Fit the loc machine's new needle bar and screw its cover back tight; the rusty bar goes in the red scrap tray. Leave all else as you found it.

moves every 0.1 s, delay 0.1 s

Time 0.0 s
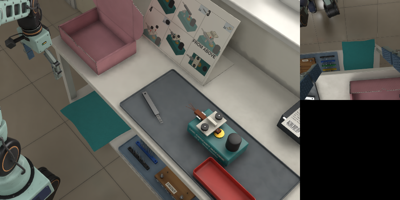C553 R404751475500600499423500564138e399639399

hold
B505497500
B516490500
B529482500
B537477500
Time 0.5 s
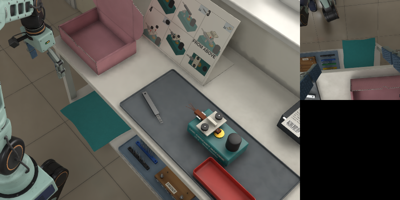C553 R411751478500600500423501564138e406639402

B537477500
B530482501
B516491501
hold
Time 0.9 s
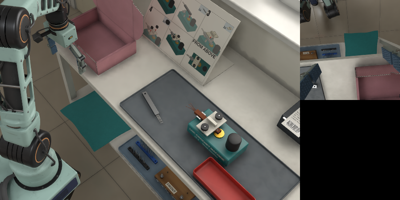C553 R425751483500600499423500564138e419639406

hold
hold
hold
hold
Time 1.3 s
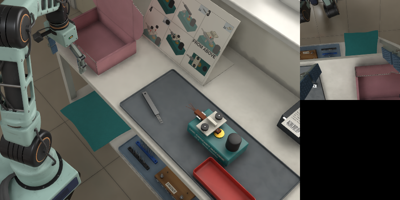C553 R425751482500600499423500564138e419639406

R510500495500501500460
R522500490501505500460
R535500485501514500460
R543501481500523500460
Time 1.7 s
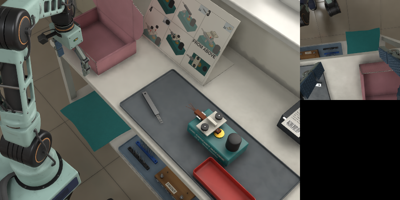C553 R431751480500600500427500568122e420638404

R548501479500534500460
R548501478500543500460
R548501478500547500460
R548501478499548500468
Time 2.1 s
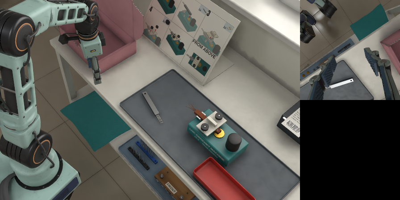C553 R452751470499600501474499596064e422637401

R548501479499547500500
R548502479500547499500
R548502478500548499500
R547501478500548500500
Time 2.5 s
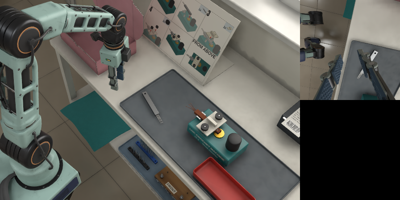C553 R473752461499600500545500590040e426638401

R547502478500548500500
R548502479499547499500
R548502478499548499500
R548503478500548499500
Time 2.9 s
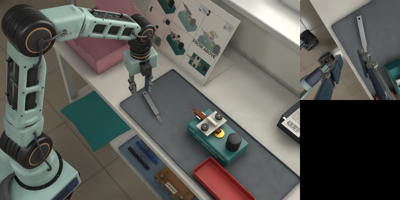C553 R494753452499600500593501537040e432640404

R547503478500547499500
R547503479500547499500
R547503479500548499500
R547503478500548500500
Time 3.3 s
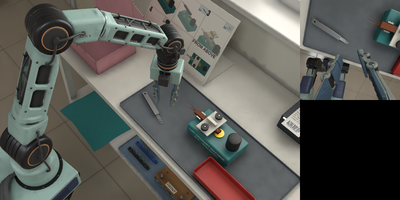C553 R517754441499600500590501457040e444646412

R547504479500546500500
R548505479500544499500
R547507479500536499500
R544508479500527499500
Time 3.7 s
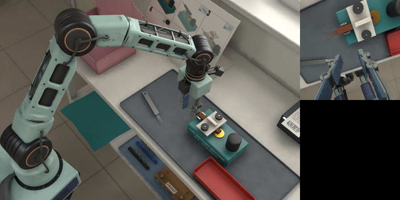C553 R538756432499600500546501411040e458655418

R534511484500515499500
R521512491500506499500
R509508496
hold
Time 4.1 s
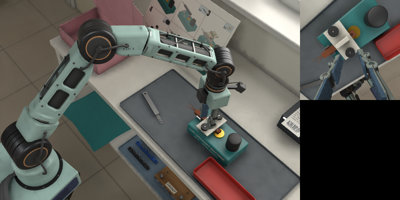C553 R548761427499600500532501405040e466662419

R500500500
hold
R500502500
R498509501
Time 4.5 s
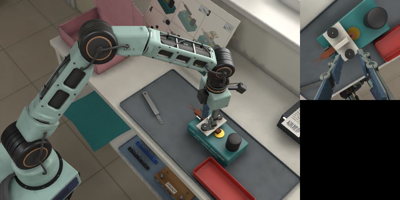C553 R548761427499600500532501405040e466662419

R497517501
R498520501
R499516500
R499509500
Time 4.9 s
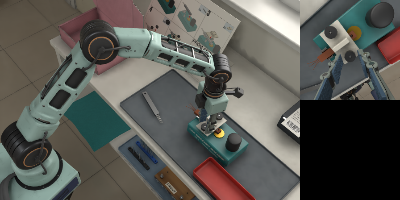C553 R547768427499600500533500405040e467663420

hold
hold
R500500500500500500478
hold
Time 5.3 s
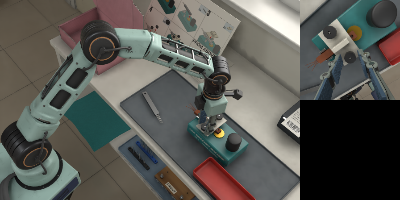C553 R547769427500600500533500405037e467664420

hold
hold
hold
R500500500500500500491
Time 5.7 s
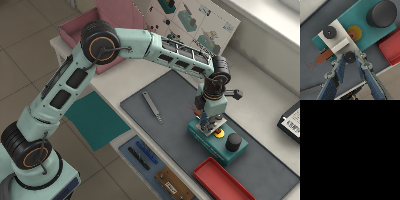C553 R547769427500600500533500405025e467664420

hold
hold
R500500500500486500500
R500500500500470500500
R500500500500456500500
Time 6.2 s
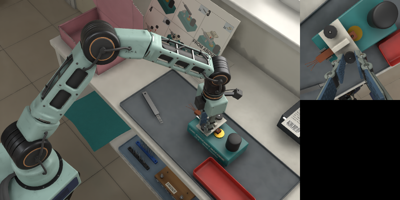C553 R547769427500600500546500411025e468663419

R500500500500447500500
R500500500500442500500e505495482
R500500500500441500500
R500500500500441500500
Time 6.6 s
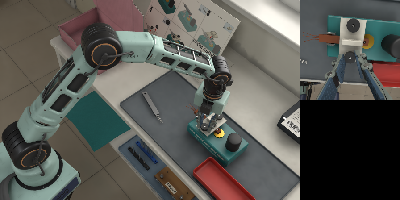C553 R547769427500600500592500462025e469662414

R501500500500441500500
R501500500500442500500
R501500500500441500500
R501500500500441500500
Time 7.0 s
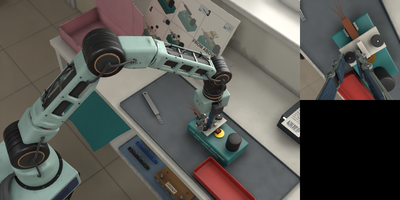C553 R547769427500600500588500548025e471661407

R501500500500441500500
R501500500500441500500
R501500500500441500500e506501483
R501500500500441500500
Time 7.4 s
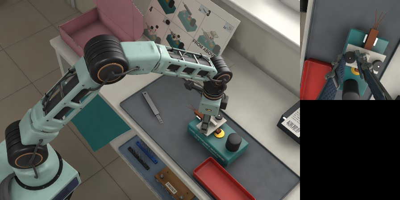C553 R547769427500600500517500599025e473660401

R501500500500441500500
R501500500500441500500
R501500501500441499500
R501500501500441500500
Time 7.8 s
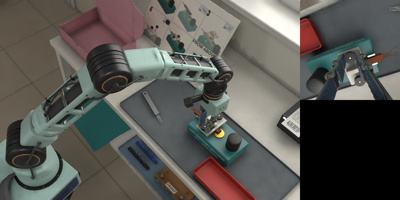C553 R547769427500600500426500567025e476661393

R501500501500441500500
R500500501500441500500
R500500501500441500500e507505482
R500500501500440500500
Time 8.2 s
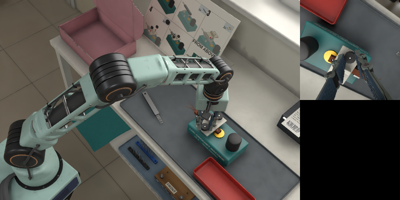C553 R547769427500600500401500484025e479663386

R500500500501440500500
R500500500501441500500
R500500501500441500500
R500500501500441500500
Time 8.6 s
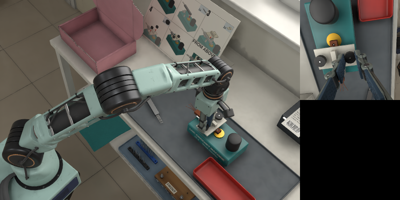C553 R547769427500600500442500419025e481665381

R500500500500442500500
R500500500500452500500
R500500500500464500500
R500500500500480500500
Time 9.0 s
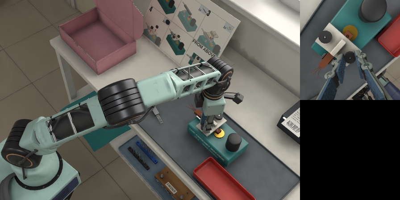C553 R547769427500600500521500402025e483668376

hold
hold
R500500500500500500510
hold
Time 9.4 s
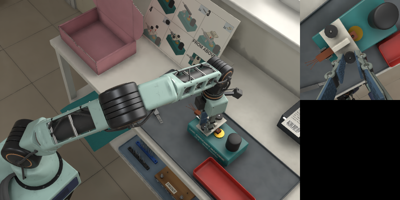C553 R547769427500600500538500407025e484669375

hold
hold
R500499500500502500500
R500492500500512500500
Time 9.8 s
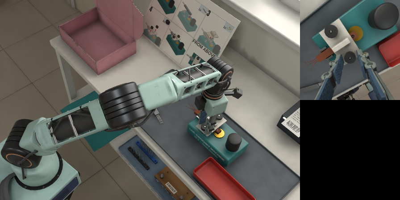C553 R547769427500600500538500407035e484669375

R500485500500523500500
R500487501500531500500e494493504
R500495500500537500500
R500500500501546501500
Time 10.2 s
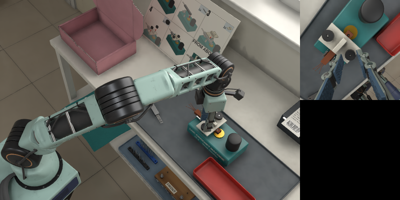C553 R547764427500600500501500400035e481666377

R500500500500554500500
R501500500500559500500
R500500501500559500500
R500500500500559500500
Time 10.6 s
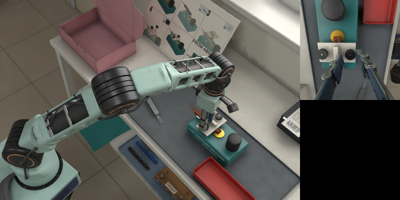C553 R547764427500600500435500424035e479663382

R500500500500559500500
R500500500500559500500
R500500500500559500500
R500499500500559500500
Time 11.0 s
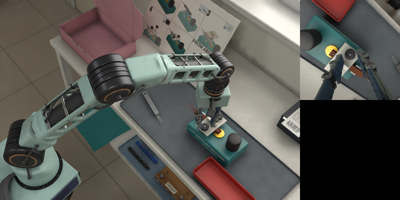C553 R547764427500600500400500502035e476661389

R500500500500559500500e496498510
R500500500501560500500
R500500499501559500500
R500500500500559500500
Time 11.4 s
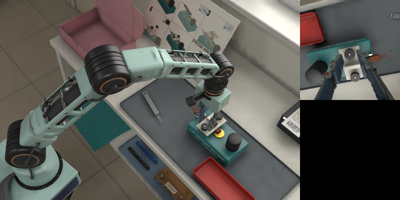C553 R547764427500600500449500586035e473659395

R500500500500559501500
R500500500500559500500
R500500500500560500500
R500500501500559500500
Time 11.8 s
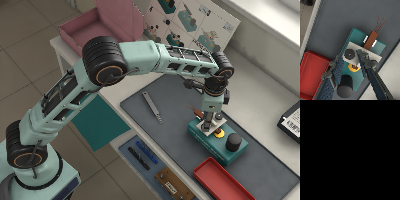C553 R547764427500600500525500597035e472659400

R500500500500558500500
R500500500500559500500
R500500500500559500500
R500500500500558500500
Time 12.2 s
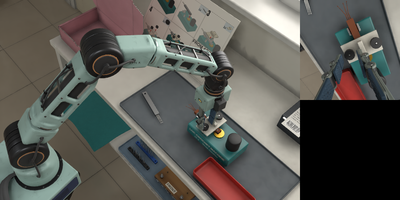C553 R547764427500600500595500530035e469660408

R500500500500559500500e496501511
R500501500500559500500
R500501499500558500500
R500500500500550499500
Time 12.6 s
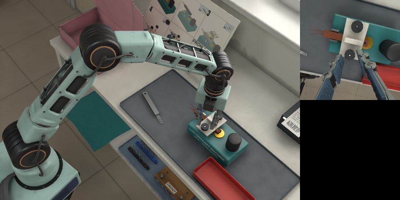C553 R547764427499600500589501454035e468660412

R500501500500541499500
R500508500500533500500
R500515500500527500483
R500512500500516500500
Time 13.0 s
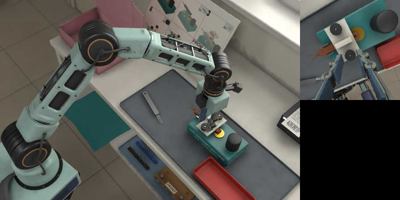C553 R547767427500600500538500408035e467663419

R500503500500506500500
hold
hold
hold
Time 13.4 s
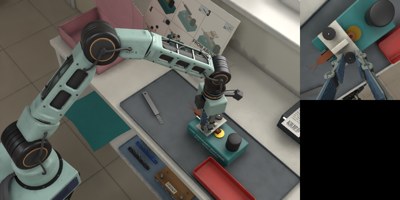C553 R547769427500600500529500404026e468663419

hold
R500499500500500500490
hold
hold
hold
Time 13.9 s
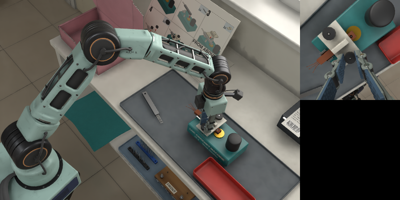C553 R547769427500600500529500404025e468663419

hold
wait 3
R499498500
hold
hold
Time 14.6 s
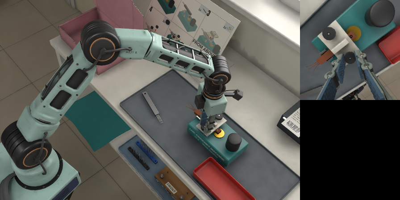C553 R547769427500600500529500404025e468663419

R500498500500485500500
R500498500500468500500
R500498500500455500500
R500498500500446500500
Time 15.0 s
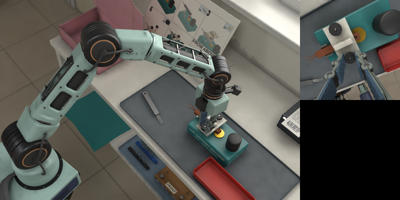C553 R547769427500600500557500418025e468663417

R500498500500441500500
R500498500500441500500e505496482
R500499499500441500500
R500499499500440500500
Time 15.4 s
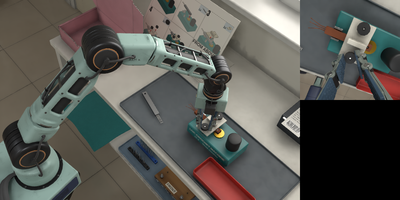C553 R547769428500600500600500492025e470661411

R501499499500441500500
R501499499500442500500
R501499499500441500500
R501499500500441500500
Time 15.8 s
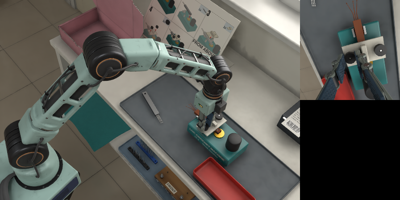C553 R547769427500600500569500573025e472660405

R501499500500440500500
R502499500500440500500e506502482
R502499500500441500500
R502499500500441500500
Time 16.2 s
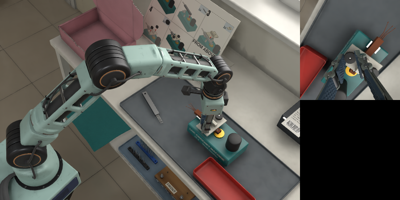C553 R547769427499600500485500599025e474660398

R501499501500441499500
R501499501501441499500
R501499501500441500500
R501499501500440500500
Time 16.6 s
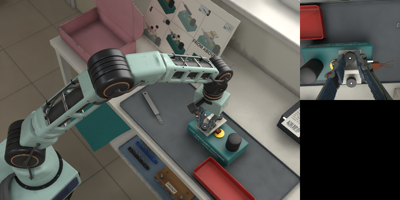C553 R547768427500600500409500540025e477662390

R501499501501441500500
R501499501501441500500
R500499501501441500500e507506482
R500499501500440500500
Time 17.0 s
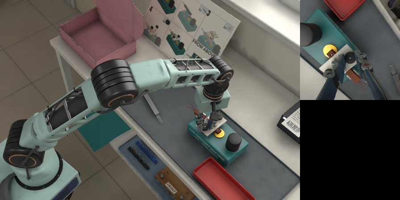C553 R547768427500600500407500464025e479663386

R500499501500441500500
R499499501501441500500
R499499501501441500500
R499499501500442500500
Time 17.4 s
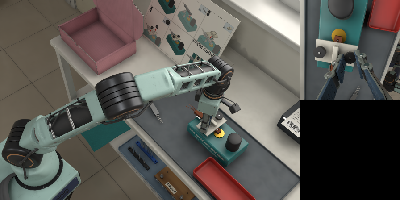C553 R547768427500600500481500402025e482667378

R499499501500451500500e506510485
R499499500500462500510
R499499500500479500500
hold
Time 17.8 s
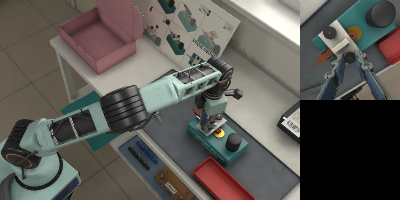C553 R547768427500600500535500407029e484670374

R500501500501499501500
R500499500501502501500
R500492500500512500500
R500485500500523500500
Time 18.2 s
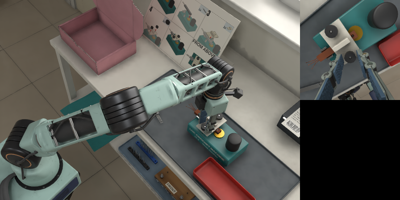C553 R547767427500600500534501406035e484670373

R500489500500531500500
R500497499500537500500
R500500501500546500500
R500500500500554500500
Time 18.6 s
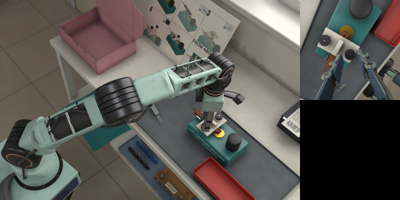C553 R547764427500600501485501401035e481666376

R500499500500558501500
R500500500500560501500
R501500500500560500500
R500500500500559500500e495495512
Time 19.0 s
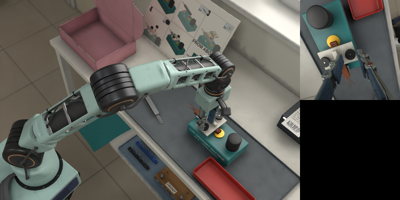C553 R547764427500600500414500449035e478663383

R500499500500559500500
R500500500500559500500
R500500501500558500500
R500500500500559500500
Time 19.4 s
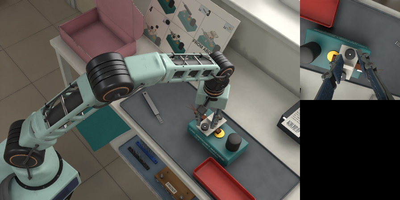C553 R547764427500600500411500546035e475660390

R500500500500559501500
R500500500500559501500
R500500500500560500500
R500500500500560500500e495497510
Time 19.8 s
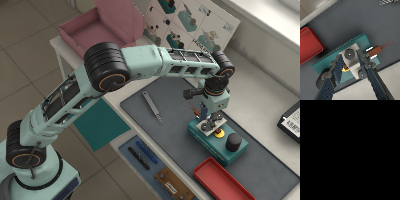C553 R547764427500600500481500598035e473659397

R500500500500559500500
R500500499500559500500
R499500500500558500500
R500500500500559500500
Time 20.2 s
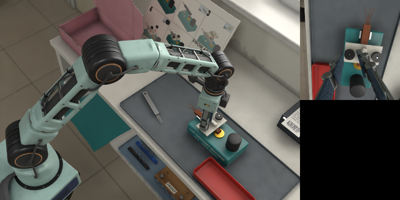C553 R547764427500600500564500577035e471659402

R500500500500559500500
R500500500500559500500
R500500500500559500500
R500500500500559500500
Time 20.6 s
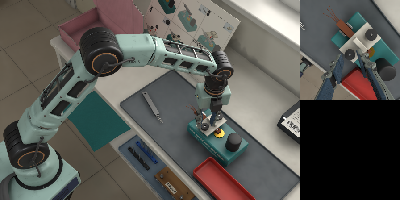C553 R547764427499600500600501497035e469659409

R500500500500559500500e496502511
R500501500500557500500
R500501500500550500500
R500501501500541500500
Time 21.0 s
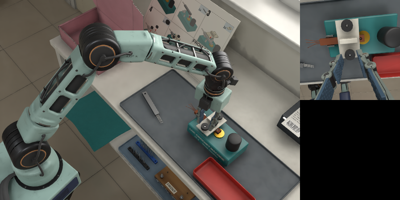C553 R547764427499600500571501429035e468660413

R500508500500533500500
R500514500500527500483
R500511500500516500500
R500504500
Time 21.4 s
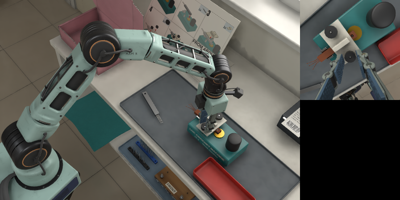C553 R547768427499600501529501404026e468663417

hold
hold
R500501500499499500491
hold
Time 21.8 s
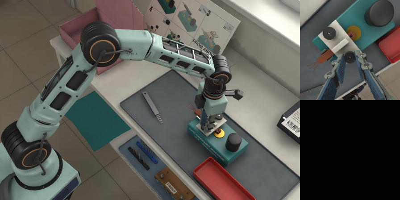C553 R547768427500600500529500404025e468663418

hold
R500501500500477500500
R500501500500453500500
R500501500500443500500
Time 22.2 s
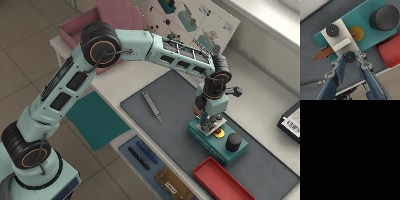C553 R547768427500600500551500414025e468663417

R500501500500442500500
R500501500500441500500
R500501500500441500500e505497482
R500501500500441500500
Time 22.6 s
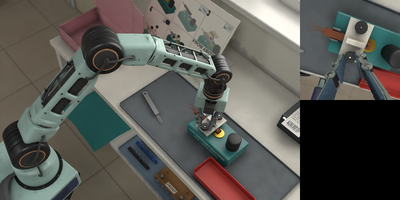C553 R547768427500600500599501485025e470661411

R500501500500441500500
R501501500500441500500
R501501500500441500500
R501501500500440499500
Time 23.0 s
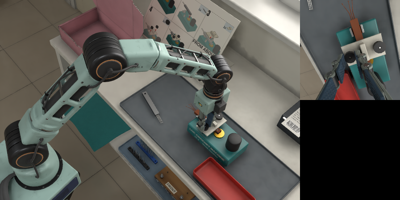C553 R547768427499600500574501568025e472660404

R501501500500441500500
R501501500500441500500
R501501500500441500500e506502482
R501501500500441500500
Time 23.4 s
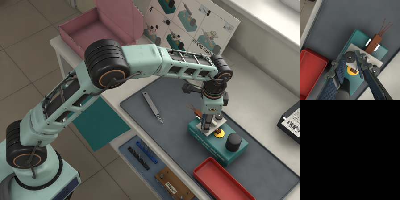C553 R547768427500600500482500598025e475661396

R501501501500441500500
R501501501500441500500
R501501501500441500500
R501501501500440500500
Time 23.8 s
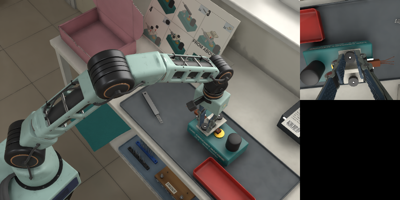C553 R547768427500600500412500547025e477662390

R501501501500441500500
R500501501501441500500
R500501501501440500500e507507482
R500501501500440500500
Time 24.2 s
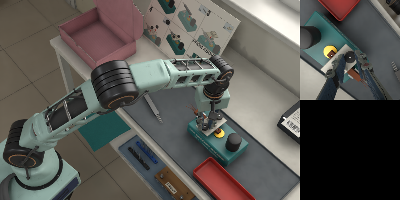C553 R547768427500600500404500472025e479663385

R500501501500440500500
R500501501501441500500
R500501501501441500500
R499501501500441500500e508511483
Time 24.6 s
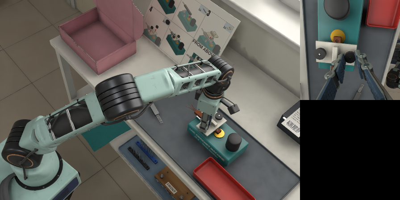C553 R547768427500600500463500407025e482667379

R499501501500441500500
R499502500501443500500
R499501500500448500500
R500499500500468500500
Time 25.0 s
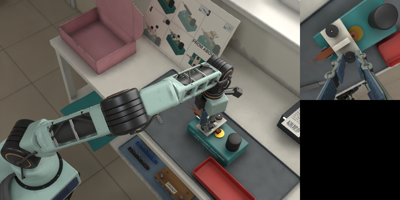C553 R547767427500600500547500412025e484671372

R500498500
R500497500
hold
hold
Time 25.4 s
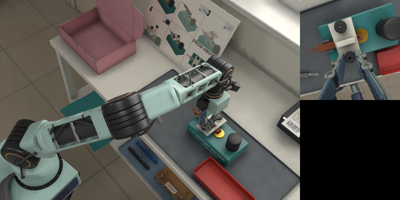C553 R547767427500600500563500422025e485672370

hold
hold
hold
R500501500
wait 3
R499490499500501500500
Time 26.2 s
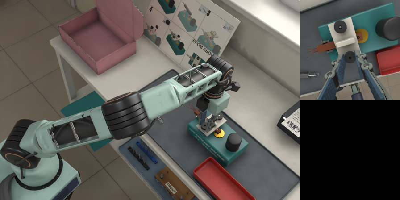C553 R547767427500600500563500422025e485672370

R498482498500505500500
R492487493500521500500
R487500489500539501500
R487506488500548501500
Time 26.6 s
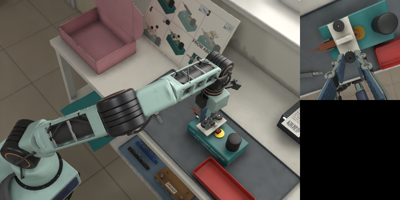C553 R545762425500600500544500410025e480666370

R489508490500550501500
R490509491500550501500e490489504
R490510492500550500500e490489505
R490510492500549500500
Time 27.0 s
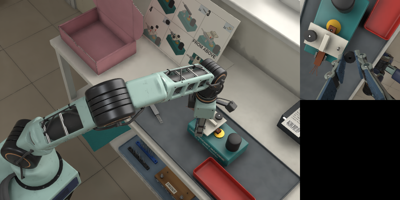C553 R540766421500600500470500405025e475661372

R490510492500549500500
R491510492500550501500
R491511492500550501500
R492512493500550500500
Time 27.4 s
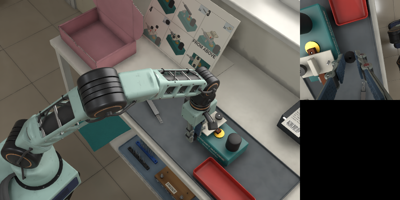C553 R536771417500600501412500452025e472657377

R492511493499549500500
R492512493500550501500
R493512493500550500500
R493513494500549500500e497498509
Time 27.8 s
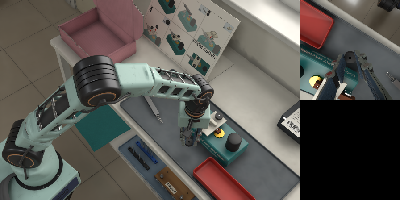C553 R533776415500600500401500516025e470655381

R493514495500549500500
R494517495500544500500
R495518496500535500500
R497518497500521500500
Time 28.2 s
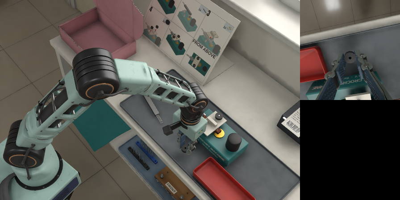C553 R530783412500600500441500581025e469655387

R499514499500507500515
R500507500
R500502500500500500500
hold
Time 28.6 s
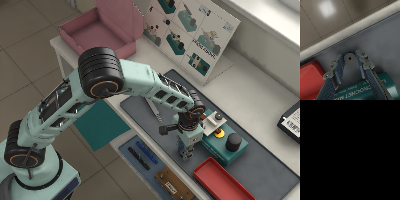C553 R529788412500600500452500588035e471656388

hold
hold
R500490500
R501480500500504500500
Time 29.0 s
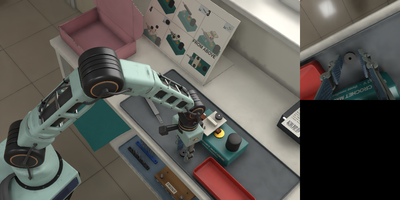C553 R529788412500600500452500588040e471656388

R503472502500519500500
R505470505500535500500
R507472506500543500500
R508477507500546501500
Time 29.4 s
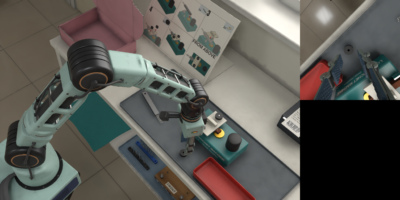C553 R530775413500600500486500599040e465652390

R510481509500547501500
R512482511500548500500e499501511
R514484512500548500500
R515487512500548500500
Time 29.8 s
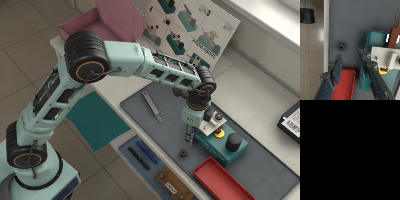C553 R535767417500600500555500584040e463651395

R516489514500548500500
R516489514500548499500
R517492515500547499500
R518493516500547500500
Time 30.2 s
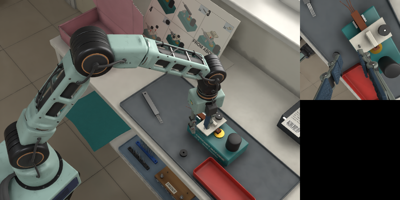C553 R542762423500600500596500526040e465654402

R519496516501548500500
R518497515501548499500
R518498515500548499500
R518500516500548500500
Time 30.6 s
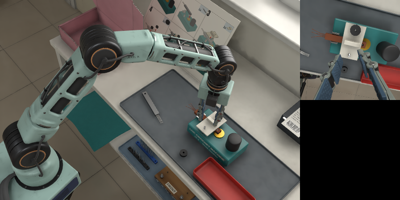C553 R550760430500600500589500455040e469660411

R519503517500547500500
R520506517500544499500
R517511515500532499500
R512515511501518500500
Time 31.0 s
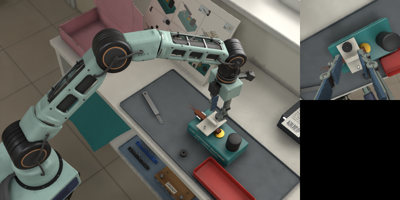C553 R559762437500600500542500409040e474670419

R506511505
R502504501500502499500
R500500501500500499500
hold
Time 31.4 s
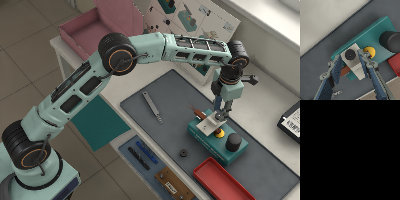C553 R561765439500600500532500405040e477675421

R500501499
R500507499
R501513499e503502497
R501511499
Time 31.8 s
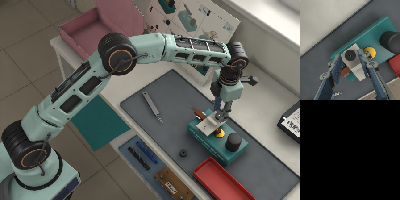C553 R561767439500600500532500405040e478676421

R500503499
hold
R500499500500500500478
hold
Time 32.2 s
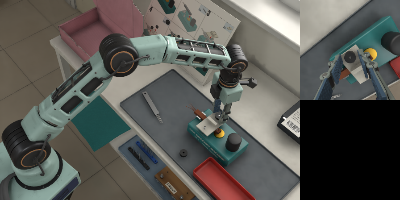C553 R561769439500600500532500405040e478676421

hold
hold
hold
hold
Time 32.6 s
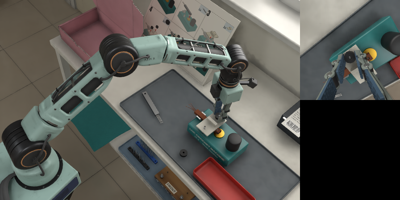C553 R561769439500600500532500405025e478676421

R500500500500500500491
hold
hold
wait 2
R500500500500486500500
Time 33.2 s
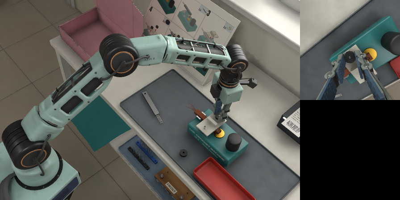C553 R561769439500600500532500405025e478676421

R500500500500469500500
R500500500500455500500
R500500500500446500500
R500500500500443500500
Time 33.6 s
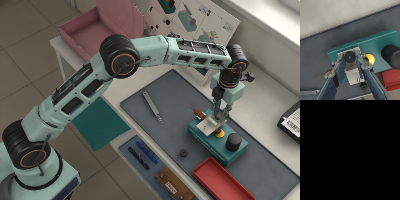C553 R561769439500600500568500427025e479675418

R500500500500441500500
R500500500500441500500
R500500500500441500500
R500500500500441500500
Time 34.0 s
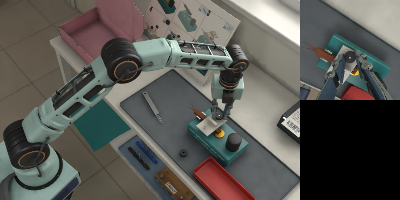C553 R561769439500600500600500506025e481674414

R500500500500441500500
R500500500500440500500
R500500500500441500500
R500500500500441500500e505501486
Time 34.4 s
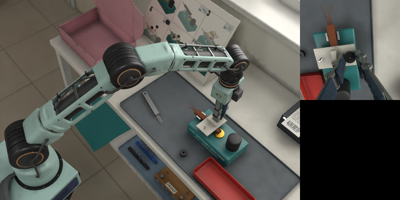C553 R561769439500600500558500582025e483674409

R500500500499441500500
R500500500499441500500
R500499500500440500500
R500499500500441500500
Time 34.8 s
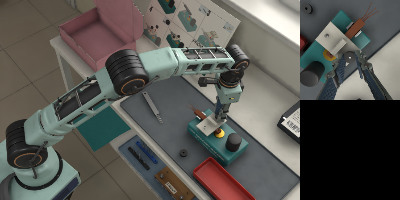C553 R561769439500600500472500596025e485675403

R500499500500441500500
R500499500500441499500
R500499499500440499500e505503486
R500499499500441500500
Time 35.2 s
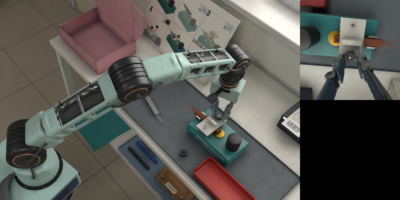C553 R561769439500600500404500527025e487676397

R500499499500441499500
R500499499500441499500
R500499499500440500500
R500499499500441500500
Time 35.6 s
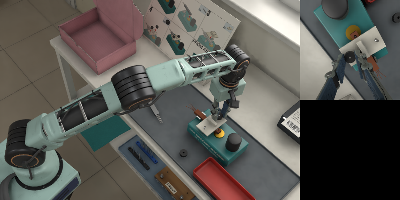C553 R561768439500600500413500451025e489678394

R500499499500441499500
R500499499500441499500e506506487
R500499499500443500500
R500499499500451500500
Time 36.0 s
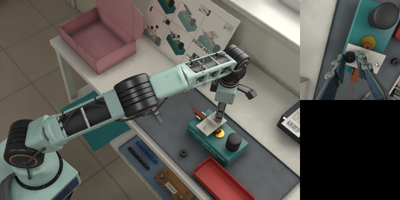C553 R561768439500600500483500401025e491680389

R500499499500463500510
R500499500500480500500
R500500500500494500500
R499501501500499500500
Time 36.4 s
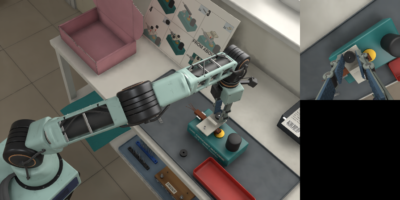C553 R561768439500600500539500408035e492682386

R500499500500502500500
R500492500500512500500
R500486500500523500500
R500489500500531500500
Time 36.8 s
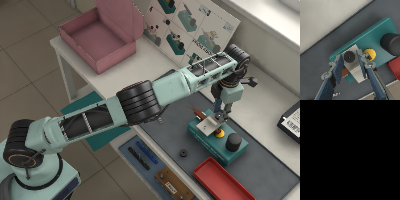C553 R561766439500600500528500404035e491680387

R500497500500537501500
R500501500500545501500
R500500500500554500500
R500499501500559500500
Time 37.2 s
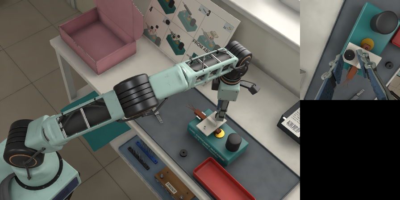C553 R561764439499600500477500403035e490679390

R500500500500559500500e496495507
R500500500500559500500
R500500500500559500500
R500500501500559500500
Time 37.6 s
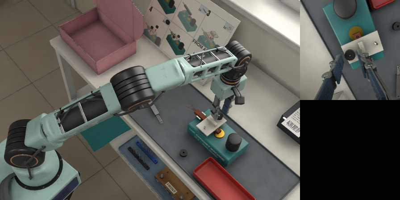C553 R561764438500600500410500457035e488676393

R500500500500559500500
R500500500500559500500
R500500500500559500500
R500500500500560500500
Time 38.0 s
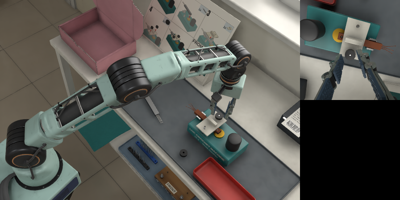C553 R561764439500600500410500544035e486674399

R500500500500559500500e497499508
R500500500500559500500
R500500499501560500500
R500500501501560500500
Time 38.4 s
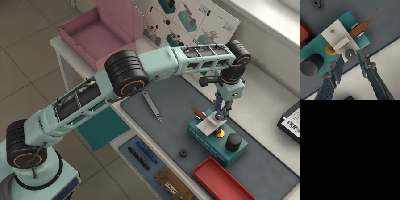C553 R561764439500600500478500598035e484673403

R500500500500559500500
R500500500500558500500
R500499500500558500500
R500500500500559500500
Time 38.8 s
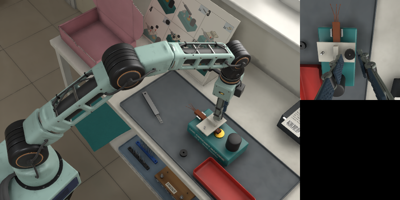C553 R561764439500600500563500577035e482673408

R500501500500559500500
R500500500501559500500
R500500500501559500500
R500500500500559500500
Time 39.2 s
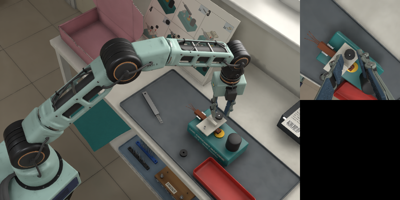C553 R561764439500600500600500499035e480673413

R499501500500558500500e497501509
R500500500500550500500
R500501500500541500500
R500509501500533500500
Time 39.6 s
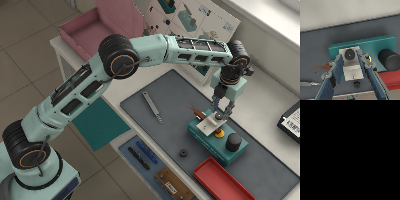C553 R561764438500600500566500425035e479674417

R500514500500527500483
R500511500500516500500
R500504500
hold
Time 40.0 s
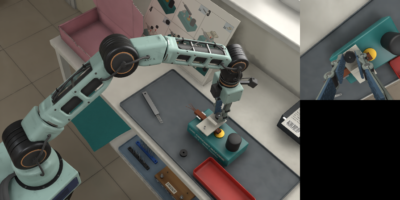C553 R561768439500600500531500405026e478676420

hold
R500501500500500500491
hold
hold
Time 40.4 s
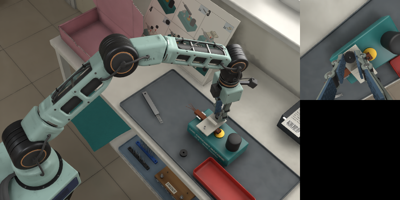C553 R561768439500600500531500405025e478676420

R500501500500485500500
R500501500500468500500
R500501500499455500500
R500501500499446500500
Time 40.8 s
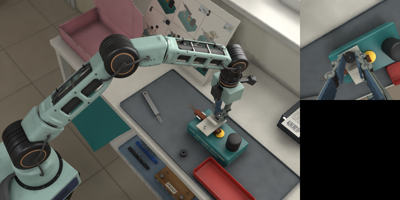C553 R561768439500600500552500414025e479675419

R500501500500441500500
R500501500500441500500
R500501500500441500500
R500501500500440500500
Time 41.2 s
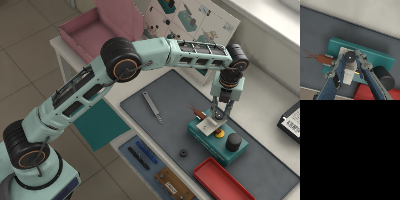C553 R561768439500600500598500482025e480674414

R500501500500441500500
R500501499500441500500
R500501499500440500500
R500501500500440500500
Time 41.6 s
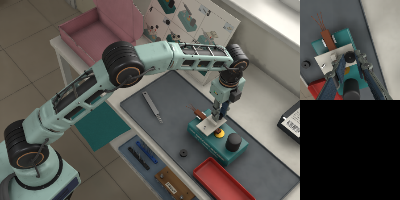C553 R561768439500600500567500574025e483674408

R500500500500441500500
R500500500499441500500
R500500500499440500500e506502486
R500500500500441500500
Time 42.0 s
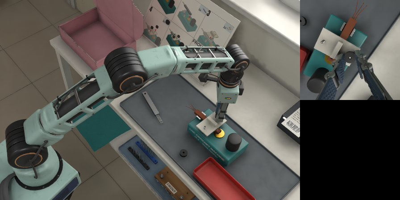C553 R561768439500600500484500599025e485674403

R500500499500441500500
R500500500500441500500
R500500500500441500500
R500500500500441500500
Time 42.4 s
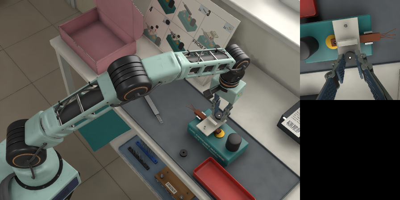C553 R561768439500600500419500558025e486675399

R500500500500441500500
R500500500500441499500
R500500500500441499500
R500500500500440500500e506507487
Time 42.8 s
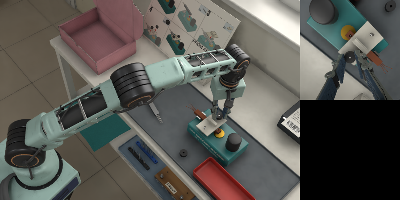C553 R561768439500600500404500473025e488677395

R500500499500441500500
R500500499500441500500
R500500499500441500500
R500500499500443500500
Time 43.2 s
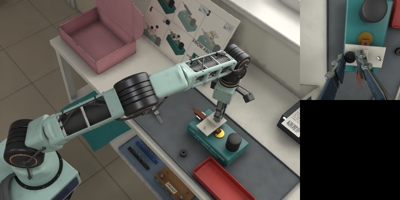C553 R561768439500600500461500408025e491679390

R500500499500450500500
R500500499500462500510
R500500499500479500500
hold
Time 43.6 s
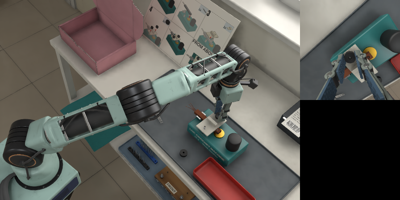C553 R561768439500600500537500407030e492682387

hold
R500499501500502500500
R500492501500512500500
R500486500500523500500
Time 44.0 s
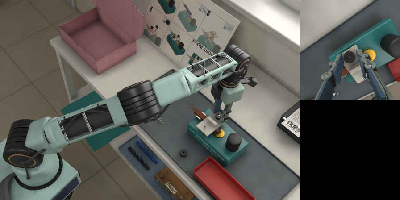C553 R561768439500600500538500408035e492682387

R499489500500530500500
R500497500500536500500e497497503
R500500501500546500500
R500500500500555500500
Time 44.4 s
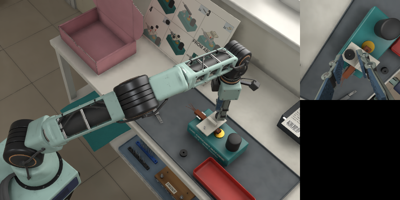C553 R561764439500600500496500400035e491679389

R500499501500558500500
R500500500500560500500
R500500500500559500500
R500500500500559500500
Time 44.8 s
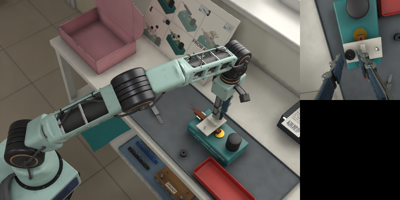C553 R561764439500600500415500448035e488676394

R500500500501559500500
R500500500501559500500e497496507
R500500499500559500500
R500500500500559500500
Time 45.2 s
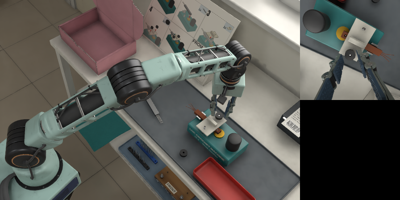C553 R561764439500600500403500523035e486674397

R500500501500559500500
R500500500500559501500
R500500500500559500500
R500500500500560500500
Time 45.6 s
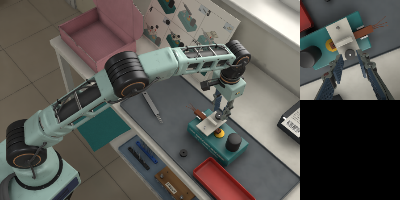C553 R561764439500600500468500595035e484673403

R500500501501559500500
R500501500500559500500
R500500500500559500500e497499508
R500500500500559500500
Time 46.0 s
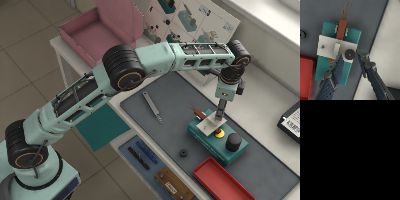C553 R561764439500600500544500590035e482673407

R500500499500559500500
R500500501500559500500
R500500500500559500500
R500500499500559500500
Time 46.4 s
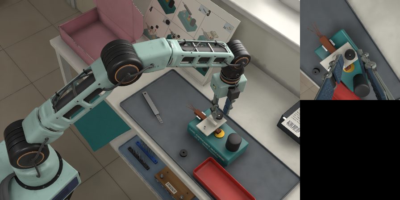C553 R561764439500600500599500511035e480673413

R500500500500560500500
R500500501500558500500
R500500500500550499500
R500501500500541499500
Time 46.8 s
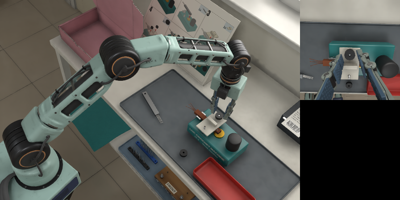C553 R561764439499600500572500431035e479674418

R500508500500534500500
R500515500500527500483
R500511500500516500500
hold
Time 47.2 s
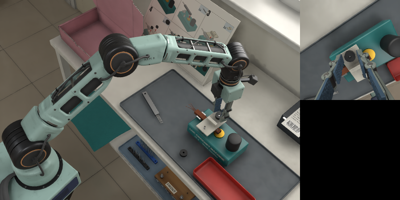C553 R561768439500600500535500406035e478675420

hold
R500500500
hold
R500500500500500500492
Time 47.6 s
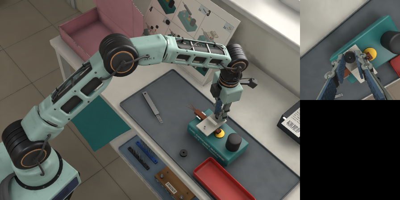C553 R561768439500600500530500405025e478676421

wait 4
R500500500500477500500
R500500500500454500500
R500500500500445500500
R500500500500442500500
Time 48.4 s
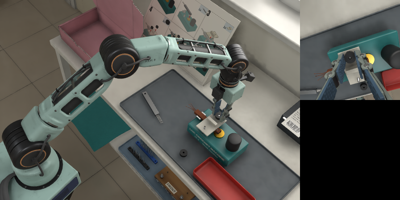C553 R561768439500600500569500427025e479675419

R500500500500441500500
R500500500500441500500
R500500500500441500500
R500500500500441500500
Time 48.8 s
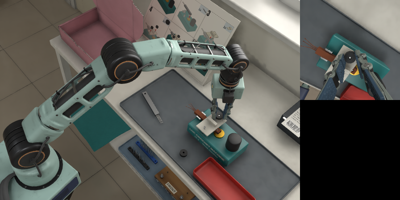C553 R561768439500600500598500519025e481674413

R500500500500441500500
R500500500500441500500
R500500500500441500500
R500500500500441500500e505501485
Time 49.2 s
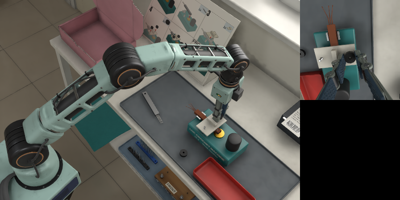C553 R561768439500600500547500588025e483674408

R500500500500441500500
R500500500500440500500
R500500500500441499500
R500500500500440499500
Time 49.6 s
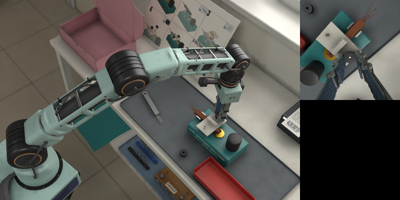C553 R561768439500600500470500595025e485674403

R500500500499441500500
R500500500499441500500
R500500499500441499500
R500500499500441500500
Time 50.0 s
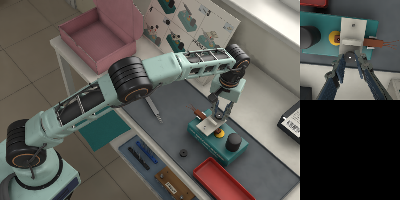C553 R561768439500600500403500526025e487676398

R500500499500441500500e506505486
R500500499500441499500
R500500499500441500500
R500500499500441500500
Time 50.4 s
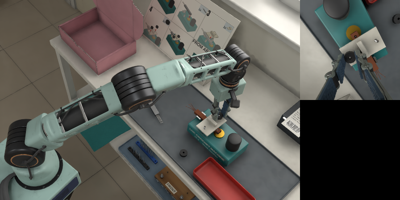C553 R561768439500600500420500440025e489678393

R500500499500441499500
R500500499500440500500
R500500499500441500500
R500500499500444500500e505508489
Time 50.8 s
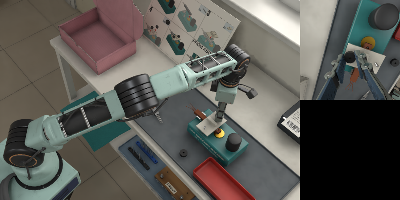C553 R561768439500600500485500401025e491680390

R500500499500459500500
R500500499500475500500
R500500499500483500500
R500500500500484500500
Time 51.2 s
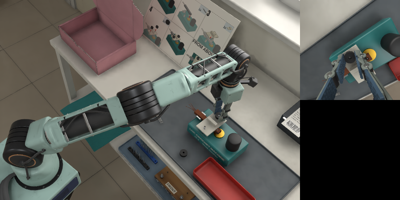C553 R561768439500600500539500408025e492682387

R500500500500484500500e502505495
R499501500500484500500e508515487
R499500500500487500500e512524480
R500497499
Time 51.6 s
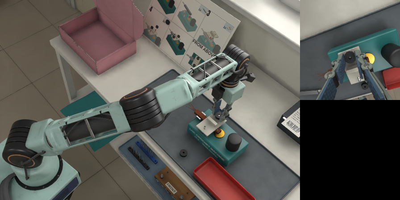C553 R561768439500600500560500420025e494685384

R500496499
R500497500500500500500
R500500500
hold
hold
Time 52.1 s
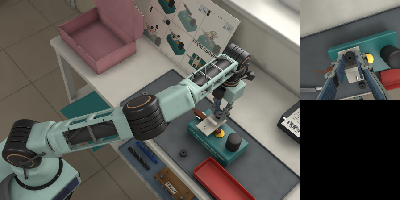C553 R561767439500600500563500422025e496689380

R499491500e500501498
R496483499500501500500e498496496
R480485496500507500500e492484485
R463494493500514500500
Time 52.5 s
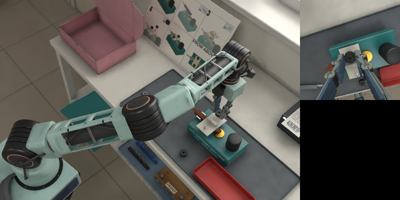C553 R558762438500600500559500419025e494686377

R454504491500520501500
R453512491501524502500
R453519491501525502500
R455523491500525501500
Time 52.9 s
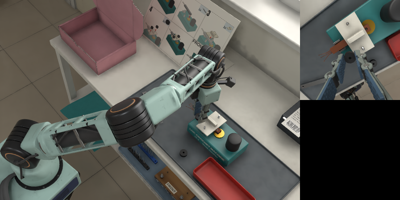C553 R537767434501600500529500404025e485674366

R459528493500525501500
R464532494500524501500e492491496
R475533495500518501500
R486532497500512501500
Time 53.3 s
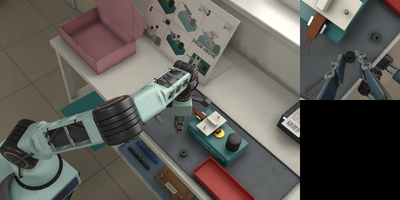C553 R523778431500600500499500400025e481669365

R494524499
R498515500500501500515
hold
R500502501
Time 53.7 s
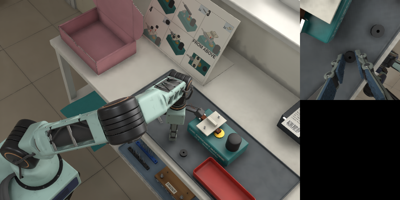C553 R520788431500600500491500400037e484671366

hold
hold
hold
R501491500
R502482500500502500494
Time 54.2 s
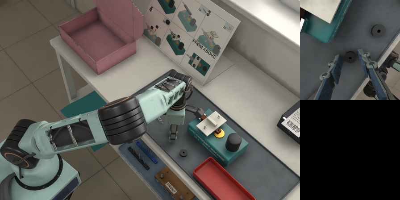C553 R520787431500600500491500400040e483670366

R510473500500508500500
R520468500500516500500
R528466501500522500500
R534468502500525500500e502500509
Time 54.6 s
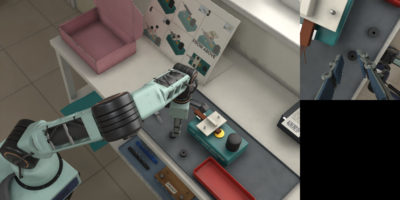C553 R525777431500600500479500402034e480667367

R537473503500527500500e507505512
R540477502500527500500
R542481503500526500500
R541488502500524500500
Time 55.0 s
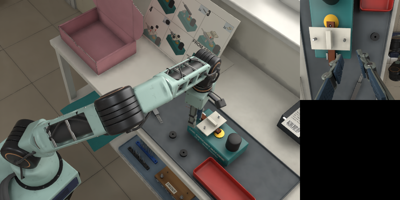C553 R543763432500600500439500421034e484670374

R529501502500516500500
R515512501500507499500
R506511501
hold
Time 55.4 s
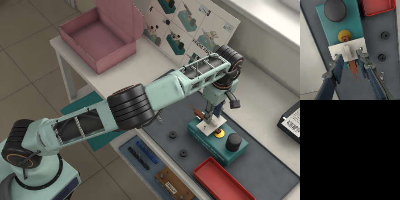C553 R554763433499600501424500435034e488675378

R500500500
hold
R500501500
R500509500
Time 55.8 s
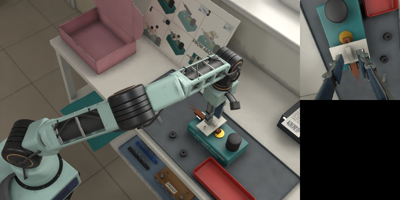C553 R554764433500600501424500435034e488675378

R501516500
R501513500
hold
hold
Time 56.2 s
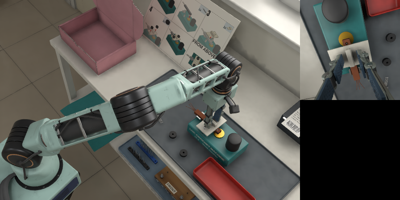C553 R554769433500600500424500435034e489677378

R500499500500500500466
hold
hold
hold
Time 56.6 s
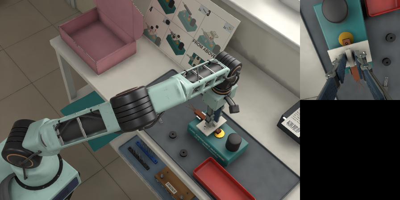C553 R554769433500600500424500435012e489677378

hold
hold
hold
hold
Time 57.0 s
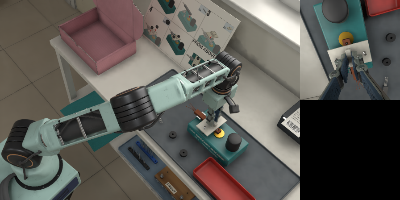C553 R554769433500600500424500435011e489677378

R500491500
R498481502
R492475511
R483476522
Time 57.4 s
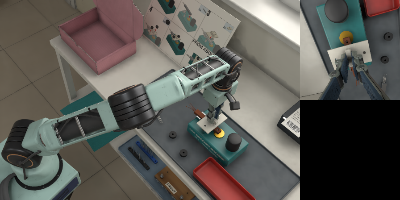C553 R553762435500600501424501435011e487674379

R476485532e494491513
R472497537e496495516
R471507540e498498519
R471512540e499500520
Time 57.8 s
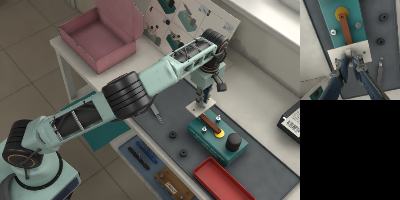C553 R543759448500600500424500435011e485671384

R473519537e501503520
R474525534e503506519
R478533530
R483538523
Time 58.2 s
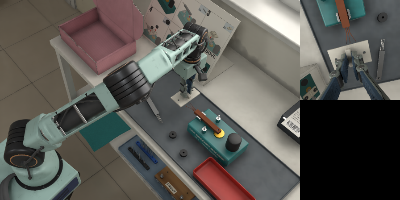C553 R531768464500600500424500435011e485672393

R490538514
R495533507
R498524502
R499515500500500500519
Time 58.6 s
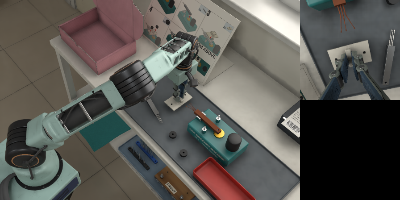C553 R527785469500600500424500435011e489679399

hold
R500501500
hold
R500500500
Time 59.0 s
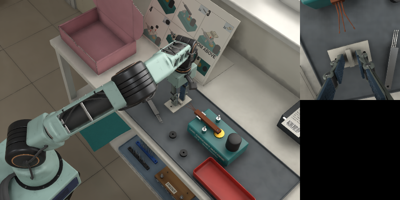C553 R527786469500600500424500435030e489680400

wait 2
R500491500
R501480498500500500503
R506469492
R512464484e495487484
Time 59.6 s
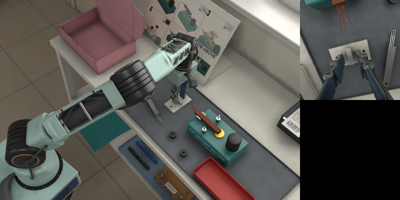C553 R527782469500600500424500435032e488677399

R519467474e497490479
R524474467e498493477
R527482462
R529488460
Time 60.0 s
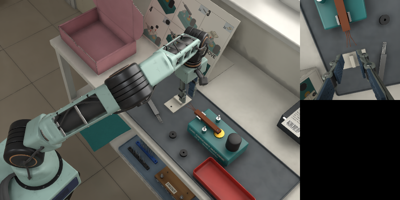C553 R535768459500600500424500435033e486673390

R530495459
R527502462
R520509472
R512514485
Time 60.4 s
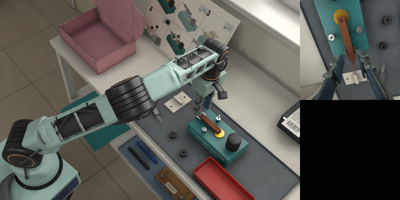C553 R548766440500600500424500435033e488674381

R505510494
hold
hold
hold
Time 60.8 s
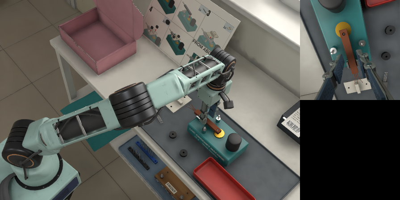C553 R550769437500600500424500435033e488675380

R500508500
R500515500500500500476
R500512500
hold
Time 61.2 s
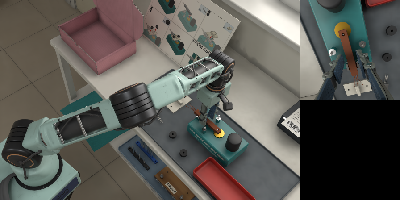C553 R550774437500600500424500435026e489677380

hold
hold
hold
hold
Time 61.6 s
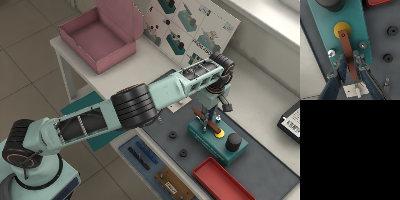C553 R550774437500600500424500435017e489677380

hold
R500491500
R500481498e496495496
R503472487
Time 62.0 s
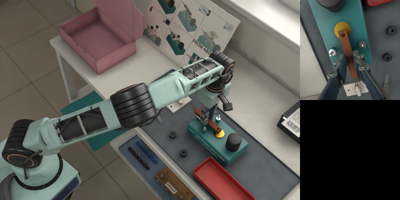C553 R550770437500600500424500435017e488676380

R506471474
R508479462
R509490454
R510498450
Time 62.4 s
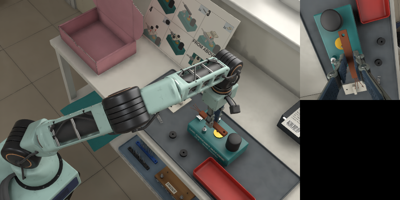C553 R553761424500600500424500435017e485672374

R510503450
R510507450499499500500
R510510451e498506474
R509514451
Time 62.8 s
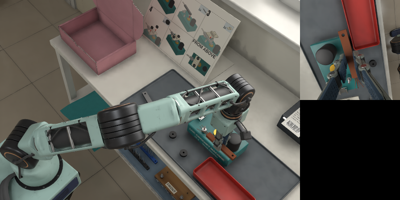C553 R558763403500600500425500434017e483672363

R509517452
R509521455
R508524461
R505525473
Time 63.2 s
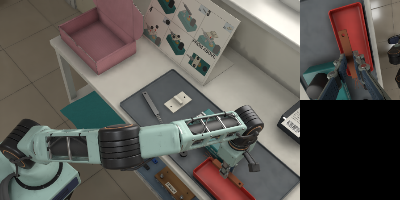C553 R561771382499600500425500434017e483676353

R503522484
R502513494
hold
hold
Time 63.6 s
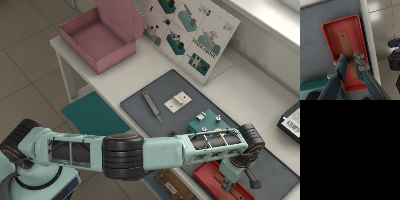C553 R563778376500600500425500434017e484680349

R500499501500499500500
hold
R500503501
R500510501500502500500
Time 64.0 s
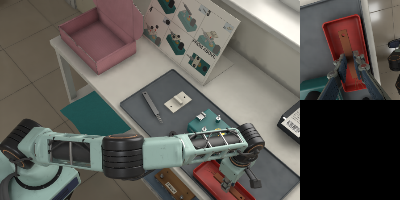C553 R563778377500600500425500433017e484680349

R501515501
R501516500
R500513500
R499511500
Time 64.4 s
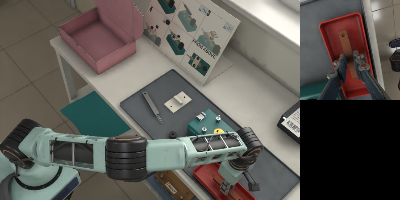C553 R563785377500600500424500435017e486683350

R500507500500500500513
R500503500
hold
hold
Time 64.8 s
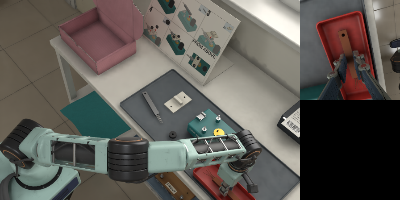C553 R563787377499600500424500435017e487684349

hold
hold
hold
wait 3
R500490500
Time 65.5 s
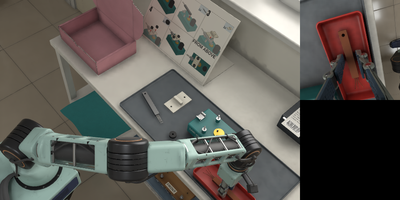C553 R563787377500600500424500435030e487684349

R498480502500501500500e494492498
R490477514500506500500
R481481528500514500514
R475486539500528500500
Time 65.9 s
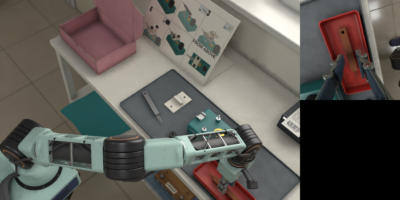C553 R560780381500600500420500440031e483677351

R471492540500540500500
R471497539501546500500
R472498540501549501500
R473498539501550501500e491482529
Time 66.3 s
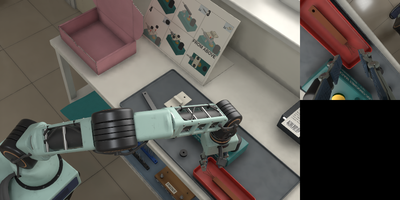C553 R549777396501600500401501487044e479668360

R473499539500550501500e490483529
R472499538500549501500
R472500540501550501500
R473500539501549500500
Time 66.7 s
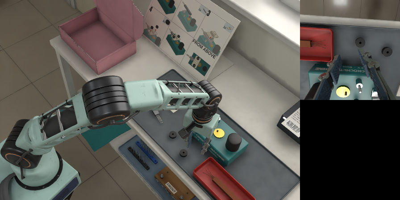C553 R537776413500600500419500558044e474659374

R473501539500549500500
R472501540500550501500
R472502539501550501500e488494528
R472503539501549500500e488495527
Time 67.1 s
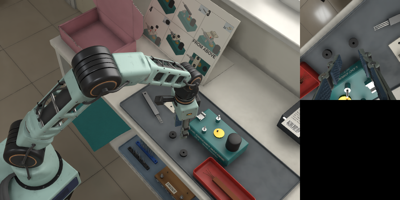C553 R523777433500600500490500600044e467654392

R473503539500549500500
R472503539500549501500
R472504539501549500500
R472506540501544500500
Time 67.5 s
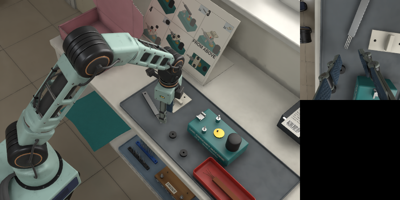C553 R513778448500600500553501585044e463652402

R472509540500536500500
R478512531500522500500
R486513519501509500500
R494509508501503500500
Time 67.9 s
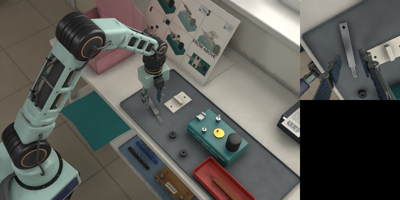C553 R501782464500600499588500547044e457654415

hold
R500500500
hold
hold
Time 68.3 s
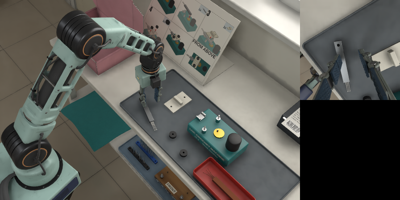C553 R500784466500600500590500545044e458655417

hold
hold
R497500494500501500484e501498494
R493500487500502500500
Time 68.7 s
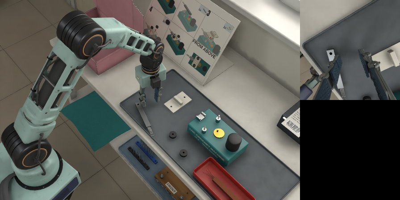C553 R500784465500600500590500545044e458654416

R488500479500504500500
R485501476500504500500
R487501477500504500500
R491500483500503501500
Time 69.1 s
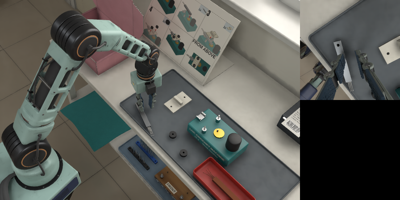C553 R495784458500600500591499540028e455651412

R495500492
hold
R500500500499500500500
hold
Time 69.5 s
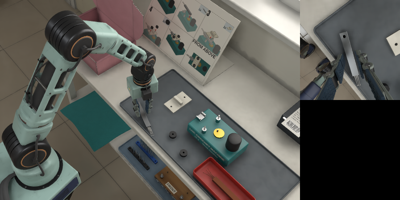C553 R492784453500600501592500538028e453649410

hold
R500507500
R499514500500500500481
R499511500
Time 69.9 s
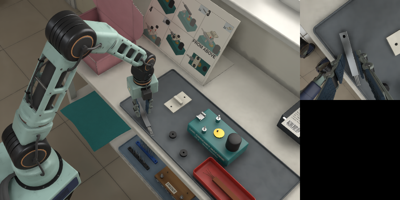C553 R492786453500600500593500538028e454650411

hold
hold
hold
hold
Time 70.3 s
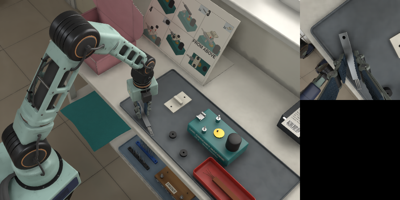C553 R492788453500600500592500538017e455651412

hold
hold
R500490499
R503480499500497500500
R514475496500484500500
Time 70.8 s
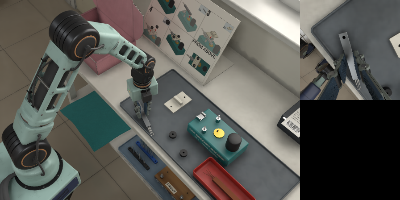C553 R492787453500600500592500538017e454650411

R525475493500469500500
R528479492500459500500
R526484493500455500500
R525487493500453500500e515504483
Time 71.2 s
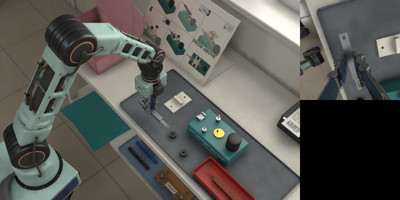C553 R502776450500600500563500577017e456648403

R526487492500452500500e516505482
R526488492500452499500e515506484
R525489494500453499500
R525490493500453499500
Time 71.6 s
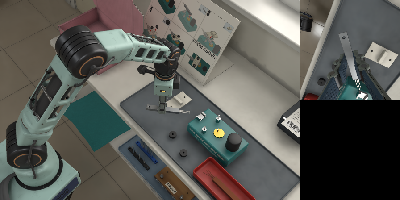C553 R512771447500600500505500600017e461650397

R525490492500452500500
R526491493500452500500
R526491493500452499500
R526492492500452499500e518513484
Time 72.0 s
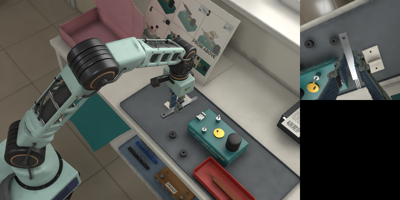C553 R523766444499600501438499578017e468654391

R526493492500453499500e520516484
R527494492500452500500
R527495493500452499500
R527497492500453499500
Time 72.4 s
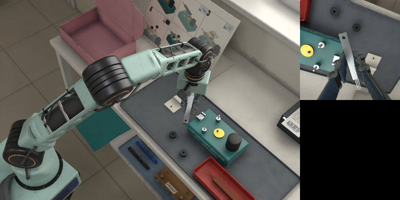C553 R535763441499600500401499517017e476661384

R527500492500454499500
R528508492500458499500
R527516493500464499500
R517519495499479499500e515521496
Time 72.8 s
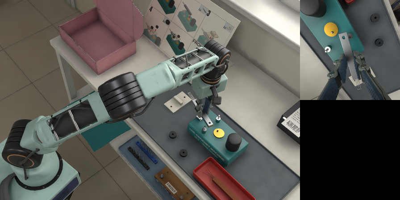C553 R548764437499600501416500445017e487673381

R506516498500492499500e508511497
R500508500
R500502500500500500500
R500500500
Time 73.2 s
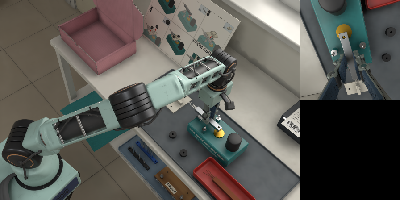C553 R551770436500600501424500435017e488676380

hold
hold
R500501500
R499503500500501500500
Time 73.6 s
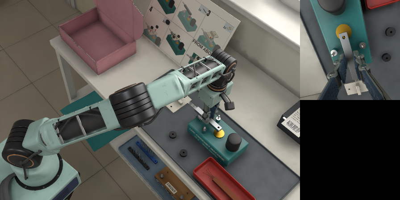C553 R551770436500600500424500435017e489676380

R499505500
R500505500
hold
hold
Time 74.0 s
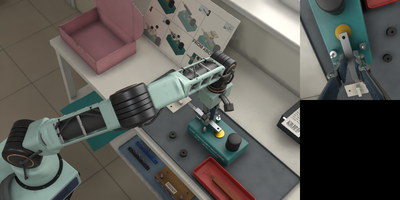C553 R551772436500600500424500435017e489676380

hold
R499503500
R499506500500500500510
R499505500500500500509
hold
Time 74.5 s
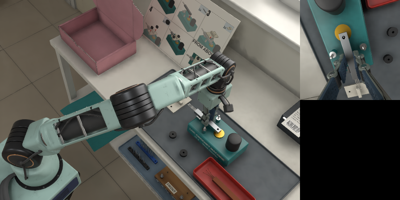C553 R551773436500600500424500435020e489677380

hold
hold
hold
R500490500
R498481503500500500508
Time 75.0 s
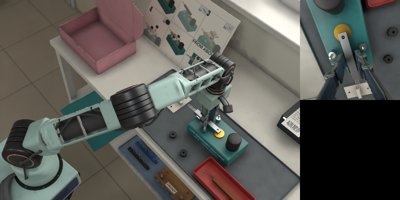C553 R551774436500600500424500435026e489677380

R489480516
R479485530
R472492539
R470500540e497496519
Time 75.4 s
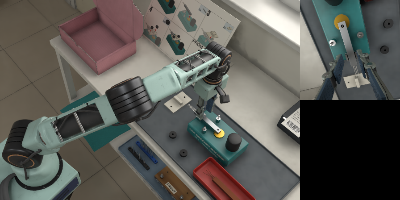C553 R546766443500600500424500435034e486673383

R470508540
R472514539500499501500
R474523537
R478530530
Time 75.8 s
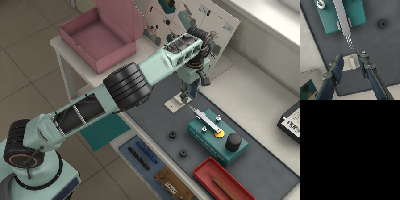C553 R533769460500600500424500435034e485672392

R486530518
R494524508
R499514502
hold
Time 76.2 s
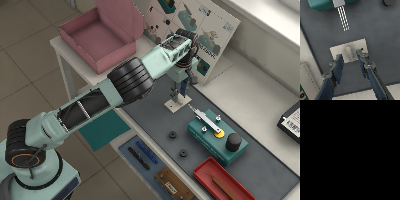C553 R527781469500600499424499435034e487676400

hold
hold
R501508500
R501516500500500500466
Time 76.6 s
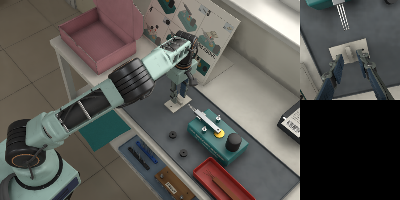C553 R527782469499600500424500435034e487677400

R500513500
R500504499
hold
hold
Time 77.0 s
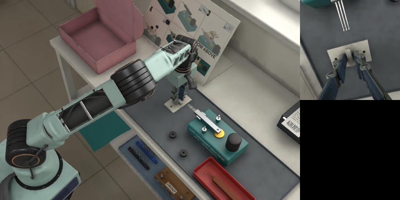C553 R527786469499600500424499435014e489679400

hold
hold
hold
R500489500
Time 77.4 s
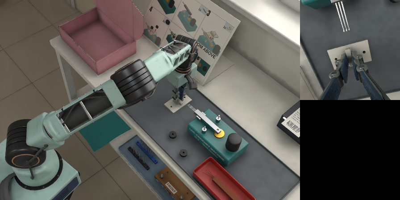C553 R527786469499600500424499435011e489679400

R501477498e496491493
R505464493e493486488
R511457487e491484485
R517457478500500500500e492485482
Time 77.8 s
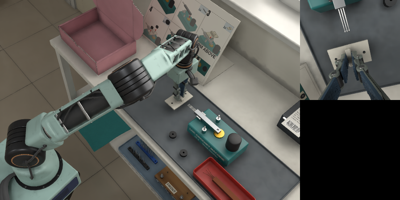C553 R529775467500600500424500435011e486673396

R522463471e494489480
R526470465
R528477462
R530485460
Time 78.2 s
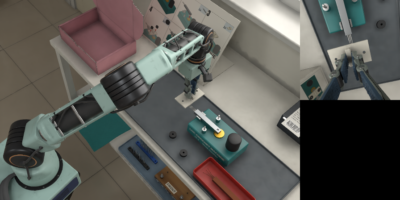C553 R537761456500600500424500435011e484670389

R531492459
R529503461
R525511466
R515516480
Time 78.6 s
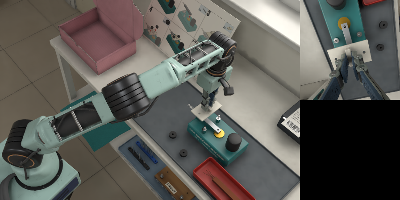C553 R550757439499600500424500435011e485671382

R506515493e505508494
R501510499
hold
hold
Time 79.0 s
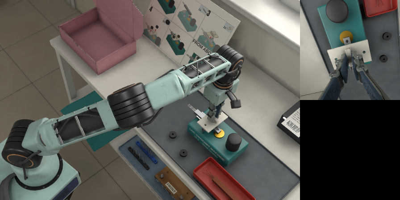C553 R554763433500600500424500435011e488675379

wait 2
R499501501
R499503501
R499504500
R499505500
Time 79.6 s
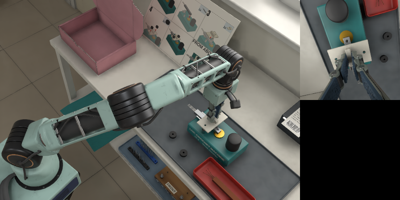C553 R554764433500600500424500435011e488675379

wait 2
R500500500
hold
R500501500
R500505500
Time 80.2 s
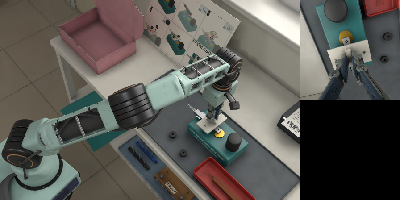C553 R554765433500600500424500435011e488675379

R500508500
R500509500
R500508500500500500515
R500505500
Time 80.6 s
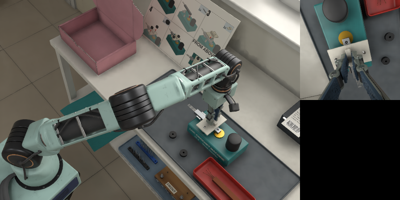C553 R554768433500600500424500435011e489676379

hold
hold
hold
hold
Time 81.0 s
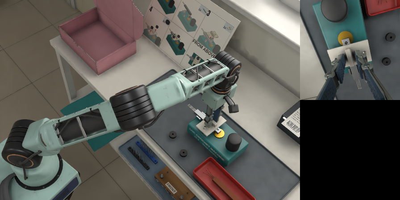C553 R554769433500600500424500435026e489677379

R500492500
R498484500500499500518
R486481499500493500500
R473486498500485500500
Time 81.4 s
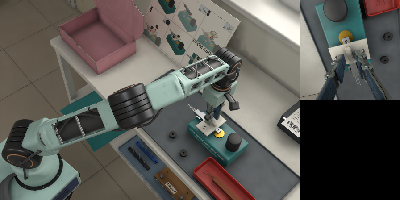C553 R552764433500600500427500431033e486673378

R464499497500479500500
R459513497500474500500
R459523497500472501500e491493481
R461526498500472501500e496498483
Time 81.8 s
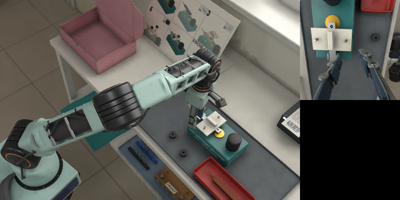C553 R537766432501600500452500412044e481667372

R465530498500474501500e499501487
R468531498500476501500e501504490
R478528498500484501500
R489521499500493500500
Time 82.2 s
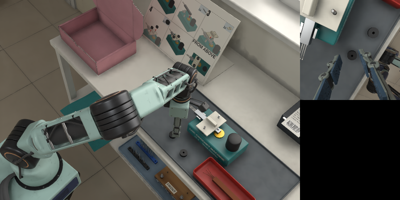C553 R522781431500600500490500401044e480667366

R496511500
R498504500
hold
hold
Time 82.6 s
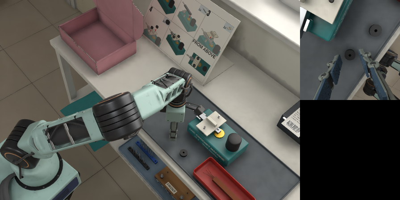C553 R520784431500600500491500400044e481668367

R501507500
R501514500500500500474
R501511500
hold
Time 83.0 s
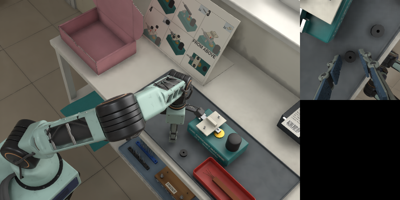C553 R521788431500600500491500400038e483670367

hold
hold
hold
R500500500500500500491
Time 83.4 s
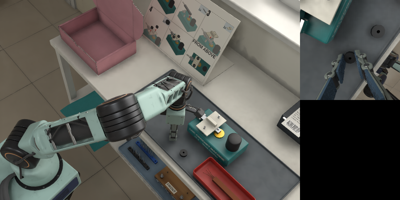C553 R521788431500600500491500400025e483670367

hold
hold
R501488500500499500500
R504476501500496500500
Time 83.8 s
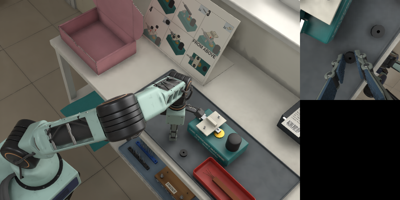C553 R521787431500600500491500400025e483670367

R515465503500488500500
R528461506500479501500
R538463508500473501500
R544469509500471500500e519522506
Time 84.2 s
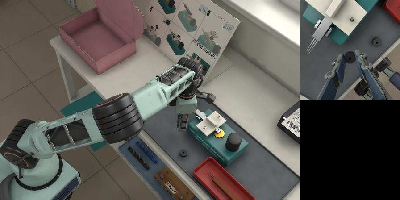C553 R532770433500600500520500402025e483670366

R548476510500471499500
R549481510500472499500
R541489509500478499500
R531496507499485499500
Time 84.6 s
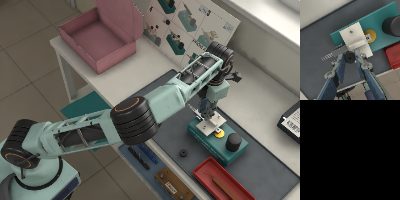C553 R551761437499600501556501417025e491681373

R526499507499488499500e513524516
R522502506500490499500e518537507
R515510502e515535500
R508514500e508521499
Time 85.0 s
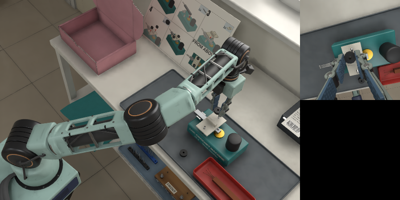C553 R560762439499600500567501425025e498694378

R503508500e503509498
R501502500500499500500e501502500
hold
R500500501500500500500
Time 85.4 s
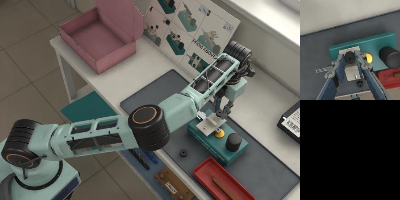C553 R561764439500600500567500426025e499697378

R500501500
hold
R500503499
R500505500
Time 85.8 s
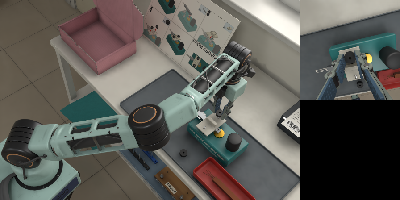C553 R561764439500600500567500426025e499696378

R500505500
hold
hold
R500504500
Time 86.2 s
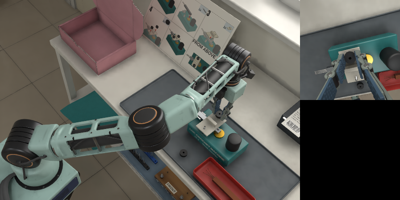C553 R561766439500600500567500426025e499697377

R500507500500504500500
R500506500500524500500
R500502500500546500500e499497501
R500501500500556500500
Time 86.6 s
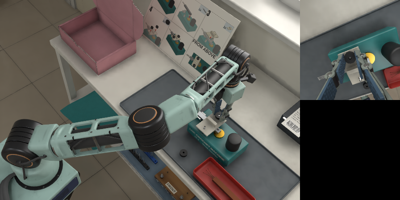C553 R561768439500600500546500411025e499697377

R500501500500558500500
R500501500500560500500e498494502
R500500500500559500500
R500500500500559500500
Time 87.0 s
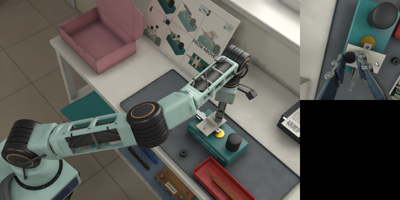C553 R561768439500600500451500413025e498693379

R500500500500560500500e497492504
R500500500500559500500
R500500500500558500500
R500500500500559500500e497492505
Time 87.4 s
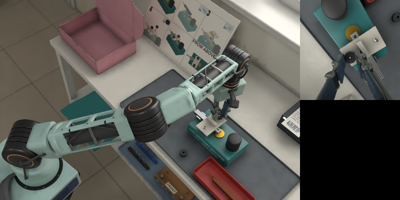C553 R561768439500600500404500473025e496691380

R501500500500559500500
R501500500500559500500
R501500500500560500500e497493506
R501500500500559500500
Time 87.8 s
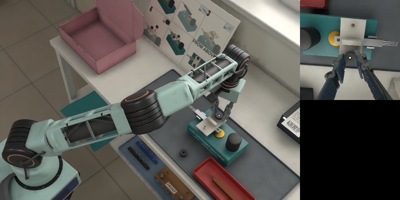C553 R561768439500600500419500558025e495687383

R501500500501559500500
R501499500501559500500e496493506
R501499500500559500500
R501499500500559500500
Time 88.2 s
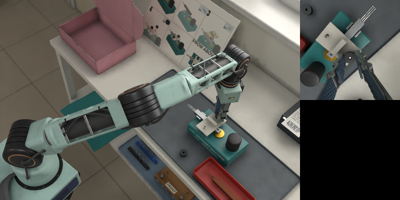C553 R561768439500600500506500600025e493683387

R501499500500560500500e496493507
R501499499500560500500
R501499499500560500500
R501499499500559500500
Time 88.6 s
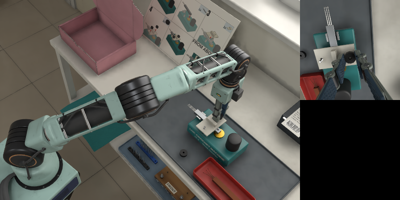C553 R561768439499600500582500557025e491679391

R501499499500559500500e495494508
R501499499500559500500
R501499499500559500500
R501499499500559500500e495496510
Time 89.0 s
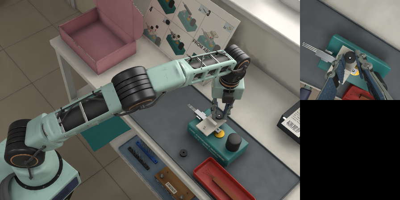C553 R561768439500600501598500482025e489677394

R501499499500556500500
R500499499500543500500
R500499499499528500500e492494521
R500499499499521501500e486495536
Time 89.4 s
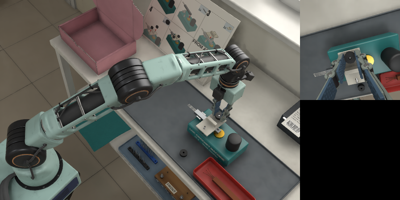C553 R561768439500600501558500419025e486675401

R500499499499520500500e483498544
R499499499499519500500e483503546
R500498500499517500510e486507540
hold
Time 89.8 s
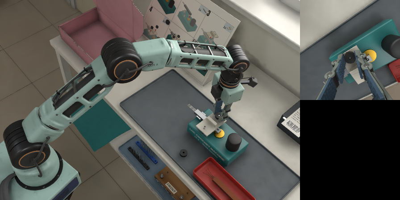C553 R561768439499600501536501407025e480675415

R500499500499502499500
hold
R500497500499495500500
R500490500499485500500
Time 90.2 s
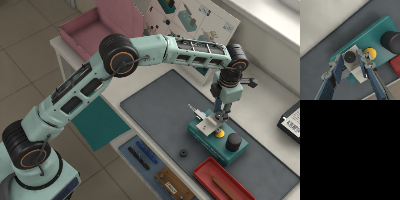C553 R561767439500600500534500406035e478675420

R499487500500475500500
R499491500500468500500
R500497500500461500500
R500500500500451500500
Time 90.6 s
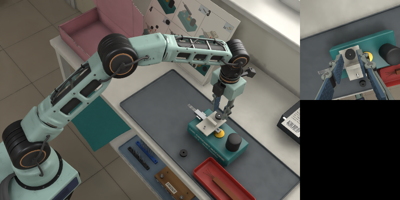C553 R561764439500600500573500432035e478673417

R500500500499444500500
R500500499499441500500
R500500500500441500500
R500500500500441500500
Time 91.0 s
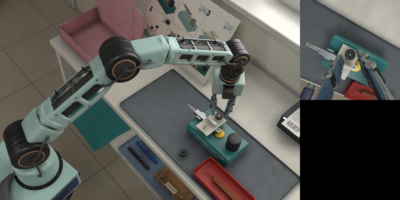C553 R561764439500600500600500500035e479673414

R500500500500441500500
R500500500500440501500
R500500499499441500500
R500500500500441500500
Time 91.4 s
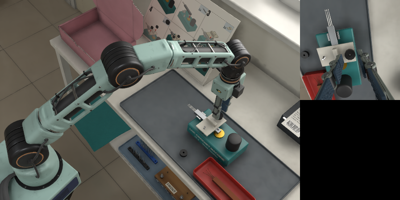C553 R561764439500600500562500579035e481672409

R500499501500441500500
R501500500500441500500
R500501500500441500500
R500500500499441500500
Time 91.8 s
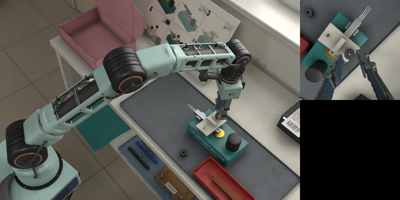C553 R561764439500600500467500594035e484673403

R500500500499441500500
R500500500500440500500
R500501500500440500500e506504486
R500500500500441500500
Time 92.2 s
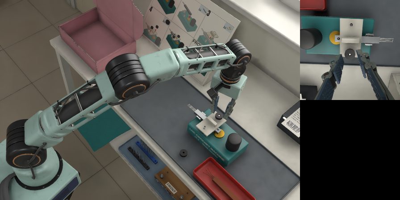C553 R561763439500600500410500543035e485674400

R500500500500441500500
R500500500500441500500
R500500500500440500500
R501500500500441500500
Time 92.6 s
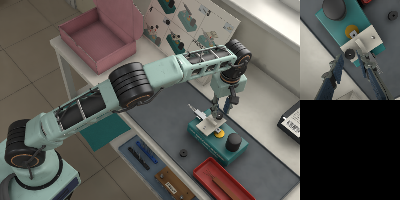C553 R561764439500600500410500456035e487676395

R500500500500441500500
R500500500500441500500
R500500500500445500500
R500500500500453500500e504506490
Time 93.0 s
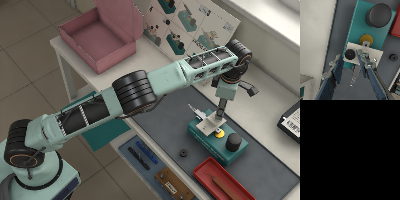C553 R561763439500600500487500401035e490679390

R500504500500461500500
R500512500500468500500
R500514500500476500483
R500509500500487500500
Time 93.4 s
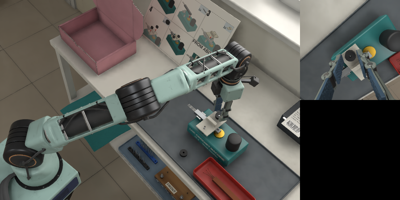C553 R561766439500600500533500406035e492681388

hold
hold
hold
hold
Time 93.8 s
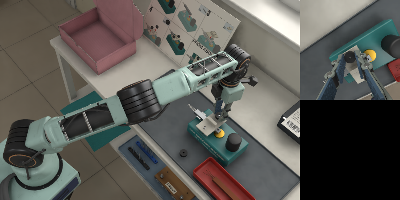C553 R561768439499600500539500408025e492682388

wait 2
R500500500500515500500
R500500500500532500500
R500500500500545500500
R500500500500554500500
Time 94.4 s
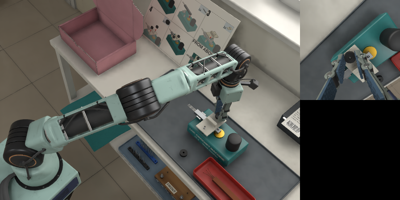C553 R561768439499600500509500400025e491681389

R500500500500559500500
R500500501500559500500
R500500501500559500500e496495508
R500499501500559500500
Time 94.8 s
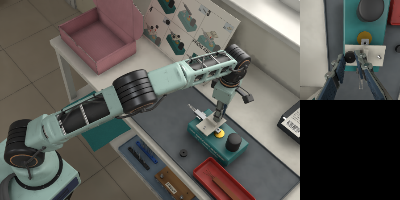C553 R561768439500600500429500430025e489678393

R500499501500559500500
R500499501500559500500
R500499501500560500500
R500499501500559500500
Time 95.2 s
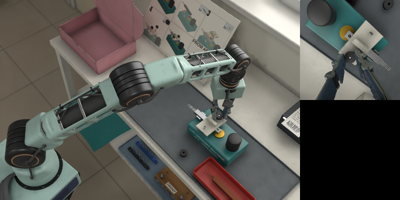C553 R561768439500600500401500512025e487675398

R500499501500559500500
R501499501500559500500
R501499501500560500500
R501499501500559500500e496499509
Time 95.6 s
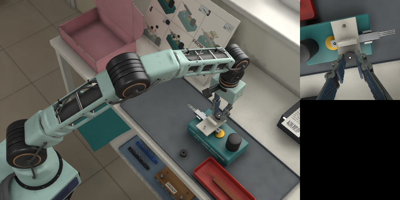C553 R561768439500600500438500579025e485674402

R501499501500559500500
R501499500501560500500
R501499500500559499500
R501499500500559499500
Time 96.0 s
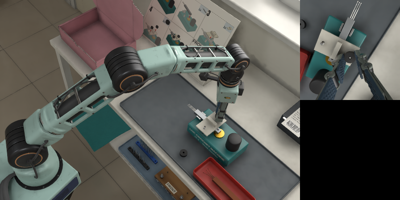C553 R561768439499600500523500597025e483674407

R501499500500559500500
R500499500500559500500
R500499500500559499500
R500499500500559499500
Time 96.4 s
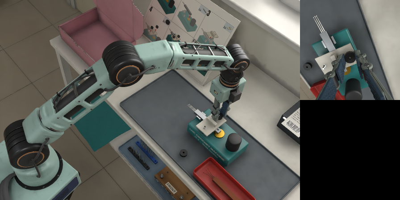C553 R561768439499600500590501543025e481674412

R500499500500560500500
R500499500500559500500
R500499500500560500500e496502509
R500499500500557500500
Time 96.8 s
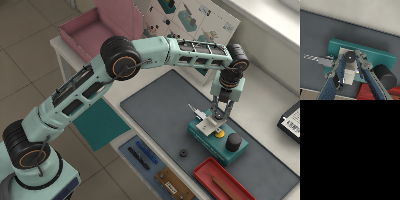C553 R561768439500600501590501456025e479675417

R500499500500549500500
R499499500500538500510
R499499500500521500500
hold
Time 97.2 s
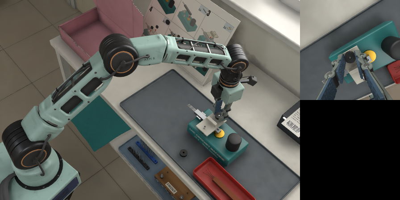C553 R561768439500600500533500406030e478676421

hold
R500499500500498500500
R500493500500488500500
R500487500500477500500
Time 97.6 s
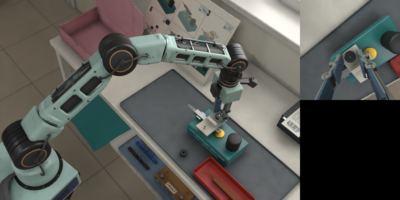C553 R561768439500600500532500405035e478676421

R500490499499469500500
R500497500499463500500
R500500500500454500500
R500499500500446500500
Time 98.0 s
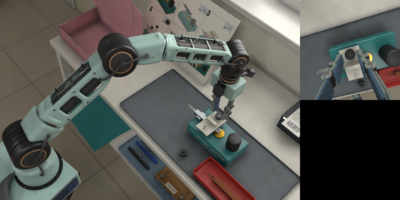C553 R561764439500600500569500428035e478674419

R500500499500442500500
R500501500500441500500
R500500500500441500500
R500499500500441500500
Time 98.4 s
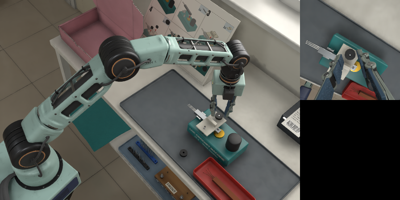C553 R561764439500600500600500505035e479673414

R500500500499441500500
R500500500499441500500e506500486
R500500500500441500500
R500500499500441500500
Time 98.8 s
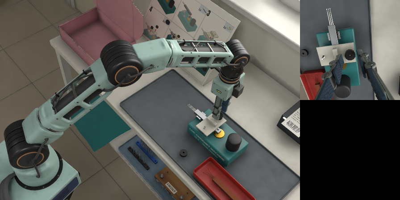C553 R561764439500600500558500581035e481672409

R500500500500440500500
R500500501500440500500
R500500500500441500500
R500500500499441500500
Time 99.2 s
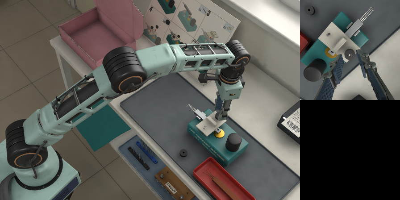C553 R561764439500600500462500593035e484673402

R500500500499441500500
R500500500500441500500
R500500499500441500500
R500501500500441500500
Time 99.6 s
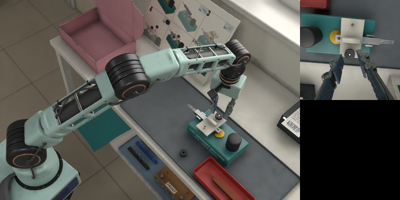C553 R561764439500600500404500528035e486674398

R500501501500441500500
R500500500499441500500e506506488
R500499500499441500500
R501500500500441500500
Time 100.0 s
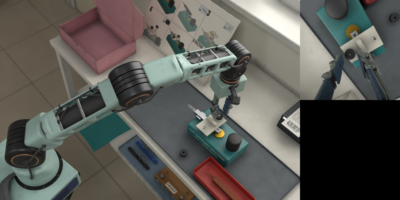C553 R561764439500600500418500443035e488676393

R500500500500440500500
R500500500500442500500
R500500500500451500500
R500502500500459500500
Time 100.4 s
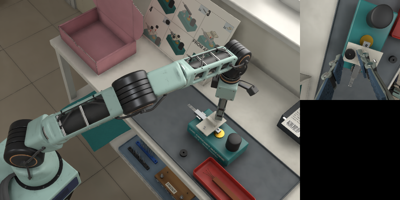C553 R561764439500600500482500402035e490678391

R500509500500466500500
R500515500500472500483
R500511500500484500500
hold
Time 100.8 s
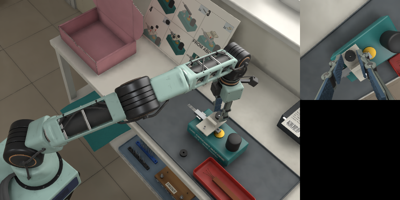C553 R561768439500600500538500407031e492681388

hold
hold
R500500500501500500491
hold
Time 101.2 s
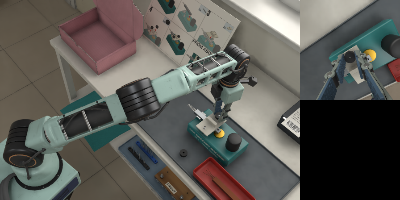C553 R561768439500600500539500408025e492681388

hold
R500500500500521500500
R500500500500543500500
R500500500500554500500e497496506
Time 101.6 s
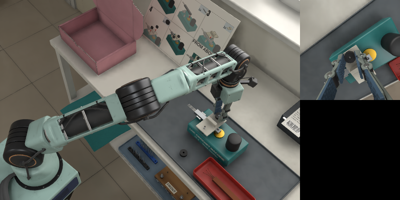C553 R561768439500600500518500402025e491680390

R500500500501557500500
R500500500501559500500
R500500500500559500500
R500500501500559500500
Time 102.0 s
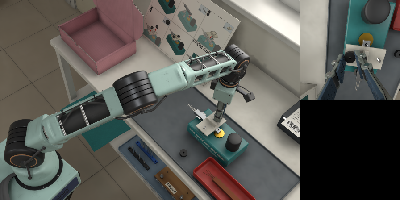C553 R561768439500600500437500422025e489678393

R500500500500560500500
R500500500500559500500
R500500500500559500500
R500500500500559500500
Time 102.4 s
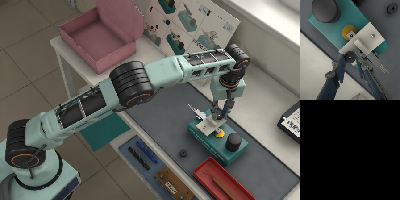C553 R561768439500600500401500490025e487676397

R500500500500560500500
R500500500500559500500
R500500500500559500500e496498508
R500499500500559500500
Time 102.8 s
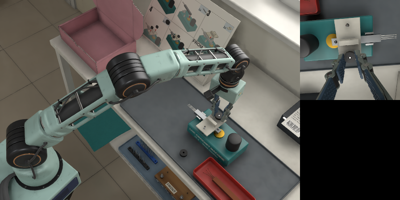C553 R561768439500600500438500579025e485674403

R499499500501559500500
R499499500501559500500
R499499500500560500500
R500499500500559500500
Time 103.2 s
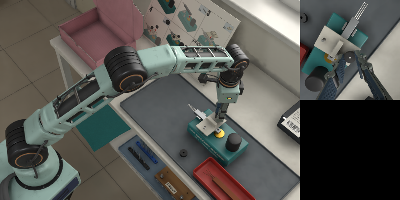C553 R561768439500600500523500597025e483674408

R500499500501559500500
R499499500501560500500
R499499500500559500500
R499499500500559500500
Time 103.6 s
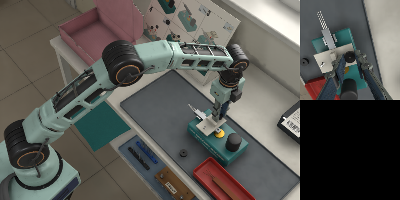C553 R561769439500600500591500542025e481674413

R499499500500559500500
R499499500500560500500
R499499500500559500500
R499499500500559500500
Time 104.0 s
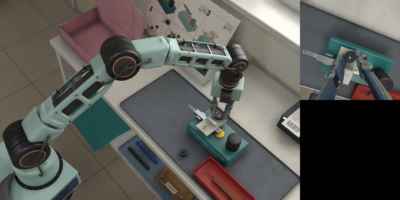C553 R561769439500600500594500466025e479675417

R499499500500556500500e497502508
R499499500500542500500
R499499500500526500500
R499500500500519500500e497504510
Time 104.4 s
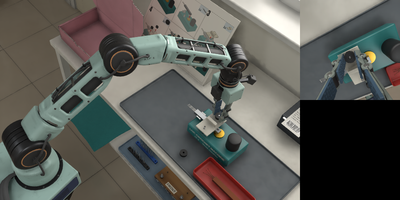C553 R561769439500600500543500410025e478676421

R499501500500518500500e493512524
R498501499500518501500e489523536
R499500500499516500500e490529538
R499499501499509500500
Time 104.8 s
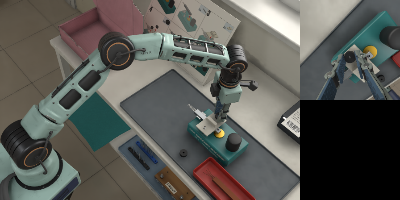C553 R561769439500600501517501401025e476681430

hold
Re499504504
hold
hold
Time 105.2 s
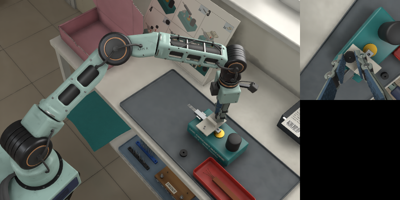C553 R561769439500600501510501400025e474686436

R499499501499501500510
hold
hold
hold
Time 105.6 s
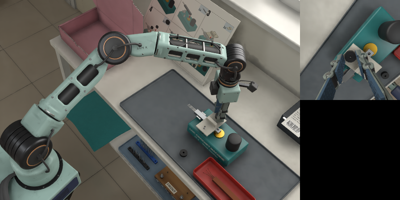C553 R561768439500600500509500400035e474686437

hold
hold
R500490499
R498479498500496500500
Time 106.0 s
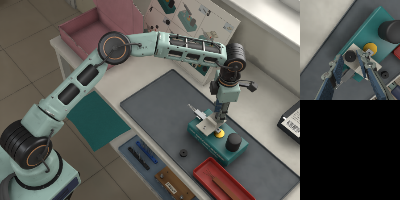C553 R561767439500600500509500400035e474686436

R490477491500481500500
R482482485500464500509e483475497
R480489483500454500500
R481496484499450500500
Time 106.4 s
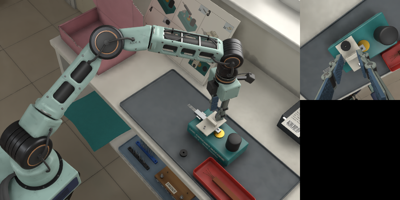C553 R555759434501600501553500415042e467675434

R483501484499448501500
R483503485499449501500
R483504485499449500500
R482505485499449500500
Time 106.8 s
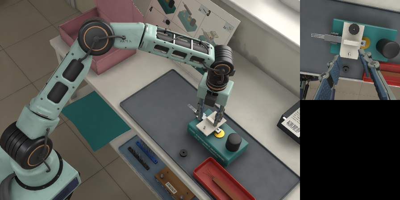C553 R547760427500600500597500476044e462665428

R483507485499449501500
R484508486500449501500
R484509486500449501500
R484510486499450500500
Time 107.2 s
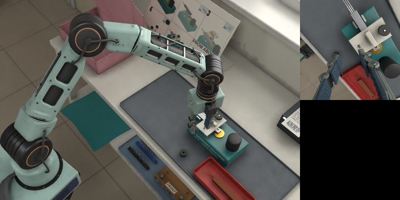C553 R539764421500600500586500551044e459658420

R485512487499449500500
R486514488500449500500e499492486
R488516489500449501500e501494487
R488518490499449501500
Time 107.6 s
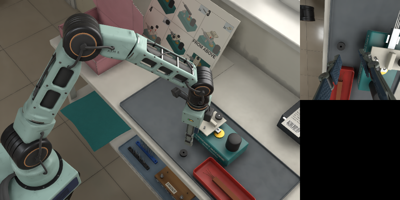C553 R533770415500600500525500597044e459654413

R490520491499450500500
R491522493500452500500
R494524495500464500500
R496524497500478500500
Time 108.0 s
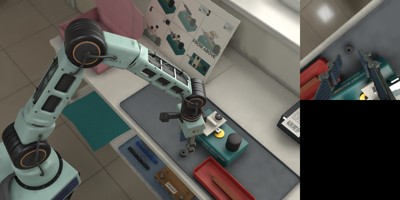C553 R530778412500600500463500593044e461653408

R498515499500490500500
R500505499
hold
hold
R500508500
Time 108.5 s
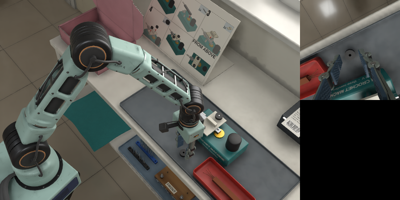C553 R529783412500600500451500587044e464655407

R500515500500500500474
R500511500
hold
hold
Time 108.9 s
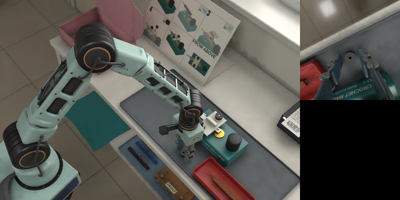C553 R529788412500600500451500587031e466657408

hold
hold
R500500500500501500491
hold
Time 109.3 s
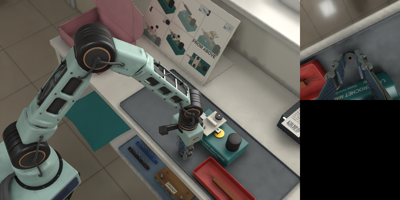C553 R529787412500600500451500587025e466657408

hold
hold
hold
R501491501500495500500
R502482502500488500500
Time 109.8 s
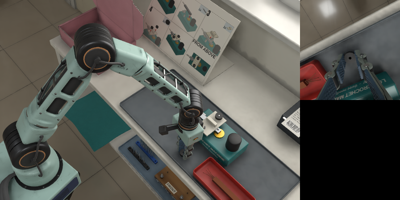C553 R529786412500600500449500586025e465656407

R503479503500474500500
R505483505500461500500
R507485505499454500500
R507486505499452500500
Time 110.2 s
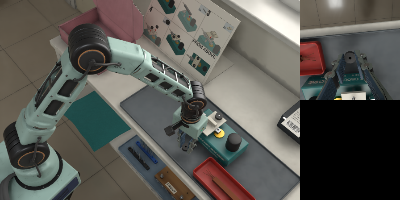C553 R531779413500600500417500557025e464654404

R507487506500453500500
R507488506500453500500
R508488506500452500500
R508488507500452500500
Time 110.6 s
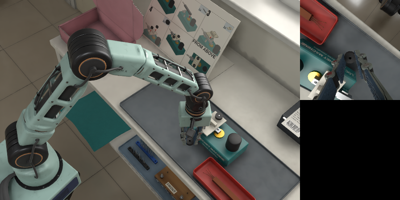C553 R534773416500600500402500479025e465653397

R508489507500452500500
R508489508500452500500
R509489507500453500500
R509490507500452500500
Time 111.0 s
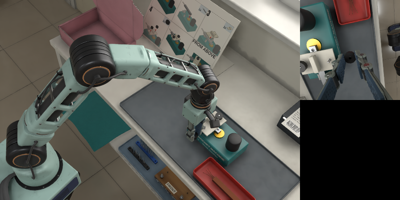C553 R538768419500600500434500424025e466653394

R509490508500452500500e506504495
R510490508500452500500
R510491508500452500500
R509492508500454500500e512508484
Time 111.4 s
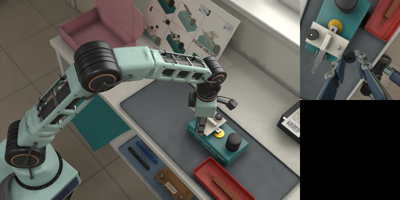C553 R542763423500600500511500401025e470656390

R508495508500463500500e517513472
R507497507500472500500e524522460
R507498507501477500500e529532453
R508498505501481500500e528536458
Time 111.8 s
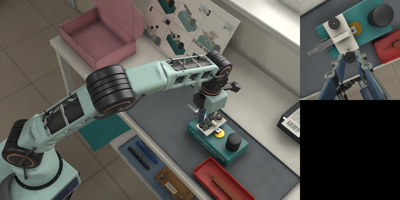C553 R545761426500600499555500417025e480665375

R507505504501489500500e520529476
R504510504501496500500e511516491
R500507503e504506498
hold
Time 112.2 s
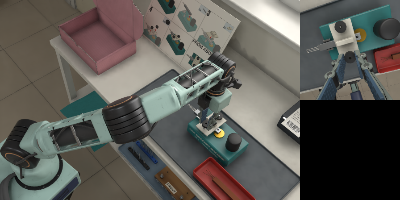C553 R548763427500600500564500423025e486673368

hold
R500500501500499500500
hold
hold
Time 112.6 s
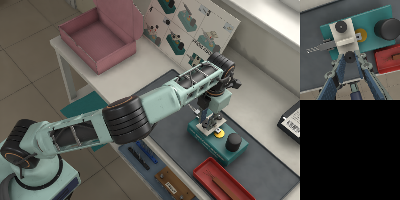C553 R548764427500600500564500423025e486673368

R500502500
R500504500
R499505500
R499505500
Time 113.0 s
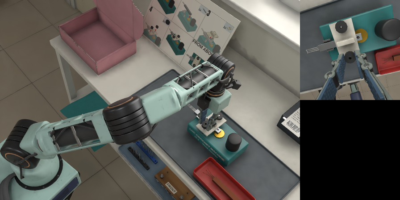C553 R547765427500600500564500424025e486674368

R500503500
hold
hold
hold
R500504500
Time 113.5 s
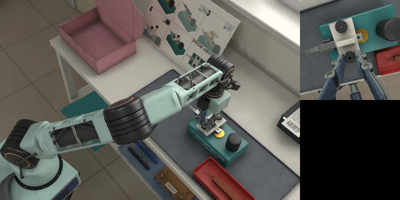C553 R547766427500600500564500424025e486674368

R500508500500504500500
R500506500500524500500
R500502500500545500500
R500501500500555500500
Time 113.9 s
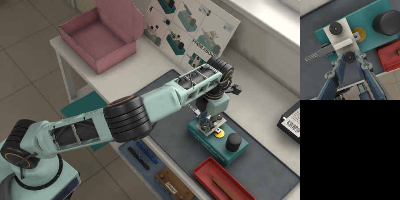C553 R547768427500600500544500410025e486674369

R500501500500558500500
R500501500500559500500e494491511
R500501500500559500500
R500501500500559500500
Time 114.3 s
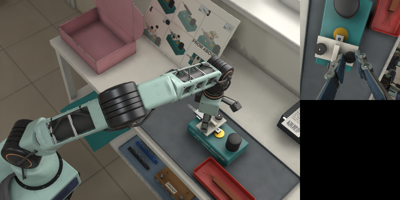C553 R547768427500600500448500414025e483668376

R500501500500559500500
R500501500501560500500
R500500501501560500500
R501500501500559500500
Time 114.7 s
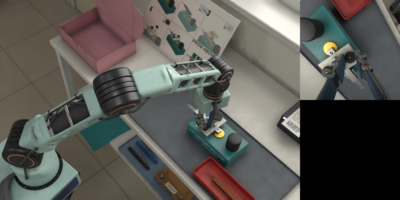C553 R547768427500600500401500487025e479664383

R501500501500559500500e496496513
R501500501500559500500
R501500500500559500500
R501500500501559500500
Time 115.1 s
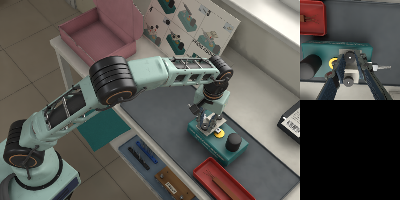C553 R547768427500600500428500569025e477662389

R501500500501559500500
R501500500500559500500
R501500500500559500500
R501500500501559500500e496499511
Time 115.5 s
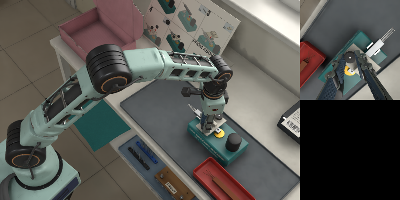C553 R547768427500600500498500600025e475661395

R501500500501559500500
R501500500500560500500
R501500500500560500500
R501500499500559500500
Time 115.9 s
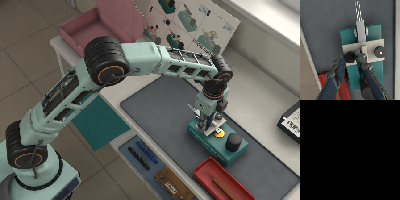C553 R547768427499600500577500564025e473661400

R501499499500559500500
R501499499500559500500e496500512
R501499499500560500500
R500499499500559500500
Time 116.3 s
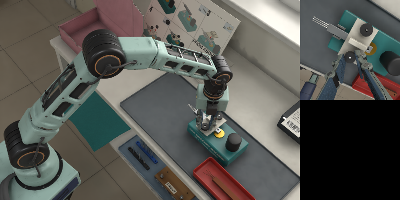C553 R547768427499600501595501469025e471661408

R500499499500559500500
R500499499500558500500
R500499499500553500510
R500499500500533500500
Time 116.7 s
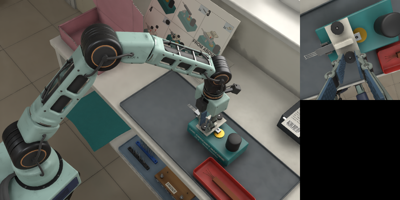C553 R547768427500600501539501408029e468662415

R500500500
hold
R500499500499498500500
R499492500499488500500
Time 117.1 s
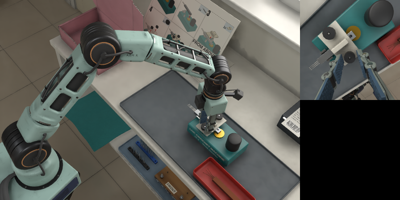C553 R547768427500600500530500405035e468662416

R499486500500477500500
R499489499500469500500
R500497500500463500500
R500501501500454500500
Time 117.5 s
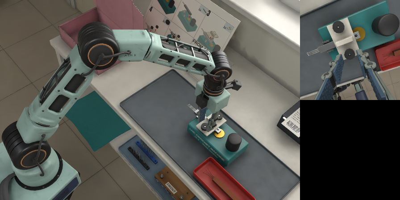C553 R547764427500600500562500422035e467660413

R500500500500446500500
R500499500500442500500
R500500500500441500500
R500500500499441500500
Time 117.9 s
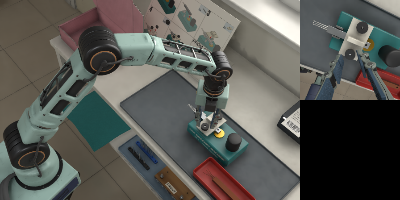C553 R547764427500600500600500504035e469659406

R500500500499441500500
R500500500500441500500
R500500500500441500500e506500483
R500500500500441500500
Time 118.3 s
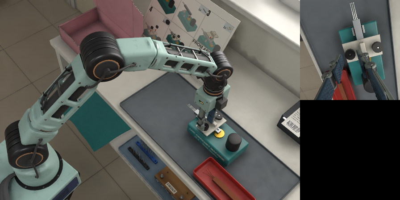C553 R547764427500600500559500581035e471659400

R501500500500442500500
R500500500500441501500
R500500500499441500500
R500500500500441500500
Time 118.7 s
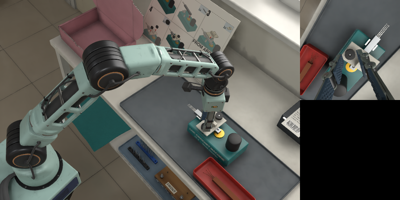C553 R547764427500600500474500597035e473659395

R500500501500441500500
R500500500500441500500
R500500500500441500500e507504483
R500500500500441500500
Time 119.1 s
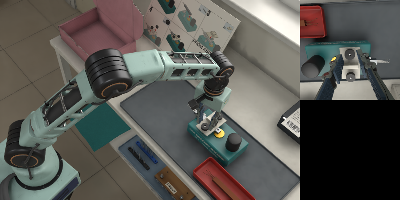C553 R547764427500600500408500540035e476661388

R500500500500441500500
R500500500500441500500
R500501500500441500500
R500501500500441499500
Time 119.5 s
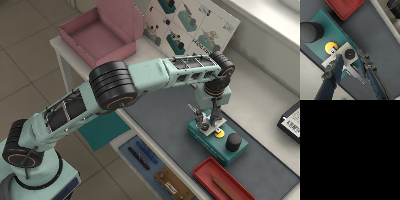C553 R547764427500600500412500453035e479663382

R500500500500441499500e506508484
R500500500500441500500
R500500500500443500500
R500500500500450500500
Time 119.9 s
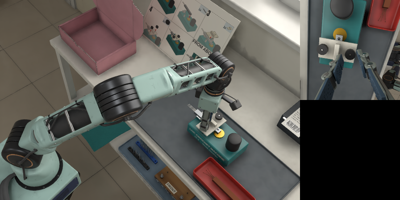C553 R547764427500600500480500402035e481667376

R500501500500459500500
R500509500500466500500
R499514500500472500483
R500511500500484500500
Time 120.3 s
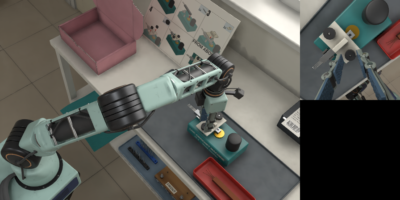C553 R547766427500600500529500404035e483669373

hold
R500501500
R500501500500500500500
hold
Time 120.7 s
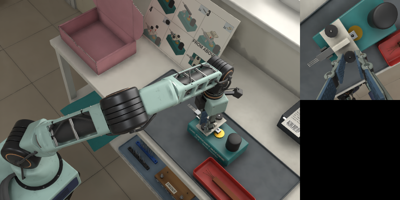C553 R547768427500600500537500407026e484671373

R500501500500500500490
hold
hold
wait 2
R500501500500515500500
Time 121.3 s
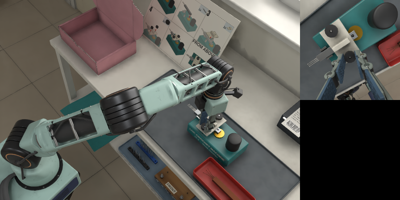C553 R547768427500600500538500407026e484671373

R500501500500532500500e498496504
R500501500500545500500
R500501500500554500500
R500501500500558500500
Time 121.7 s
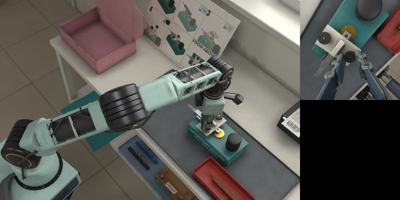C553 R547768427500600500497500400026e483669375

R500501500500559500500
R500501500500559500500
R500501500500559500500
R500501500500559500500
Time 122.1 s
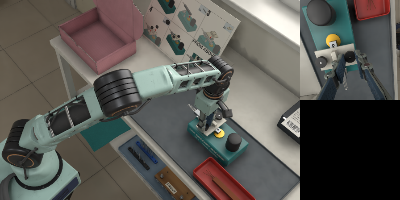C553 R547768427500600500414500448026e479664383

R500501500500560500500e495495513
R500501500500559500500
R500501500500559501500
R500501500500559501500
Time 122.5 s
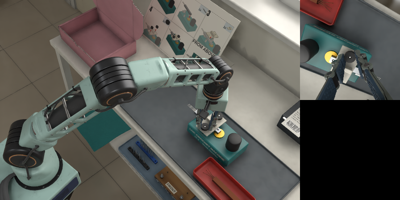C553 R547768427500600500403500525026e477662387

R500501500500560501500
R500501500500559500500
R500500500500558500500
R500500500500559500500
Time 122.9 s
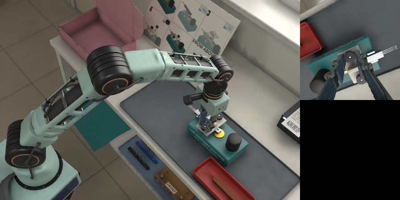C553 R547768427500600500459500591026e475661395

R500500500500559500500e496499511
R500500500500560500500
R500500500501560500500
R499500500500558500500
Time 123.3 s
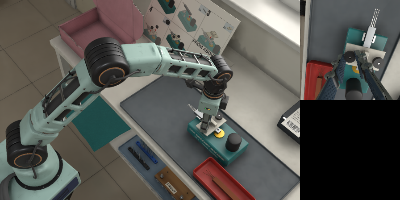C553 R547768427500600500555500583026e473660402

R499500500500559500500
R500500500500559500500
R500500500500560500500
R500500500500559500500
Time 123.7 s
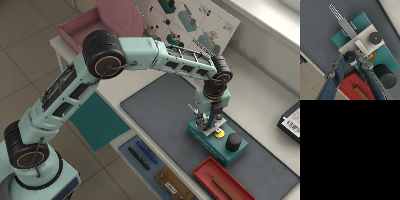C553 R547768427500600500598500520026e471660407

R500500500500559500500
R500500500500559500500e496503513
R500500500500558500500
R500500500500549500500
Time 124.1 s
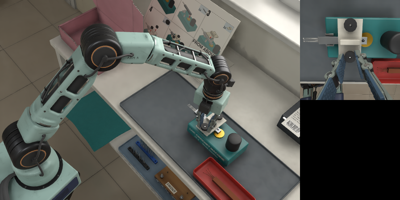C553 R547768427500600500569500428026e468662415

R500500500500538500510
R500500500500521500509
R500500500500507500500
hold
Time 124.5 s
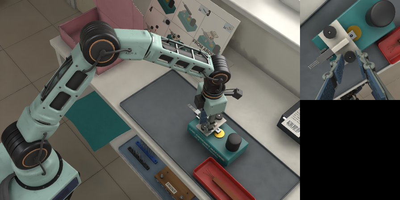C553 R547768427500600500529500404035e467663418

R500499500500498500500
R500493500500488500500
R500487500500477500500
R500489500500469500500
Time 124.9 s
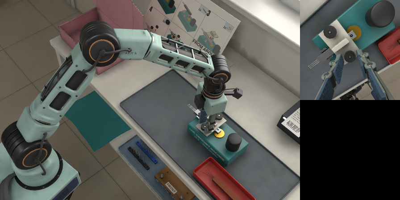C553 R547766427500600500540500408035e467661416

R500496500500463500500
R500500500500454500500
R500500500500445500500
R500500500500442500500e506497483
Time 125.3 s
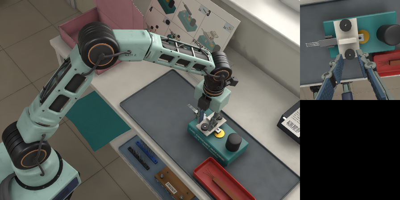C553 R547764427500600500581500441035e467660413

R500500500500441500500
R500500500500441500500
R500500500499441500500
R501500500499441500500
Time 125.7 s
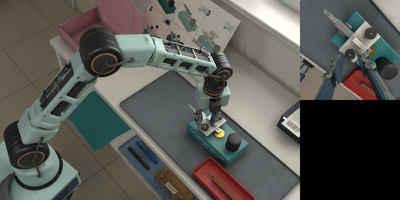C553 R547764427500600500597500526035e470659406

R500500500500441500500
R500500500500441500500
R500500500500441500500
R500500500500440500500e507502483
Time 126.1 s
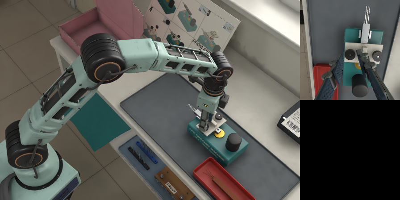C553 R547764427500600500541500591035e471659400

R500500500500441500500
R500500500500441500500
R500500500499441500500
R500500499499441500500
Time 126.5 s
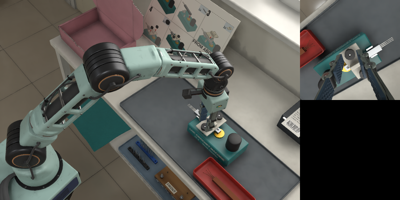C553 R547764427500600500454500589035e474659394

R500500500500441500500
R500500500500441500500
R500500500500441500500
R500500501500440500500e508506483
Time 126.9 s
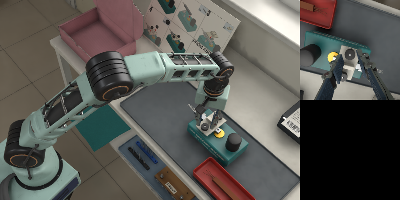C553 R547764427500600500402500519035e476661388

R500500500500440500500
R500500500500442500500
R500500500500441500500
R500500500500441500500
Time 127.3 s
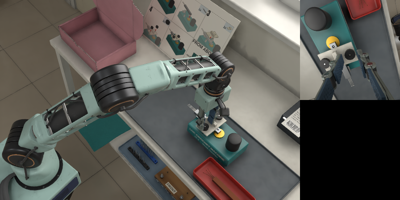C553 R547764427500600500424500435035e479663382

R500501500500443500500
R500500500500450499500
R500502500500459500500e505508488
R500508500500466500500
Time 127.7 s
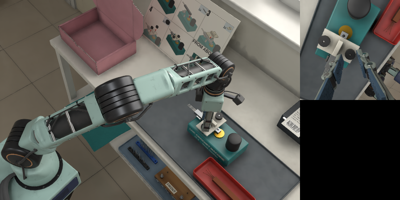C553 R547764427500600500498500400035e481666376

R501515500500473500483
R500511500500484500500
hold
hold
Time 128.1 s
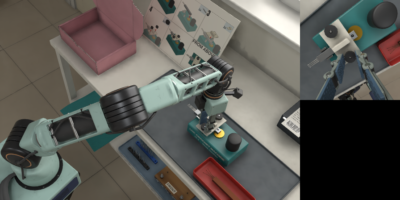C553 R547768427500600500538500407027e484670373

hold
hold
hold
hold
R500501500500521500500
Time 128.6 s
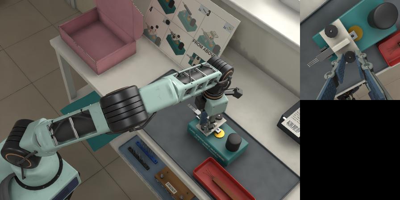C553 R547768427500600500538500407026e484670373

R500501500500542500500
R500501500500553500500
R500501500500557500500
R500501500500559500500e494493512
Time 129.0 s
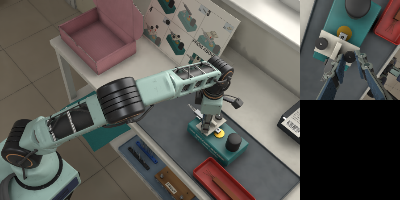C553 R547768427500600500465500406026e482667379

R500501500500559500500
R500501500500558500500
R500501500500559500500
R500501500500560500500
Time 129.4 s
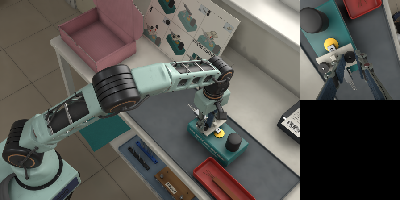C553 R547768427500600500409500458026e480664383

R500501500500560500500
R500501500500559500500
R500501500500559500500
R500501500500559501500
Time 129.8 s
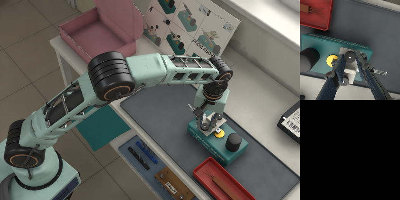C553 R547768427500600500416500555026e476661392

R500501500500559501500e497499512
R500501500500559500500
R500501500500559500500
R500500500500560500500
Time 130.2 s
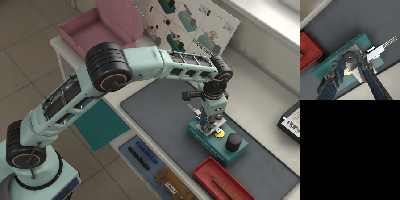C553 R547768427500600500491500600026e474660398

R500500500500559500500
R500500500500559500500
R500500500500559500500
R500500500500559500500
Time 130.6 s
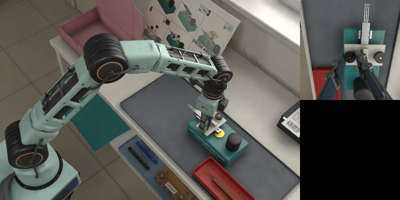C553 R547768427500600500572500570026e472660404

R500500500500559500500e496500511
R500500500500559500500
R500500500500560500500
R499500500500559500500
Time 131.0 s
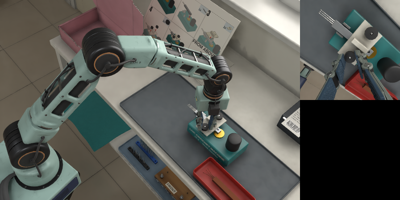C553 R547768427500600500600500498026e471661408

R499500500500559500500
R500500500500559500500
R500500500500556500500
R500500500500544500500
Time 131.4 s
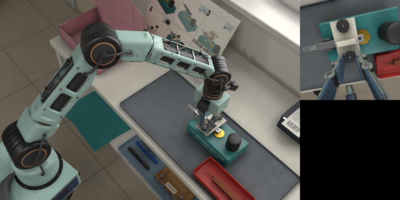C553 R547768427500600500553500415026e468662417

R500500500500532500500
R499500500500526500500e497504511
R499501499500523500500e494511523
R499500500500515500500e494511523
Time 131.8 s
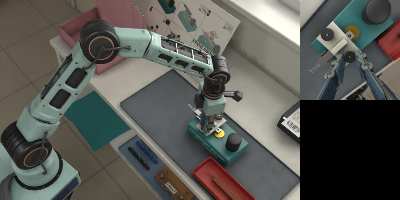C553 R547769427500600500518500402026e467664420

hold
hold
hold
R500500500500501500510
R500500500500501500509
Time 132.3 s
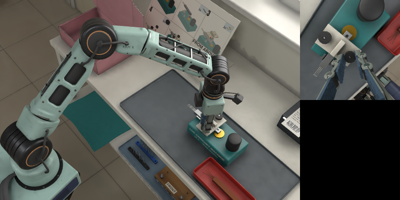C553 R547769427500600500509500400026e465666426

hold
hold
R500495500
R500485500
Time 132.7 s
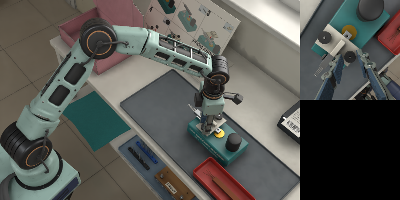C553 R547768427500600500508500400035e465666426

R498472499500497500540e491492499
R494460498500493500540
R487453496500486500540
R478453492500475501534
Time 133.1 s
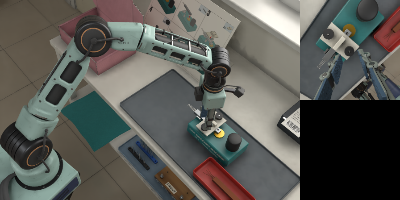C553 R546757427500600500513500401046e462662425

R474461491499470501500
R476472492499473500500
R483484495500480501500
R492493497500490501500
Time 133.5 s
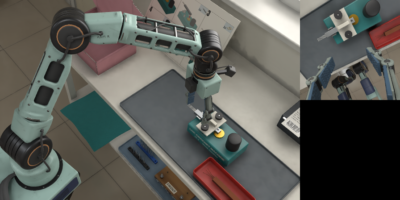C553 R535739423501600500553500415080e449649415

hold
hold
hold
hold
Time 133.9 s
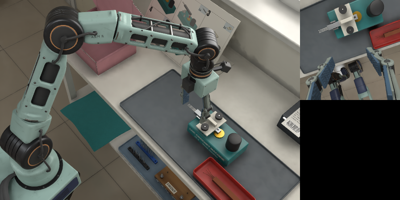C553 R534738423500600500558500418080e449649415

hold
hold
hold
hold
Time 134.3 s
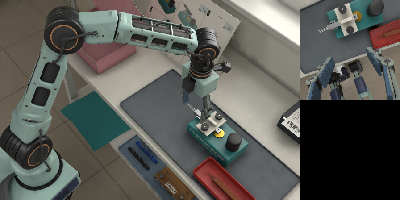C553 R534739423500600500557500418080e449649415

hold
hold
hold
hold
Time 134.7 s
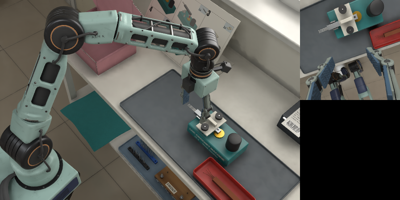C553 R534739423500600500557500418080e449649415

done
